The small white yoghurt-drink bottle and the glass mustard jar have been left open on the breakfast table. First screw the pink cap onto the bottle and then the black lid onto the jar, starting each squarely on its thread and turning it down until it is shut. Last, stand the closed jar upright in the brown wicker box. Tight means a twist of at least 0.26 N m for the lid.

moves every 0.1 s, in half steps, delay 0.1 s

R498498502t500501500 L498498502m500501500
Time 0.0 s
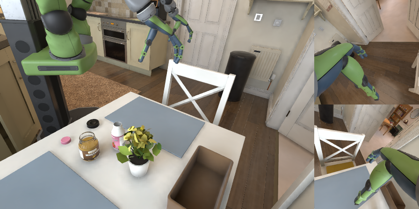C532 R504547406500600500598500520118t515472641i523610644m506610644e405437421 L540552536500600500402500480118t515527641i523390644m506390644e430455556

R486500503t500506502i500494500m500494500 L493496487494504499500t500495502i500506500m500506500
R469504507t500511502i500488500m500488500 L483492464486510501500t500489502i500512500m500512500
R445508511t500511504i500488500m500488500 L472488433474518502500t500489502i500512500m500512500
R423514513t500512501i500488500m500488500 L461486402464524503500t500492503i500512500m500512500
R404520513500502500500t500510500i500488500m500488500 L453490379455528504500t500496502i500505500m500505500
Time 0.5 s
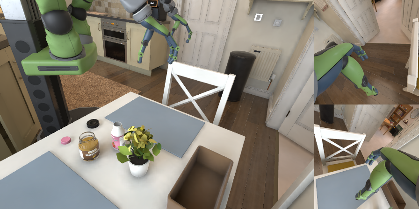C532 R500548407500600500598500520103t515482644i523599644m506600644e403436422 L538552531499600494401499484102t515518643i523401644m506401644e430454559

R393524510t500506498i500488500m500488500 L448494363449530503500t500498500i500504500m500504500
R387528504500504500500t500504499i500488500m500488500 L445500354447528503500t500498501
R386532498500506500500t500505501i500488500m500488500 L443504350448526501500t500496497
R389536488500510500500t500507499i500488500m500488500 L441512348448522501500t500494502i500504500m500502500
R392540476500514500500t500508499i500494500m500490500 L442520346450520499500t500498498i500501500m500501500
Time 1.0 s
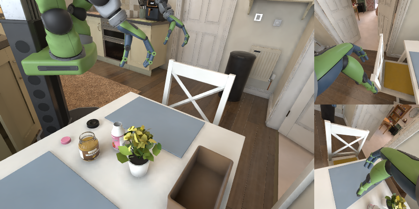C532 R479554408500600500598500518072t515493645i523579644m506579644e395432430 L527551500493592462400495506092t515514645i523407644m506407644e433455569

R399542465500518502500t500506500i500495500m500495500 L441530348452516500500t500496500i500502500m500501500
R406546451500522502500t500509501i500497500m500497500 L443534348454514498500t500501497i500498500m500499500
R419546438500528502500t500512502i500497500 L441542348458510498500
R434548426500532502500t500504501i500497499m500498499 L441548350460508498500
R453546417500538502500t500514502i499489497m500494498 L441554350462504499500
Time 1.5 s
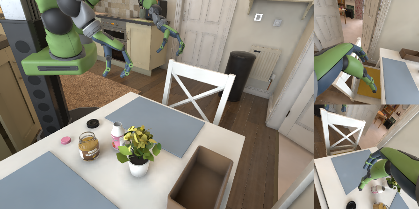C532 R461563399500600500600500504050t515507646i523571644m506571644e391431431 L516557469488577437401499517088t515511643i523408644m506408644e441464570

R470546411500542502500t500503500i500501500m500501500 L441560354462502497500
R486542406498548502500t500509501i500496500m500498500 L443566356464498497500e530576410
R501538404498552502500t500497499i501506502m500503501 L443570356466494497500e523582396
R515534405498554502500 L443574358468492497500e513586383
R525530406500554502500 L442580360470490495500e505594378
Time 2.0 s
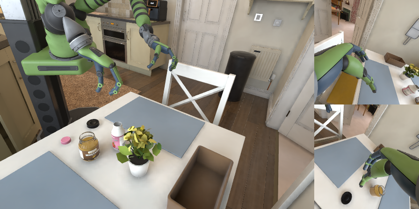C532 R457572381499600501596501474041t515513647i523568644m506569643e397435423 L506568439490560420402505517088t515511643i523408644m506408644e448478556

R532526415500552502500 L442584362472488495500e497604373
R535520423500546502500 L442588364474486496500
R534516433500540500500 L444590366476484496500
R531512443500532500500 L444594368478482496500
R524506458500524500500 L447592377480480498500
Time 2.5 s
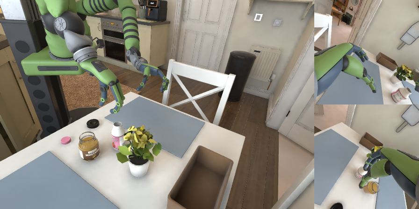C532 R463577365498600502583503444045t515511646i523571644m506571643e405440414 L496584411498545411401510507088t515511643i523408644m506408644e448498532

R514502477 L450588387482480498500
L457578402484480499500
L463568416488482497500
L470556433490486497500
L478544450492488499500
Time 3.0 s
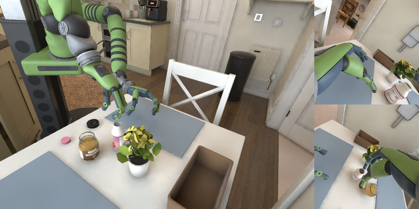C532 R466578361498600502578503438045t515511646i523571644m506571643e408442412 L488600390510535407401511494088t515511643i523408644m506407644e439522511

L485530469
L489514483
hold
hold
hold
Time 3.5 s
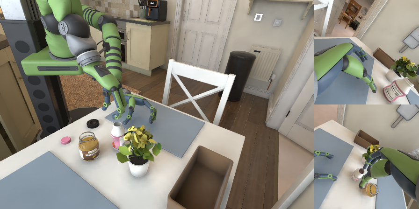C532 R466578361498600502578503438045t515511646i523571644m506571643e408442412 L486605384514532406401511489088t515511643i523408644m506408644e432533504

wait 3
R498496504 L496496502
hold
hold
L498496502
hold
hold
Rt500512500i500512499m500512500
Rt500526500i499519501m500517502
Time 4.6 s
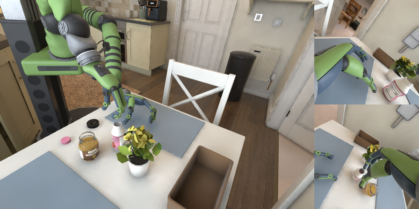C532 R466578361498600502578503438045t515511646i523571644m506571643e408442412 L486605384514532406401511489088t515511643i523408644m506408644e432532504

Rt500526500i499519501m500517502
Rt501522499i500519500m500516501
Ri500513499m500515499
hold
hold
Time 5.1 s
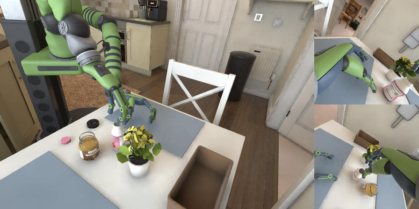C532 R466578361498600502578503438041t516543646i523600644m506598645e408442412 L486605384514532406401511489088t515511643i523408644m506408644e432532504

Rm500501499
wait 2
R496514504
R497532506
R497546508e546524484
R497548506e552526485
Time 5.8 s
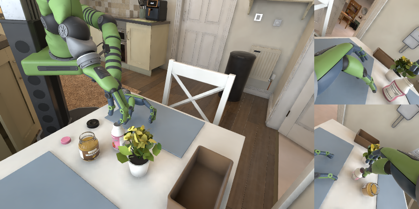C532 R465580362498600502578503438042t516544646i523601644m506601644e409443411 L486605384514532406401511489088t515511643i523408644m506408644e432532504

R498540504e547522490
R498528502e537518491
R498516502
R498506502
hold
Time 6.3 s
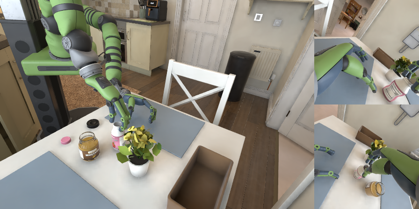C532 R465587362498600502578503438042t516544646i523601644m506601644e417446409 L486605384514532406401511489088t515511643i523408644m506408644e432532504

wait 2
Rt502512498i501491501m500491500
Ri503491501m501492500
Ri503491500m501492500
Rt501504499i501491500m500493500
Rt501504499i500491500
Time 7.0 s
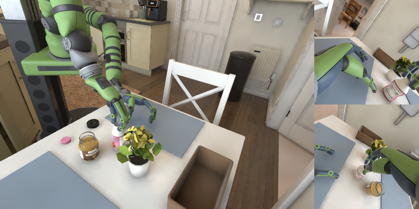C532 R465588362498600502578503438024t518554644i526593645m507593644e418447409 L486605384514532406401511489088t515511643i523408644m506408644e432532504

Rt502505499i500491500m500494501
Rt502507498i500491499m500494500
Ri499492500
Rt500508498m500496500
hold
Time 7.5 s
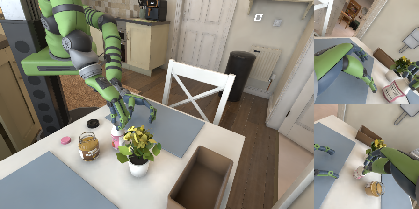C532 R465588362498600502578503438021t519552644i527587644m507587644e418447409 L486605384514532406401511489088t515511643i523408644m506408644e432532504

hold
R499474506500492500500
R499452508500484500500
R501440516500472500500
R504442522500464500500
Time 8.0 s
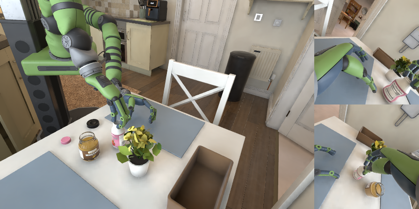C532 R466585362498600502580503440020t518552645i526587645m506587645e415445410 L486605384514532406401511489088t515511643i523408644m506408644e432532504

R507454529500456500500
R511464531500452500500
R511474533500448500500
R513482531500448500500
R513486531500446500500
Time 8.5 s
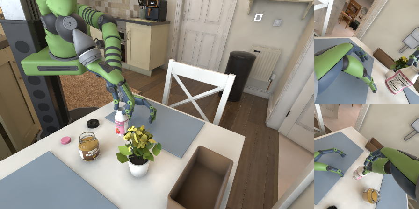C532 R467576367497600501594503465020t518552645i526587645m506587645e407441412 L486605384514532406401511489088t515511643i523408644m506408644e432532504

R514490527500446500500
R516492526500446500500
R518494524500446500500
R520496526502446500500
R522498524502446500500
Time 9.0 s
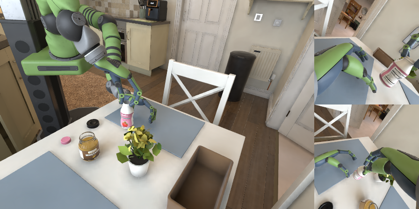C532 R471575372497600499600503501020t518552645i526587645m506587645e408442411 L486605384514532406401511489088t515511643i523408644m506408644e432532504

R524500524500448500500
R524502522500448498500
R526506522500448498500
R528510523500446498500
R530516523500446500500
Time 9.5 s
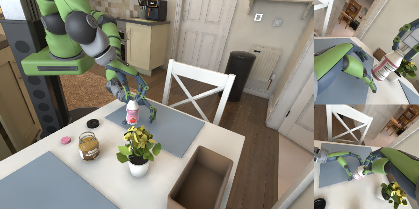C532 R476575376498600499593503536020t518552645i526587645m506587645e413445408 L486605384514532406401511489088t515511643i523408644m506408644e432532504

R530524521500448500500
R527534516500450500500
R521542510502452500500
R514544505500462500500
R508538503
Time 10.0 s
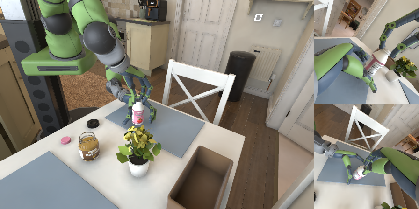C532 R482581380498600498575503566020t518552645i526587645m506587645e421452403 L486605384514532406401511489088t515511643i523408644m506408644e432532504

R502526502
hold
hold
hold
Rt498489501i500509500m500509501
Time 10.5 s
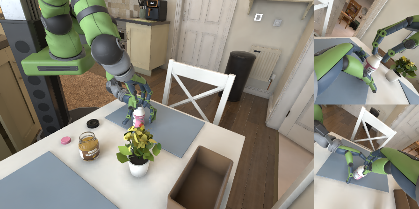C532 R483586380498600498568503573020t518552645i526587645m506587645e425456401 L486605384514532406401511489088t515511643i523408644m506408644e432532504

Rt497484502i499509500
Rt497484502i498509500m500509501
Rt499495500i499509499m500508500
R498498502t501504499i499509499m500506499
Rt501507499i499506499m500505498
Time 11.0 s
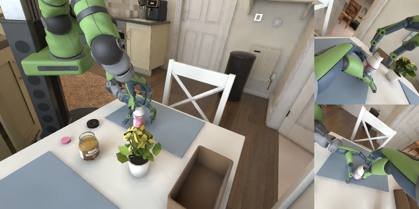C532 R483586380498600498568503573046t515537646i525598645m507598646e425457400 L486605384514532406401511489088t515511643i523408644m506408644e432532504

Rm500504499
Rm500503499
hold
hold
R498476502 Lt500496500i500505500m500505500
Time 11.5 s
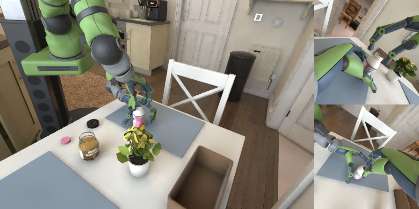C532 R483586380498600498568503573046t516543645i524604644m507604644e425457400 L486605384514532406401511489088t515511643i523408644m506408644e432532504

R494452499 L496498500
R473428492500502500500 Lt500496501i500505500m500505500
R447422483500504500500 L494496499t500495501i500505500m500505500
R414444472500506500500 Lt500495501i500505500m500505500
R391476462500508500500 L496496500i500505500m500505500
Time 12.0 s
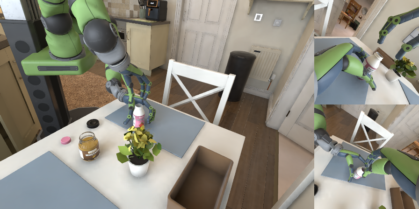C532 R479577378498600498569503573046t516543645i524604644m507604644e421452404 L486605384514532406401511489075t515505644i523415644m506415644e432532504

R375510457500510500500 L498498500t499495501i500505500m500505500
R373532456500510500500 Lt499495501i500505500m500505500
R373544456500510500500 Lt500495501i500505500m500505500
R373550458500510500500 Lt500496501i500505500m500505500
R375554457500510500500 Lt500496500i500505500m500505500
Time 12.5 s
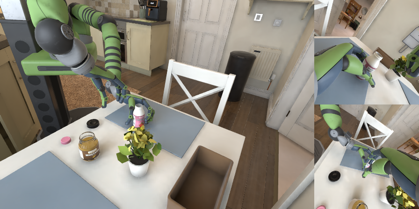C532 R456580370498600498573502568046t516543645i524604644m507604644e413449403 L485605384514532406401511489060t515498645i523423644m506422644e432533504

R377558459500510500500 Lt500496500i500505500m500505500
R379562459500510500500 Lt500496500i500505500m500505500
R381562459500510500500e495546447 Lt500495501i500505500m500505500
R387560462500510500500 Lt500495501i500505500m500501500
R397554465 Lt499500500i500505500
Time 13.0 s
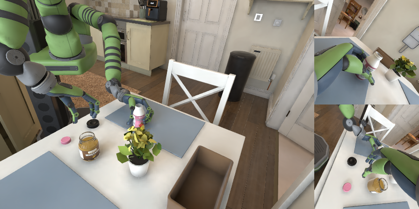C532 R432592361499600499578502563046t516543645i524604644m507604644e410455395 L485605384514532406401511489047t515492646i523430644m506429644e432533504

R412548470500506502500 Lt500496500i500503499m500503499
R428538475 Lt501485502i499509497m500507498
R453524486 Lt501472502i498515495m500510497
Lt501470501i498517494m500511496
Lt501473500i498519494m500513496
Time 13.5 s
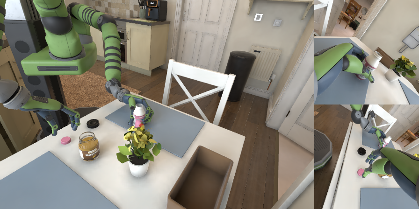C532 R417600356498600499580502560046t516543645i524604644m507604644e408463387 L485605384514532406401511489039t515485648i523432644m506429644e432532504

R496500500
hold
hold
R498516500
R498532500
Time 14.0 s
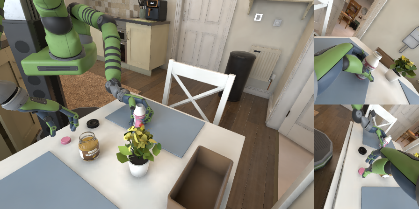C532 R417601355498600499580503560046t516543645i524604644m507604644e408464386 L485605384514532406401511489037t515484648i523433644m506429644e432532504

R498546500
R498548500
R500540502
R500530502
R500518502
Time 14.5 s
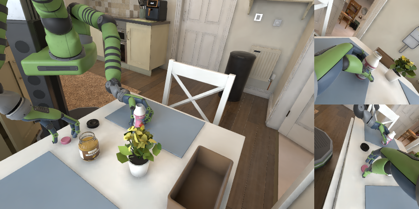C532 R417609355498600499580503560046t516543645i524604644m507604644e409469382 L485605384514532406401511489037t515484648i523433644m506429644e432532504

hold
hold
Rm499500500
hold
Rm498500500
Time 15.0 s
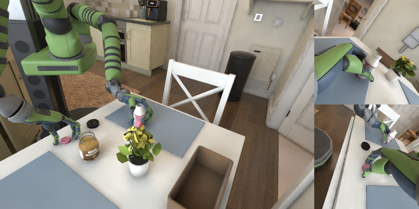C532 R417611355498600499580503560046t516543645i524604644m506604644e409471381 L485605384514532406401511489037t515484648i523433644m506429644e432532504

Rt502513498i499492500m499500500
Rt503516498i501483501m500485500
Ri501483501m501484500
Rt502509498i501483500
Rt503514496i501483500
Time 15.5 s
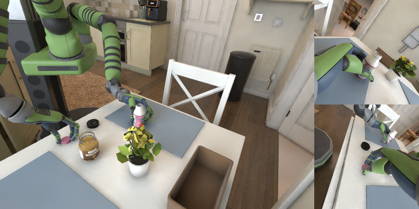C532 R417611355498600499580502560027t518552645i525594645m506593644e409471381 L485605384514532406401511489037t515484648i523433644m506429644e432532504

Rt503520494i500483500 Lt502477499
Ri499484499
Rt502520494
Rt501520494
hold
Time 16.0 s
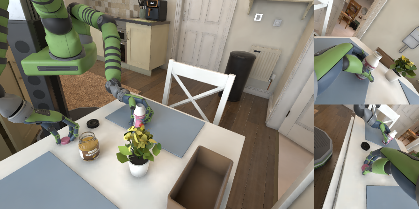C532 R417611355498600499580502560025t518552645i528592645m506592644e409471381 L485605384514532406401511489038t515484648i523432644m506429644e432532504

R498500502
hold
hold
R508478505
R524454506498498500500
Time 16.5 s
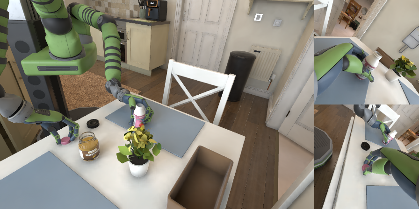C532 R417611355498600499580502560025t516552645i528591645m506593644e409471381 L485605384514532406401511489038t515484648i523432644m506429644e432532504

R555432513498490500500
R587422520500480500500
R612422526500462500500
R626426527500444500500
R628432530500424500500
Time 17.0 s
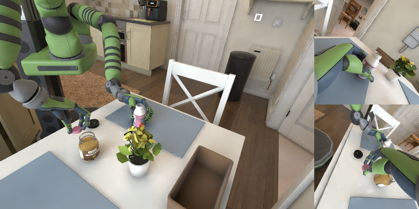C532 R430598358498600498572503569025t516552645i528591645m506593644e412463388 L485605384514532406401511489038t515484648i523432644m506429644e432532504

R626438529500410500500
R616446529500402500500
R608452528500400500500 Lt502477499i498518494m499512496
R600458529500398500500
R594462531500398500500
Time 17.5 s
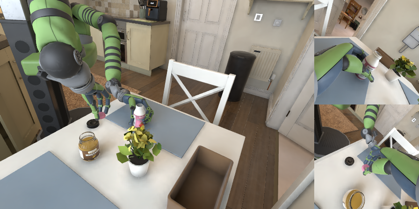C532 R454587364500600497519503598025t516552645i528591645m506593644e422461394 L485605384514532406401511489039t515485648i523432644m506429644e432532504

R589464534500398500500
R585468538500398500500e566518528
R583470542500398500500
R580470545500398500500
R574472549500402502500e538510520
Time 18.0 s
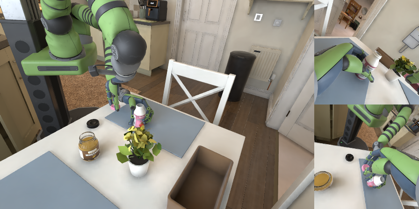C532 R472581370502600498451502587025t516552645i528591645m506593644e433463399 L485605384514532406401511489039t515485647i523432644m506429644e432532504

R568472550500406502500e514514495
R562476550500412500500e494522473
R560476550500416500500e484532458
R558480551500418498500e484542450
R555484553498420498500e487556443
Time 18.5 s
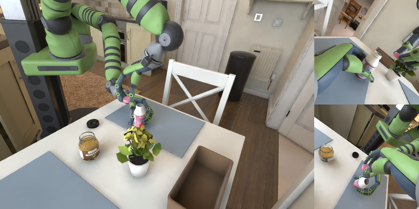C532 R485577380501600500409501542025t516552645i528591645m506593644e437466399 L485605384514532406401511489039t515485647i523432644m506429644e432532504

R550490549498428498500e491562443
R535494535498450498500e494550457
hold
hold
hold
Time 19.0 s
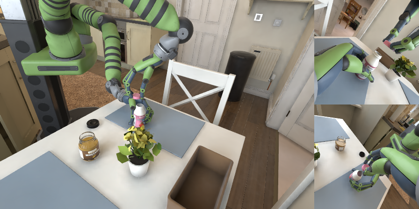C532 R493575387502600500400502505025t516552645i528591645m506593644e435475390 L485605384514532406401511489039t515485647i523432644m506429644e432532504

hold
hold
R508512497
R517526493
R519540492
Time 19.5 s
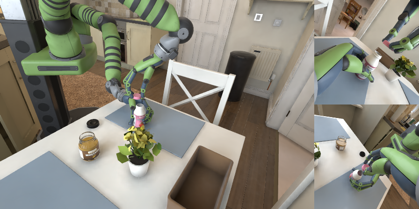C532 R494576387502600500400502505025t516552645i528591645m506593644e435476389 L485605384514532406401511489039t515485647i523432644m506429644e432532504

R514544495
R506538499
R502530500
hold
R498508500500504498500
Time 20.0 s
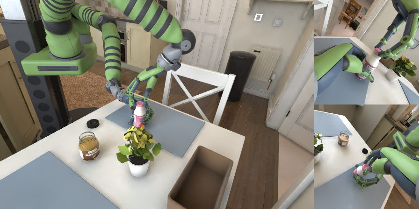C532 R496584386502600500400502505025t516553645i528591645m506593644e439482388 L485605384514532406401511489039t515485647i523432644m506429644e432532504

R496502496500520498500 Lt501477500i498517495m500512497
R495500490500542498500
R494500481500570500500
R490500477500594500500e476520474
R484500474500610500500e463514469
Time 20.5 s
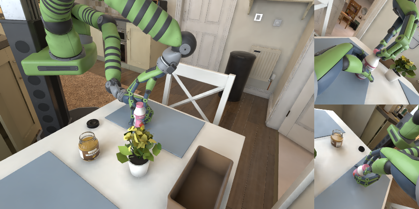C532 R496585384502600499404502527025t515553645i529591645m506593644e438483387 L485605384514532406401511489038t515484648i523432644m506429645e432532504

R480500474500618500500e451506467
R476500478500620500500e440492471
R474500480500622500500
R469500485500622498500
R467500489500622498500
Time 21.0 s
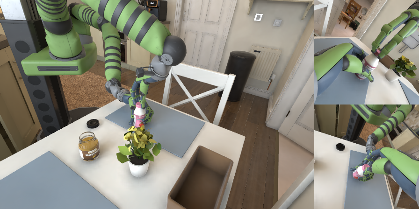C532 R492585380501600498451503587024t515553645i529590645m506593644e430483381 L485605384514532406401511489038t514484648i523432644m506429645e432532504

R464500495500620498500
R464500499500620500500
R465500505500620500500
R465500509500622500500
R467500515500622498500
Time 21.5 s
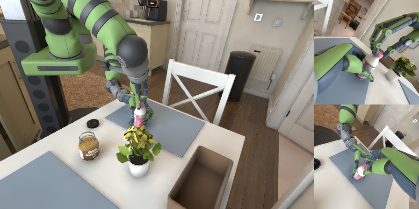C532 R486585379499600497529503596024t515553645i529590645m506594644e414472381 L486605384514532406401511489038t515484648i523432644m506429645e432532504

R468500519500622498500
R474500524500620498500
R478500526500620500500
R483500529500620500500
R485500531500620500500
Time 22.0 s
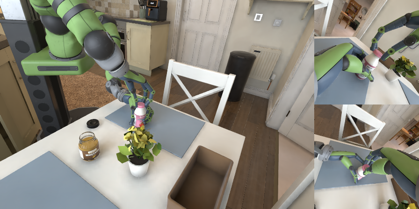C532 R481585383498600499589502545024t515553645i529590645m506594644e402459389 L486605384514532406401511489038t515483648i523431644m506429645e432532504

R489500533500620500500
R491500533500620502500e450522473
R499500532500618500500e477532466
R505500531500618500500e513536467
R513500529500618500500e545540468
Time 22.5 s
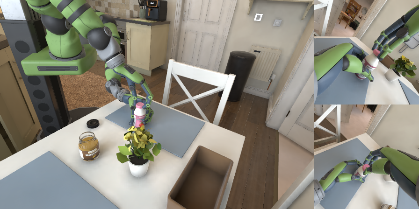C532 R480585389497600501594503466024t515553645i529590645m506594644e393458389 L485605384513532406401511489038t514483648i523431645m506429645e432532504

R518498528500618500500e569546472
R520498524498608500500e581548475
R518498520498596500500e582548479
R519498514498584500500e578544483 Lt503480499i498518494m500513496
R517498512500572500500e569540488
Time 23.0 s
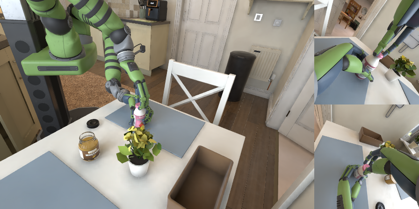C532 R484585393499600503546503411024t515553645i529590645m506594644e404465384 L485605384514532406401511489038t514483648i523432645m506428645e432532504

R515498507500562502500e559536491
R511498507500552502500
R508498505500534502500
hold
R500498502500508500500
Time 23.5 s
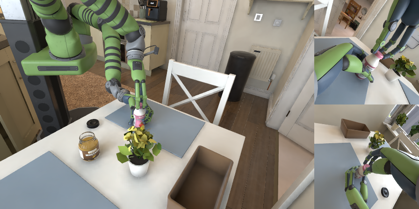C532 R487585395499600503511503401024t515553645i529589645m506595644e415472382 L485605384514532406401511489040t514485647i523432645m506429645e432532504

hold
Rt507510496
Rt510513495
Rt509494500i501509500m500509500
Rt506484502i501516499m500516500 Lt504478500
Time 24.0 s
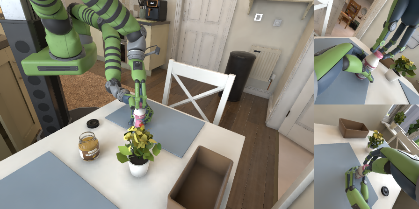C532 R487585395500600502509502400024t520552644i529588645m506594644e416472382 L485605384514532406401511490040t514485647i523432644m506429645e432532504

Rt499479503i500517498m500517499
Rt493486502i499514498m500508499
Rt493501500i496504500m500498500
Rt495508500i496498501m500494501
Rt498508499i496496501
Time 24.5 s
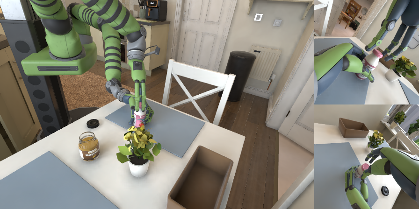C532 R487585395499600503509503400057t517537647i527608643m506608643e416472382 L486605384514532406401511489040t516485647i523432644m506429645e432533504

Rt500505499i497497500
hold
hold
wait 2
R492498499500476500500
R486498497500452500500e458478502
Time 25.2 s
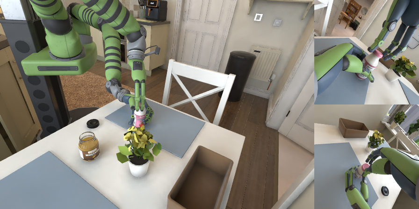C532 R487585395500600503509503400046t517543646i523604644m506605644e416472382 L486605384514532406401511489040t516485647i523432644m506429645e432532504

R479498492500424500500e431464506
R475498488500408500500e417458509
R475498488500402498500e413456512
R477496488500406498500e420460515
R481496490500424498500e439472513
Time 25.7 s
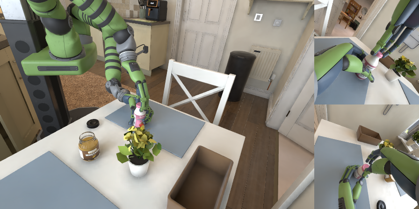C532 R484586393498600502552503415046t517543646i523604644m506605644e404466383 L485605384514532406401511489040t516485647i523432644m506429645e432532504

R487496491500444500500e457482508
R490498495500468500500e476492504
hold
hold
hold
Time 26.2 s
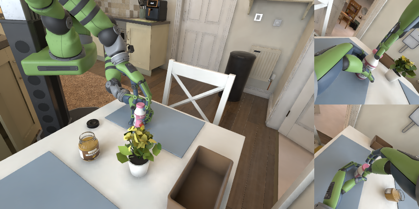C532 R482585391497600501580503440046t517543646i523604644m506605644e396461385 L486605384514532406401511489040t516485647i523432644m506429645e432533504

hold
Rt502513498i500491500m500492499 Lt501478500i498517495
Rt502516497i501483501m500484499
Rt502513498i501483501m500485500
Rt502510498i501484500m500487501
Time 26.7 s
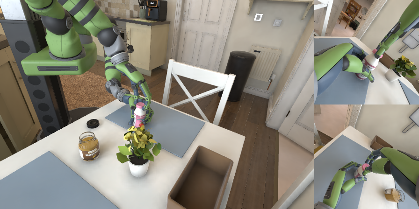C532 R482585391498600501580503440030t518552645i524596644m506597643e396461385 L485605384514532406401511489040t516485647i523432645m506429645e432532504

Rt502515496i501483500m501487500
Rt503522493i501483499m501487499
Rt502522493
Ri498485499 L498498500500500500500
Rt501523493
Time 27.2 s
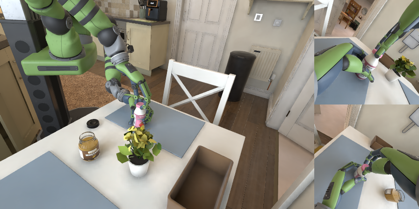C532 R482585391498600501580503440025t518551645i528591645m506589644e396461385 L485605384514532406401511489040t516485647i523432645m506429645e432532504

hold
hold
R501498506500522500500
R505498510500546500500
R511498517500572500500e554530485
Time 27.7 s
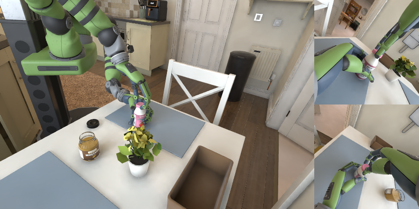C532 R482585391498600501579503438024t517551645i528591645m506589644e396462385 L485605384514532406401511489040t516485647i523432645m506429645e432532504

R514498517500586500500e568540482
R517498516500590500500e576546481
R517498514500586500500e578546485
R515498511500576500500e569542488
R511498509500564502500e557536491
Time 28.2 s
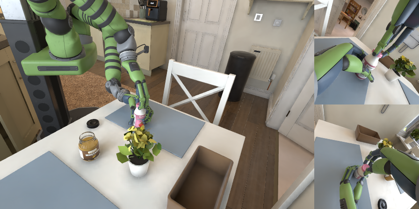C532 R485585394499600503537503407024t513551645i529590644m507591645e408468383 L485605384513532406401511490039t515484647i523431645m506429645e432532504

R507496507498542502500 Lt501476499i498520494m499515495
R502496504498524502500
R500496502
hold
hold
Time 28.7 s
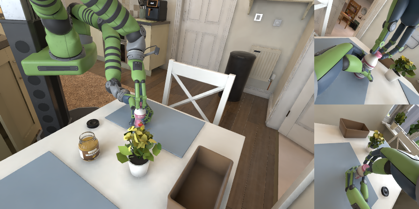C532 R487586395500600502510503401024t513551645i529590644m507591645e416472382 L485605384513532406401511490035t513482647i523434645m506430645e432532504

Lt504476500i498519494
hold
hold
hold
R496494500
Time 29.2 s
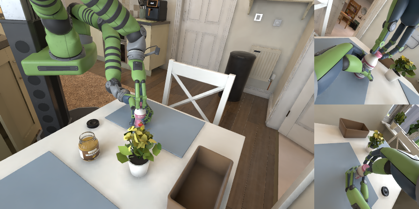C532 R487586395499600502509502400024t513551645i529590644m507591645e416473382 L485605384513532406401511490034t514481648i524434645m506430645e432532504

hold
hold
R498496502 Lt505477499m500516495
hold
hold
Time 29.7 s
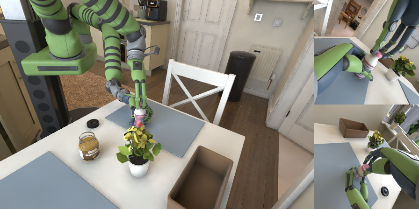C532 R487585394499600503510503400024t513551645i529590644m507591645e416472382 L485605384513532406401511490034t514481648i524434645m506430645e432532504

R500496502500508500500
R500496502500514500500
R502496502500520500500
R502496502500522500500
R502496502500518500500
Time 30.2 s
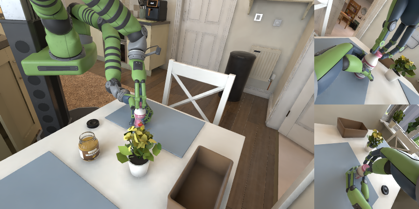C532 R487585395499600503505503400024t513551645i529589644m508591645e417473382 L485605384513532406401511490034t515481648i524434645m507431646e432532504

hold
hold
hold
R500496500498510500500
R502496500498518500500
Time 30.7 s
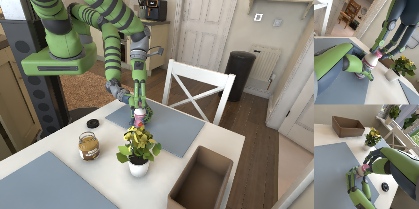C532 R488585395500600503498503400024t513551645i530589644m508591645e419474382 L485605384513532406401511490034t515481648i524434645m507431646e432532504

R504496500500524500500e516518495
R504496500500526500500
R502496502500520500500
hold
hold
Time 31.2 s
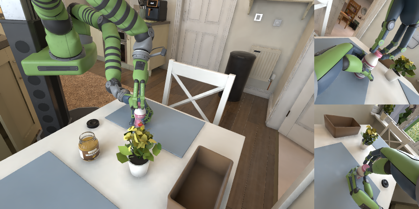C532 R489585395500600503486503401024t512551645i530589644m508591645e421476382 L485605384513532406401511490034t515481648i524434645m507431646e432532504

hold
hold
Lt502488500i498510497m499508497
Lt501500500i500501500m500501500
Lt500501500i500499500m500499500
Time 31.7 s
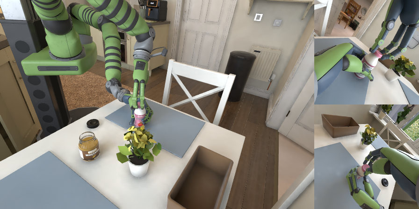C532 R489585395500600503484503401024t512551645i530589644m508591645e422476382 L485605384513532406401511490034t515481648i524434645m507431646e432532504

Lt500501500i500498500m500498500
Lt500501500i500498500m500497500
Lt500502500i500498500m500497500
Lt500510499i499491499m500493499
Lt500518497i499485498m500490498
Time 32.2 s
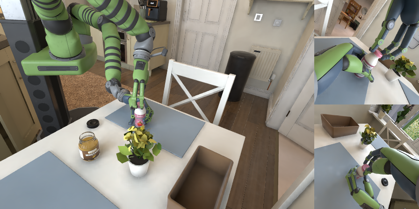C532 R489585395500600503483503401024t515551645i529590644m507590645e422476382 L485605384514532406401511489041t515485647i524430645m507428646e432532504

Lt500521496i499484498m499487498
R498498502 Lt500518496i500485499m499485499
Lt500514500i500486500m500484499
Lt500509500i500489501m500488500
Lt500506500i500494500
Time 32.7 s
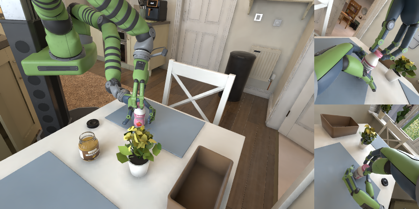C532 R489585395500600503483503402024t515551645i529590644m507590645e422476382 L485605384514532406401511489087t515510644i523408644m506408644e432532504

Lt500506498m500498500
hold
hold
hold
Lt500499499
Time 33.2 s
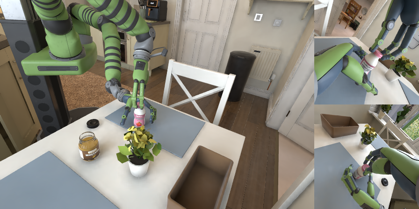C532 R489585395500600503483503401024t515551645i529590644m507590645e422476382 L485605384514532406401511489101t515517644i523402644m506401644e432532504

R496486498500504500500
R495470490500510500500
R489460469500526500500
R479462444500544500500e476484500
R473472423500560500500e479498492
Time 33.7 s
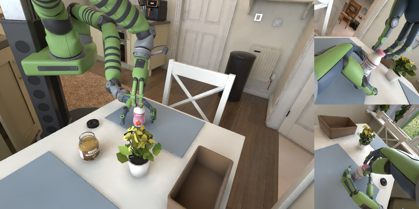C532 R488582393500600503479503402024t515551645i529590644m507590645e421474383 L485605384514532406401511489100t515516643i523402644m506401644e432532504

R470482415500568500500e483510486
R470490413498572500500e489518485
R470496413498574500500e491524483
R470502411498572500500e494528481
R468508411500568500500e492532477
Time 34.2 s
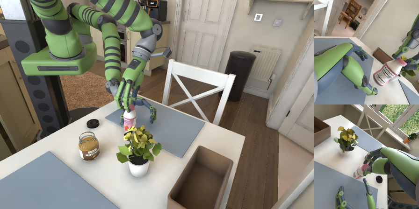C532 R484579377501600502439503421024t515551645i529590644m507590645e417475381 L485605384514532406401511489100t515516643i523402644m506401644e432533504

R469516421500558500500
R475526440498544500500
R484532460498530500500
R490532479
R495524491
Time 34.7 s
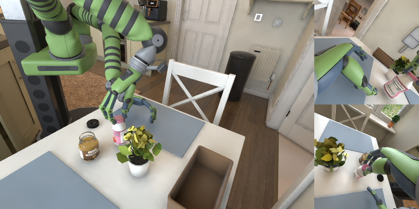C532 R479583363502600501414503449024t515551645i529590644m507590645e416481377 L485605384514532406401511489100t515516643i523402644m506401644e432532504

hold
hold
R498498502
hold
hold
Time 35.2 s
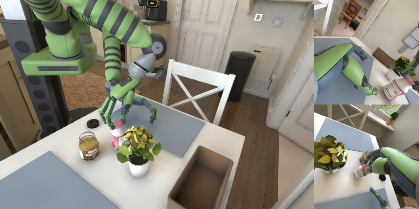C532 R478587361502600501413503452024t515551645i529590644m507590645e417483376 L485605384514532406401511489100t515516643i523402644m506401644e432532504

Rt502483502i501512500m500517500
Rt504476501i500517498
Rt505472502i499517498m499517500
Rt500492500i498516497m499517498
Rt498509499i497509499m500512499
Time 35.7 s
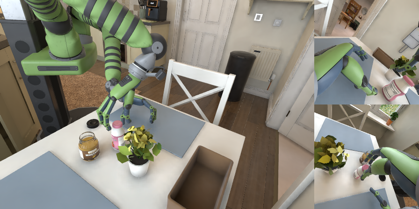C532 R478586361502600501413503452061t519530647i529605643m506606645e417483376 L485605384514532406401511489100t515516643i523402644m506401644e432532504

Rt497516499i497506500
Rt499512499i497503500m500501500
Rt499507499
hold
hold
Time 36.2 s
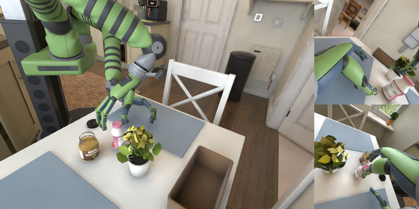C532 R478586361502600501413502452060t517542646i524616642m506618644e417483376 L485605384514532406401511489100t515516643i523402644m506401644e432532504

Rt500501500
hold
hold
R498472502
R490448499500494500500
R457436488500472500500e446438519
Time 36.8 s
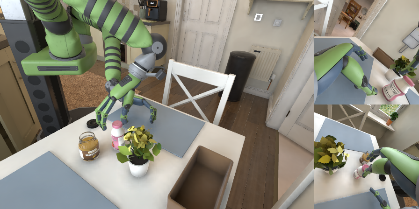C532 R478586361502600501413502452058t516544646i524616642m506617644e417483376 L485605384514532406401511489100t515516643i523402644m506401644e432532504

R418446475500448500500e411416528
R389470464500432500500e390408534
R381492463500426500500e392412540
R396516469500434500500e413438532
R418530477500448502500e438464519
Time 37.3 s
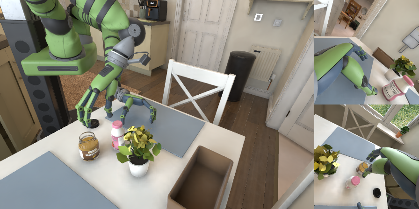C532 R464578356502600502431503427058t516544646i524616642m506617644e401467382 L485605383514532406401511489100t515516643i523402644m506401644e432532504

R449526487500468500500e463486507
R472516495500484500500
L498498502
hold
hold
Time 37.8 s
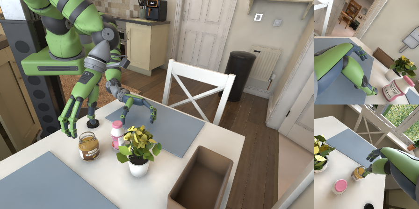C532 R454582353501600502451503413058t516544646i524616642m506617644e393463384 L485605384514532406401511489100t515516643i523402644m506401644e432533504

hold
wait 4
R500516504
R499532506
R499544506
R499546506
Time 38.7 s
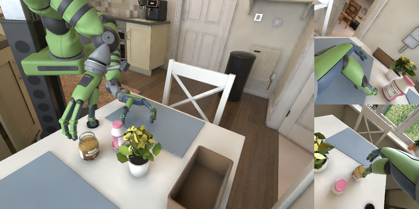C532 R454585353501600502451503413058t516544646i524616642m506617644e394464383 L485605384514532406401511489100t515516643i523402644m506401644e432532504

R498538504
R498528502
R496516502
hold
hold
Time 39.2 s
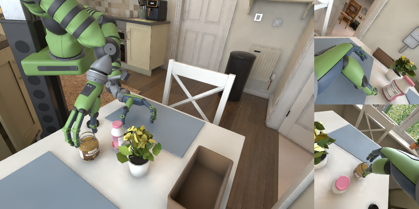C532 R454592354501600502451503413058t516544646i524616642m506617644e395470379 L485605384514532406401511489100t515516643i523402644m506401644e432532504

hold
Rt502512498i499490502m500492500
Rt503515498i500485504m500485502
Rt503514498i501485503m501485502
Rt503516496i501485502m500485501
Rt503518494i501485502m500485500
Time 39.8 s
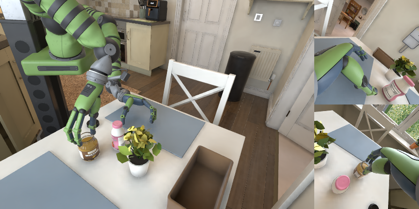C532 R454592354501600502451502413039t518553645i524607645m506605646e395470379 L485605384514532406401511489100t515516643i523402644m506401644e432532504

Rt502516495i500485502m500485500
Rt501514495i500485501m501485499
Rt501516495m501485499
Rt501519494
Rt501522494
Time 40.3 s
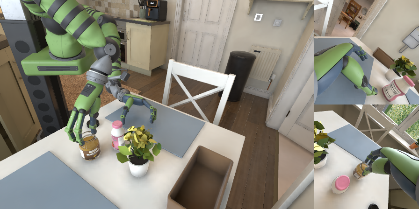C532 R454592354501600502451502413037t518548645i527601645m506598646e395470379 L485605384514532406401511489100t515516643i523402644m506401644e432532504

hold
hold
R500470500e491486509
R500440500e488462527
R502400500500498500500e485430553
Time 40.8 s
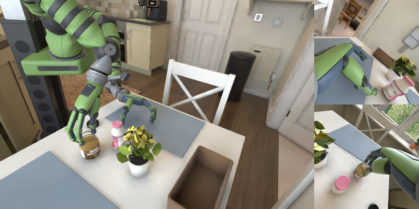C532 R454592354501600502451503413036t516549645i527601645m506598646e395470379 L485605384514532406401511489100t515516643i523402644m506401644e432532504

R506372501e487410575
R512356503500494500500e503394601
R522350504500492500500e525384629
R534350507500486500500e543386644
R549356510500478500500e549402645
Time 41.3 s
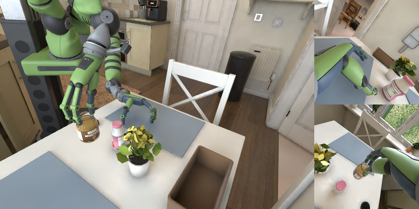C532 R456569354501600503453503412036t516549645i527601645m506598646e394452394 L485605384514532406401511489100t515516643i523402644m506401644e432532504

R568378520498468500500e542434612
R584404530498460500500e528462571
R587448542498454500500
R578484549500450500500
R562516552500448500500
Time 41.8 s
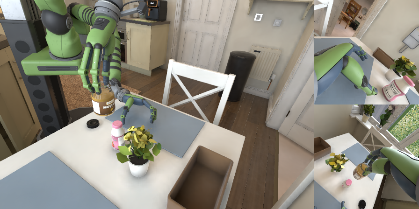C532 R467548357501600503469503405036t516549645i527601645m506598646e401438415 L485605384514532406401511489100t515516643i523402644m506401644e432532504

R547532552500446500500
R534540549498446500500
R524542548498446498500
R516544544500448498500
R510542541500448498500
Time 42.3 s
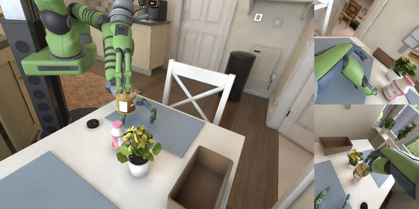C532 R479553367499600502507502400036t516549645i527601645m506599646e402439414 L485605384514532406401511489100t515516643i523402644m506401644e432532504

R505542539500448500500
R503540536500448500500
R501540536500448500500
R499540534500448498500e492510481
R495538532500446498500e488514477
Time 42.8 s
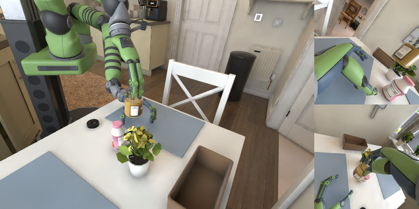C532 R481561374498600502539503408036t516549645i527601645m506598646e402440413 L485605384514532406401511489100t515516643i523402644m506401644e432532504

R493538530500446498500e487516471
R493536528500446500500e487518467
R493538528500448500500e487522461
R493538528500448500500e484528454
R494538526500448498500e480534450
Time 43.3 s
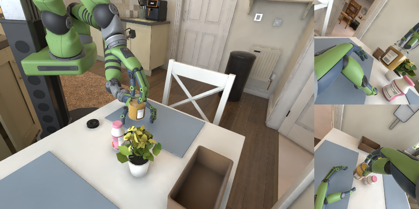C532 R480571380497600501571503430036t516549645i527601645m506598646e399442408 L485605384514532406401511489100t515516643i523402644m506401644e432532504

R494538526500448498500
R492540523500448498500
R492542523500448500500
R492546519500448500500
R493550515500450500500
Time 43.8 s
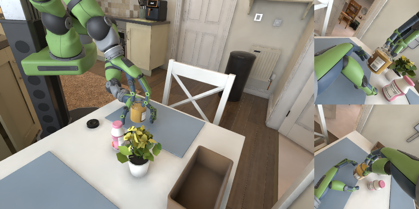C532 R479579385497600501591503459036t516549645i527601645m506598646e395449398 L485605384514532406401511489100t515516643i523402644m506401644e432532504

R493550511500454498500
R495546508500468498500
R497536506
R498522502500492500500
hold
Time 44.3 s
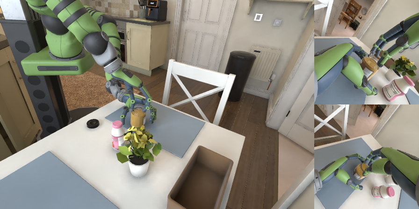C532 R479589386497600500599503486036t516549645i527601645m506598646e394459387 L485605384514532406401511489100t515516643i523402644m506401644e432532504

hold
R498498502500500498500
hold
hold
R498496502
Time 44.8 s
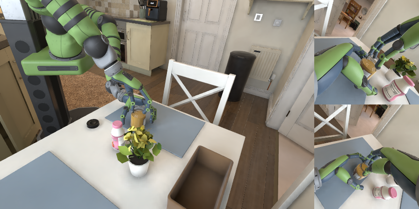C532 R479591386497600500599503487036t516549645i527601645m506598646e393461386 L485605384514532406401511489100t515516643i523402644m506401644e432532504

Rt499483501i500507500m500509500
Rt499476501i501515497m500515499
Rt500475501i500515497m499515499
R498500502t499489500i500515496m499515498
Rt499503500i498508498m500510499
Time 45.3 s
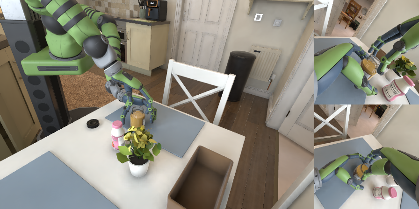C532 R479590387498600500599502487070t515528646i528614643m506612645e393461386 L485605384514532406401511489100t515516643i523402644m506401644e432532504

Rt500509499i497503499m500507499
Rt500509500
Rt501507498i498499500
Rt500503501
Rt500504501
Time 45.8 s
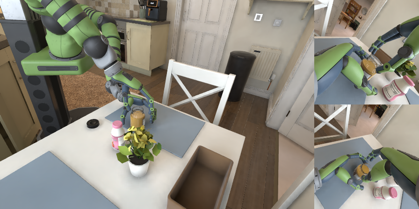C532 R479591387498600500599502487070t515536647i524620641m506622644e393461385 L485605384514532406401511489100t515516643i523402644m506401644e432532504

Rt500503501
Rt500503500
Rt501503500
Rt501503499
Rt501503499
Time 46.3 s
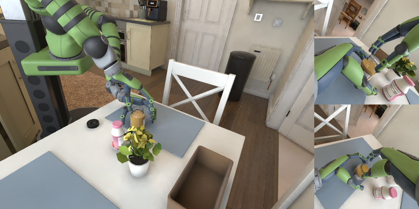C532 R479591387498600500599502487065t516541649i524620641m506622644e393461385 L485605384514532406401511489100t515516643i523402644m506401644e432532504

R498492500t500500499 Lt500499500i500503500m500503500
R496470498500496500500t500501498 Lt500498502i500505500m500505500
R493448491500490500500t501507496 Lt500497499i500506500m500505500
R475436462500466500500t501509496 Lt500498501i500506500m500505500
R454442432500440500500t500505497e486460541 Lt500498500i500505500m500505500
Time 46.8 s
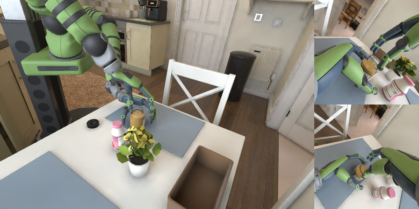C532 R478588386498600500599502489063t516543646i524620641m506622644e393458388 L485605384514532406401511489093t515515644i523406644m506406644e432532504

R432460408500418500500t499493500e481490510 L496498502t500496499i500505500m500505500
R420480404500406500500t498488502 L496498502i500505500m500505500
R415496416500400500500 Lt500494499i500505500m500505500
R416508430500398502500 Lt500496500i500505500m500505500
R418516450502396502500 Lt500501500i500505500m500505500
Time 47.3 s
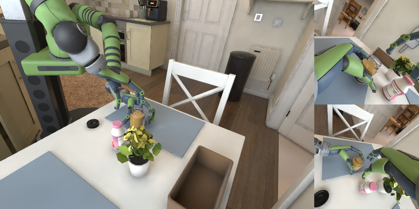C532 R468580371498600498592502538068t515538646i524620641m506622644e389455391 L485605384514532406401511489081t515510643i523414644m506413644e432532504

R425522467500396502500 Lt500501500i500505500m500505500
R431526488500398502500 Li500505500m500505500
R435530504500398502500 Li500505500m500505500
R442534523500398502500 Li500505500m500505500
R446538539500398502500 Li500505500m500505500
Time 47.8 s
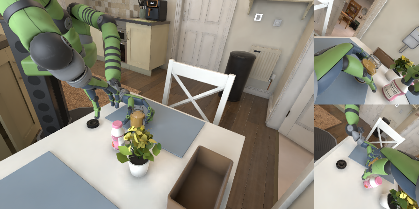C532 R453585364499600497546503589070t515537646i524620641m506622644e388465382 L485605384514532406401511489073t515510643i523422644m506421644e432532504

R453546556500398502500 Li500499500m500505500
R458552566502402502500 Li500501500m500501500
R468558565502416500500 Lt500487504i499508499m500503499
R477556554502434500500 Lt500473506i498518496m500507497
R487540535500458500500 Lt501463505i498522493m500512496
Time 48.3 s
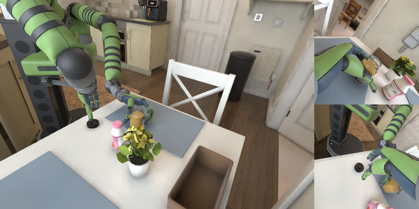C532 R444594373501600498481502598070t515537646i524620641m506622644e392471378 L485605384514532406401511489069t515509644i523425644m506425644e432532504

Li498522493
R497508508 Li498523493m500513496
Lt501470504
hold
hold
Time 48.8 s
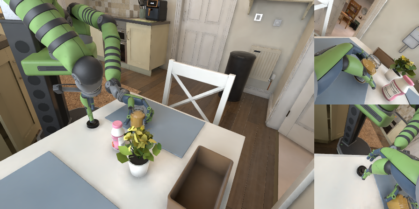C532 R443600377501600498463502593070t515537646i524620641m506622644e395474376 L485605384514532406401511489062t515502646i523425644m506425644e432532504

R500514502
R500532502
R500544502e502544476
R500548502
R498540502 Lt501475502i498524493
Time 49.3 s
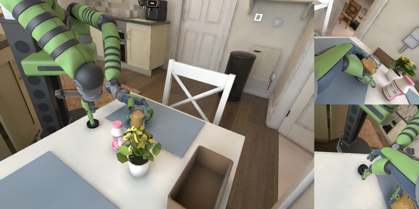C532 R443605377501600498463502593070t515537646i524620641m506622644e396477374 L485605384514532406401511489059t515500647i523425644m506425644e432532504

R498530502
hold
hold
hold
hold
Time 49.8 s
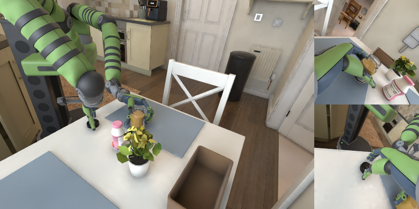C532 R443610377501600498463502593070t515537646i524620641m506622644e396482372 L485605384514532406401511489060t515501647i524426644m506425644e432532504

Rt502512499i499490503m500490500
Rt504522497i500481504m501480503
Ri500480504m501480502
Rt502513498i500483502m500480501
Rt503520495i500480502m500480500
Rt503523494i500480502m500480500 Lt501475502
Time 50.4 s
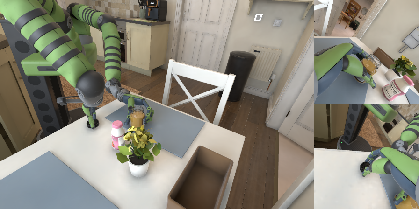C532 R443610378501600498463502593044t517546646i524605645m506604646e396482372 L485605384514532406401511489060t515501647i524426644m506425644e432532504

Ri499480501m501480499
hold
Rt502526493 Lt502474503i497523494m499512497
Rt501527493i498483501
hold
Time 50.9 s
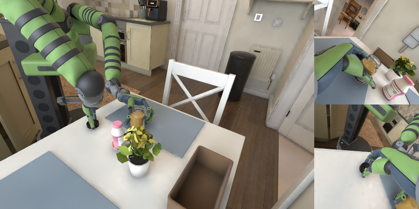C532 R443609378501600498463502593043t517544646i526601645m506601646e396482372 L485605384514532406401511489062t515502646i523426644m506425644e432532504

hold
hold
R506480499500498500500
R517458493500496500500
R541432486500490500500
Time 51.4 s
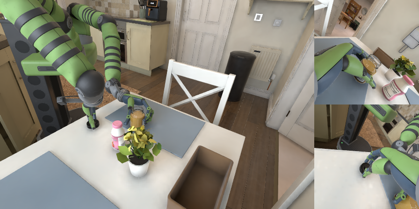C532 R443608377501600498463502593043t515544646i526601645m506601646e396482372 L485605384514532406401511489061t515502647i523426644m506425644e432532504

R566418480500486500500 Lt501475503i498523493
R590412480500480500500
R606410485500476500500
R611412496500474500500
R614414508498472500500
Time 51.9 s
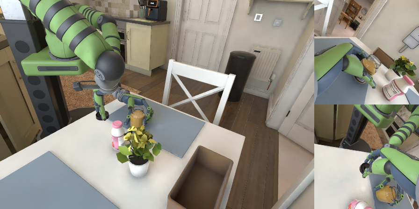C532 R458593374501600498453502588043t515543646i526600645m506601646e402477375 L485605384514532406401511489061t515501647i523426644m506425644e432532504

R616418523498472500500
R615424535498472500500
R608436546500476500500e571518512 Lt500477502
R596452553500480500500
R576482551500484498500
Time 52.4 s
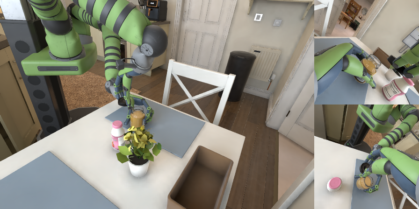C532 R480578379501600498438502578043t515543646i526600645m506601646e416478379 L485605384514532406401511489062t515502646i523426644m506425644e432532504

R554506543500488498500
R532516529 Li498522493m500511497
hold
hold
hold
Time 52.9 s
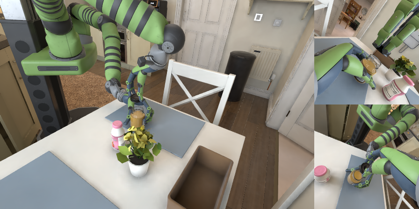C532 R490579385502600498433502574043t515543646i526600645m506601646e425482380 L485605384514532406401511489063t514504646i523426644m506425644e432532504

hold
R501510486
R506522474
R507538468 Lt501476503m500510498
R506544474
R501542486
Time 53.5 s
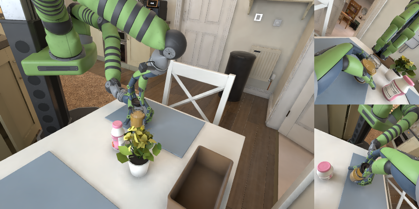C532 R491583382502600499433502574043t515543646i526600645m506601646e426485379 L485605384514532406401511489063t514504645i523426644m506425644e432532504

R501532494
R498520500
R496510500498502500500
R494510497498518500500
R488508495498540500500
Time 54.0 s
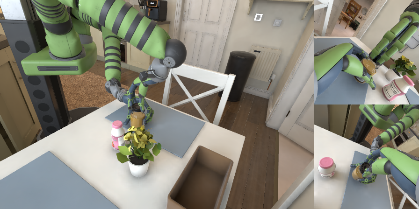C532 R491587380502600499433502574043t515544646i526601645m506601646e428489377 L485605384514532406401511489063t514504645i523426644m506425645e432532504

R481508490498568500500
R473506490500590500500
R469504491500606498500e419470483
R466502495500612498500
R466500499500616498500
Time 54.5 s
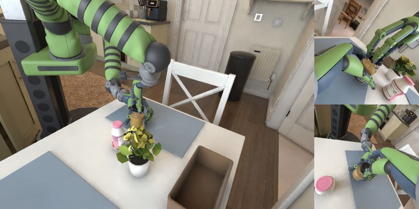C532 R488589379500600497476503597043t514543646i527600645m506602646e420486376 L485605384514532406401511489063t514504645i523426644m506425645e432532504

R467496505500616498500 Lt502476504i498522494
R469496509500614500500
R471498513500614500500
R472498518500614500500
R474498520500614498500
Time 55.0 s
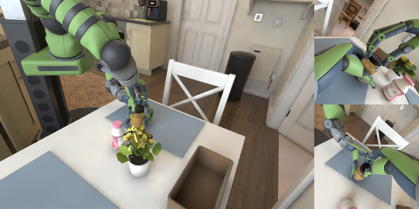C532 R482589380498600497551503586043t514543646i527599645m506601646e404474378 L485605384514532406401511489061t515502647i523426645m506425645e432532504

R478498524500612498500
R482498526500612498500
R485498529500612500500
R489498529500614500500
R493498530500614500500
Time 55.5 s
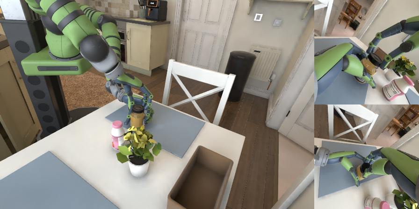C532 R479589385497600499597503526043t514543646i527599645m506601646e395461385 L485605384514532406401511489061t515501647i523426645m506425645e432532504

R497498530500612500500
R503498530498612500500
R507498529498612500500e547500508
R514498527498612500500e558514497
R516498526500612500500e567528488
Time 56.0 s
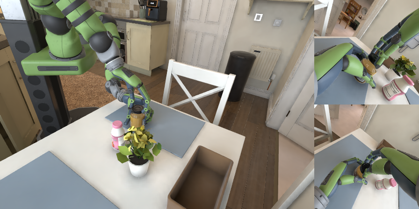C532 R479589390498600501587502451043t514543646i527599645m506601646e398457390 L485605384514532406401511489061t515502647i523426645m506425645e432532504

R520498522500612500500e578540481
R522498520500612502500e584550478
R525498516500612502500e588560478
R527498512500614502500e590564480
R527498508500614502500e588566484
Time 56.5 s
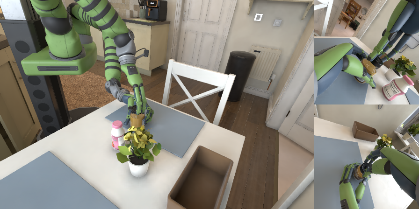C532 R484589393500600503529503404043t514543646i527599645m506601646e412464387 L485605384514532406401511489061t515502647i523426645m506425645e432532504

R528498503500614502500e583568487
R528498499500612502500e577566491
R527498494500610502500e567564492
R523498492500604502500e555556493
R519498490500594500500e545550494
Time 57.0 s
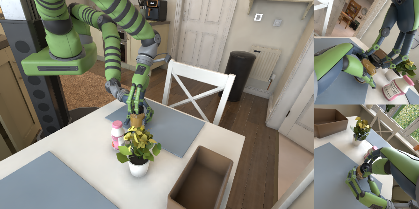C532 R490589393501600502455503411043t514543646i527599645m506601646e428476384 L485605384514532406401511489061t515502647i523426645m506425645e432532504

R515496489500582500500e533542495
R511496489500572500500
R509496491500562500500
R505496490500552500500
R503496494500534500500
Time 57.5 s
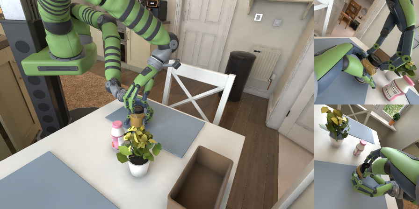C532 R493589391502600501416502446043t514543646i528599645m506601646e434484384 L485605384514532406401511489061t515502647i523426645m506425645e432532504

hold
Lt502476502i498521494m499509498
R500496502500504498500
hold
Lt503476503
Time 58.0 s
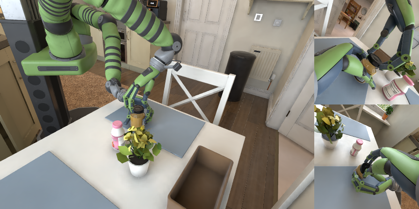C532 R493589390502600501411502455043t513543646i528599645m507602646e435486384 L485605384513532406401511490063t514503645i524426645m506425645e432532504

hold
R498496500500508500500
R498496498500514500500
R500496498500520500500
R500496498500522500500
R500496500500518500500
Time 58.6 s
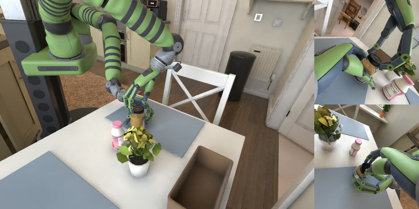C532 R493589389502600501408502461043t513543646i528599645m507602646e436486383 L485605384513532406401511490063t515503645i524426645m506425645e432532504

hold
hold
hold
R498496500500512498500
R498496496500520498500
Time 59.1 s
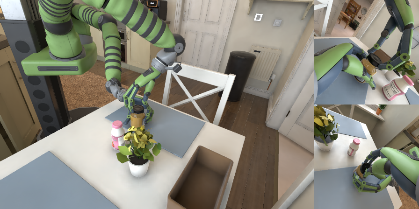C532 R493589389502600501406502466043t512543646i528599645m508602646e436487383 L485605384513532406401511490063t515503645i524426645m506425645e432532504

R499496494500528498500
R499496494500528500500
R498496496500522500500
R498496500
hold
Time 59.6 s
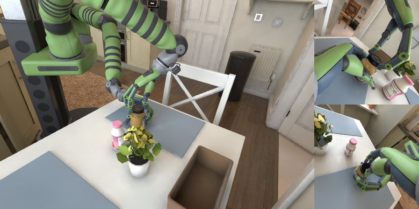C532 R494589388502600500402503480042t512543646i528598646m508602646e436488383 L485605384513532406401511490063t514503645i524426645m506425645e432532504

hold
hold
Lt502488503i498511498m500505499
Lt501500500i500501500m500501500
Lt500502502i500499500m500499500
Lt500502500i500499499m500498499
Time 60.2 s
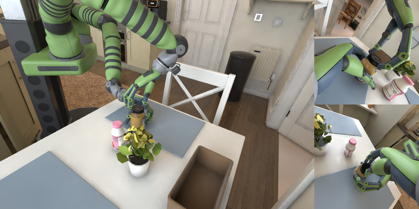C532 R494589388503600500402503481042t512543646i528599646m508602646e436488383 L485605384513532406401511490066t514505645i524425645m506424646e433532504

Lt501496500i500498499m500497499
Lt500503498i500497500m500497500
Lt500512499i500488500m500489500
Lt501520496i500479499m500480499
Lt500520495i499481499
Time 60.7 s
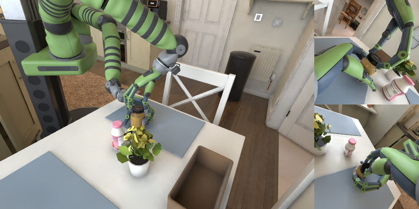C532 R494589388503600501402503482043t514543646i527599646m506601646e436488383 L485605384514532406401511489080t515511646i524416645m506415645e432532504

R498498502 Lt500510497i499489499
Lt500501500
Lt500497501
Lt500496501
Lt500496500i500501500
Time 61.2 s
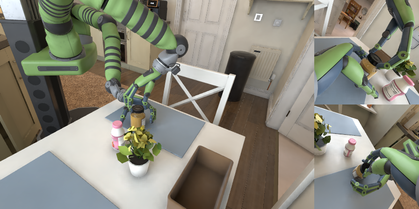C532 R494589388502600500402503482043t514543646i527599646m506601646e436488383 L485605384514532406401511489107t515523643i523401644m506401644e432532504

Lt500496500
Lt500496500
Lt500497500
hold
hold
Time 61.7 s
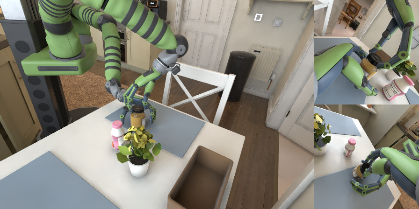C532 R494589388502600500402502482043t514543646i527599646m506601646e436488383 L485605384514532406401511489100t515517643i523402644m506401644e432532504

hold
R498486500e494500495
R496462500500498500500e488486499
R491430489500492500500
R484398474500484500500
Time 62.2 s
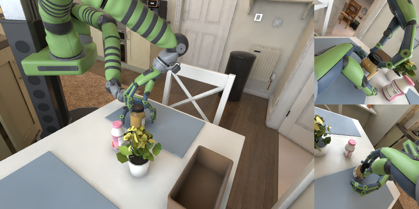C532 R494587388502600501402502482043t514543646i527599646m506601646e436488383 L485605384514532406401511489100t515516643i523402644m506401644e432532504

R478380456500476500500 L497496510
R474374437500472500500 L496496522
R473378423500468500500e440428517 L492494539
R474382413500466500500e442438515 L491492557
R476388407498462500500 L488486569
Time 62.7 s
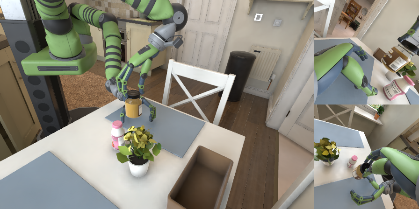C532 R490565377503600501406503465043t514543646i527599646m506601646e426473386 L485604387514532406401511489100t515516643i523402644m506401644e434530505

R481390404498462500500 L487476575
R489394401498460502500 L487462577
R497396399498458502500 L487448577
R507400396498456502500 L490442571e524420542
R517404397498456500500 L488444561
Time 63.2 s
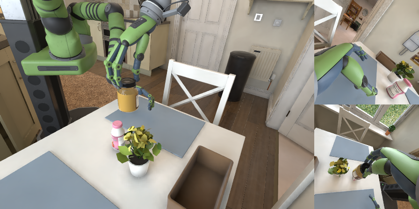C532 R488545358502600502419503442043t514543646i527599646m506601646e417463389 L483599402514532406401511489100t515516643i523402644m506401644e441518514

R531408398500454500500 L492458545
R545414402498454500500e517524487 L493474528
R563422407498454500500
R580436413498454500500
R597452422498456500500
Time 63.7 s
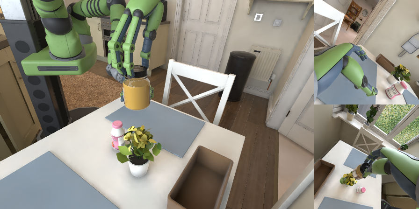C532 R496528338501600503440503420043t514543646i527599646m506601646e418465389 L481592409514532406401511489100t515516643i523402644m506401644e443508519

R610474434498456498500
R619502449498456498500
R620530463498456498500
R614560478498458500500
R604586487498460500500
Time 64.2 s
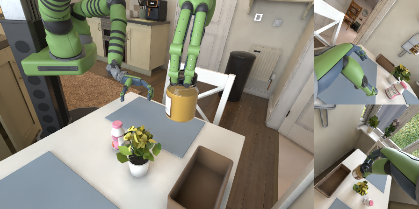C532 R518527326500600504466503406043t514543646i527599646m506601646e435478388 L481592409514532406401511489100t515516643i523402644m506401644e443508519

R587606496498462500500
R568624500498464498500
R550630505498466498500
R534630505498470498500
R520618506498474498500
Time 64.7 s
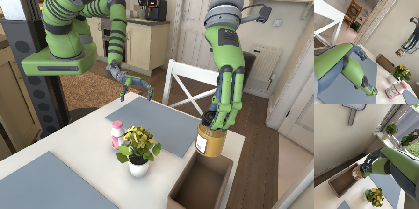C532 R533549324499600503491503400043t514543646i527599646m506601646e445492387 L481592408514532406401511489100t515516643i523402644m506401644e443508519

R508604505500480498500
R502576504500486498500
R498544504
hold
hold
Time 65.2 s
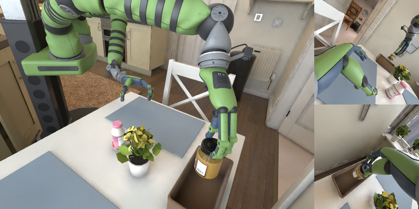C532 R535566325500600503502503400043t514543646i527599646m506601646e443499383 L481592408514532406401511489100t515516643i523402644m506401644e443508519

hold
hold
hold
R498496502498500500500
R496494502
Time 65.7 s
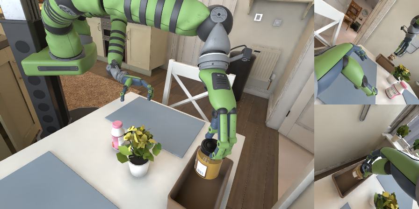C532 R535567325500600503502503400043t514543646i527599646m506601646e443499383 L481592408514532406401511489100t515516643i523402644m506401644e443508519

hold
hold
hold
hold
R498512502
R498532502
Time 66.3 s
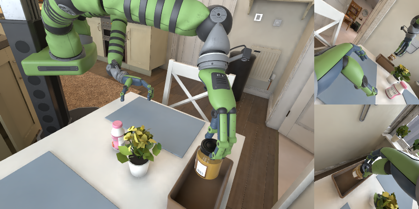C532 R535567325500600503502503400043t514543646i527599646m506601646e442499383 L481592408514532406401511489100t515516643i523402644m506401644e443508519

R498556502e503538490
R498568502
R498574502
R498572502
R498564502
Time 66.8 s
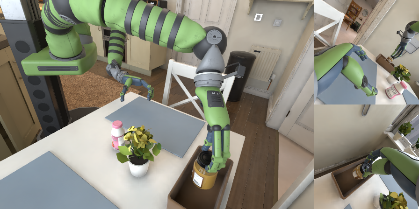C532 R535579325500600503502503400043t514543646i527599646m506601646e443504381 L481592408514532406401511489100t515516643i523402644m506401644e443508519

R498552502
R498538502
R498524502
R498512502
hold
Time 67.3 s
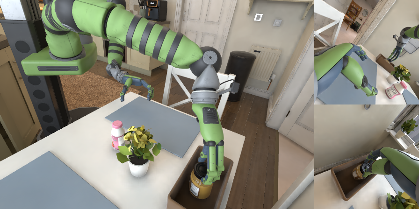C532 R535588325500600503502503400043t514543646i527599646m506601646e444509380 L481592408514532406401511489100t515516643i523402644m506401644e443508519

hold
hold
Rt501491500i500508500m500510500
Rt504470500i501519496m500519498
Rt508471500i501520495m499520497
R498498502t503475500i500519494m499517497
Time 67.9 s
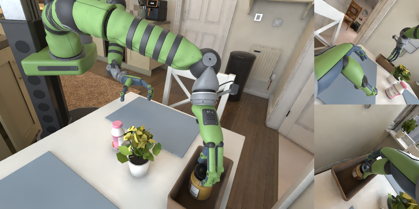C532 R535589325500600502502502400059t516534647i527607645m506609646e444510380 L481592409514532406401511489100t515516643i523402644m506401644e443508519

R498500502t497495500i498507498m500507500
Rt494504500i497500500m500500501
Rt496508498
Rt498505501m500497500
Rt500505502i499499500
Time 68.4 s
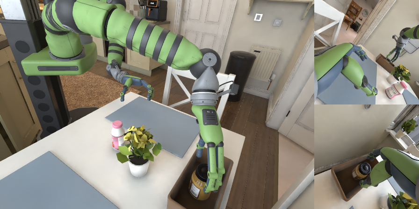C532 R535589325500600502502502400088t515519647i525621641m506623645e444510380 L481592408514532406401511489100t515516643i523402644m506401644e443508519

Rt500504502
Rt501504500
Rt501504500
Rt501504499
Rt500504500
R498492502t500504500
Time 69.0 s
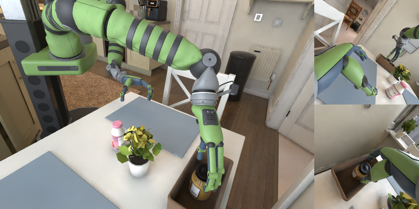C532 R535589325500600502502502400079t516527650i524620641m506621644e444510380 L481592409514532406401511489100t515516643i523402644m506401644e443508519

R498474502t500504500
R496452504t501504499
R485424513t501504499
R472406526t501504499
R454396542t501504500
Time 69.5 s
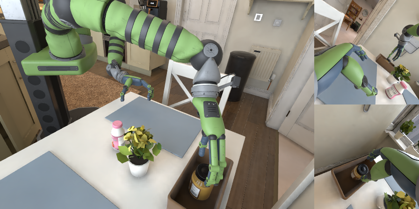C532 R534582326500600502502502400072t517534649i524620641m506621644e443507380 L481592408514532406401511489100t515516643i523402644m506401644e443508519

R441396553t501504500
R434402558t501504500e426406495
R434410558t500501500e430412502
R441422553
R450434548
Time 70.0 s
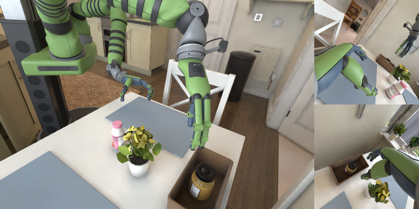C532 R523563335500600502502502400068t517538649i524620641m506621644e430488379 L481592409514532406401511489100t515516643i523402644m506401644e443508519

R465454533
Rt500501500
Rt500502500
hold
Rt500499500
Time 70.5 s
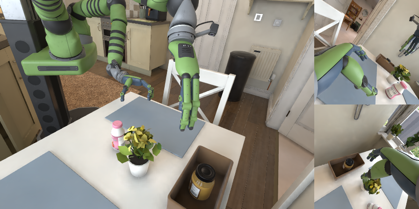C532 R518557340500600502502502400068t517538649i524620641m506621644e423478381 L481592409514532406401511489100t515516643i523402644m506401644e443508519

Rt499494500
Rt499491499
Rt499490499
Rt499491498
Rt499493498
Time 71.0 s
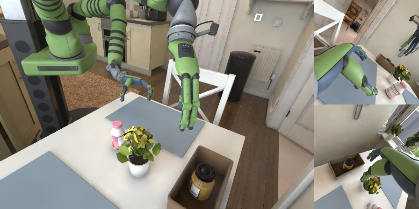C532 R518556340500600502502502400078t516528649i524620641m506621644e423478381 L481592408514532406401511489100t515516643i523402644m506401644e443508519

Rt499498498
Rt500504501
Rt500505502
hold
Rt501504500
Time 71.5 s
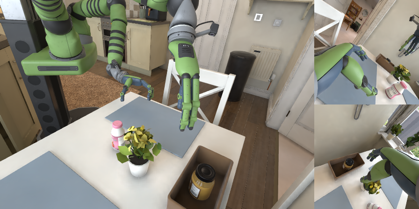C532 R518556340500600502502502400077t516529650i524620641m506621644e423478381 L481592409514532406401511489100t515516643i523402644m506401644e443508519

Rt501504500
Rt501504500
hold
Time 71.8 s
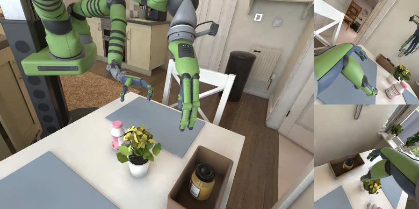C532 R518556340500600502502502400074t516532650i524620641m506621644e423478381 L481592409514532406401511489100t515516643i523402644m506401644e443508519

hold
Rt500499499
hold
Rt500501499
Rt501504500
hold
Rt501504500
Rt500503500
Rt500501500
Rt500499500
Rt500498500
Rt499500500
Rt500503499
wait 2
Rt501504500
Rt501504500
Rt501502500
done
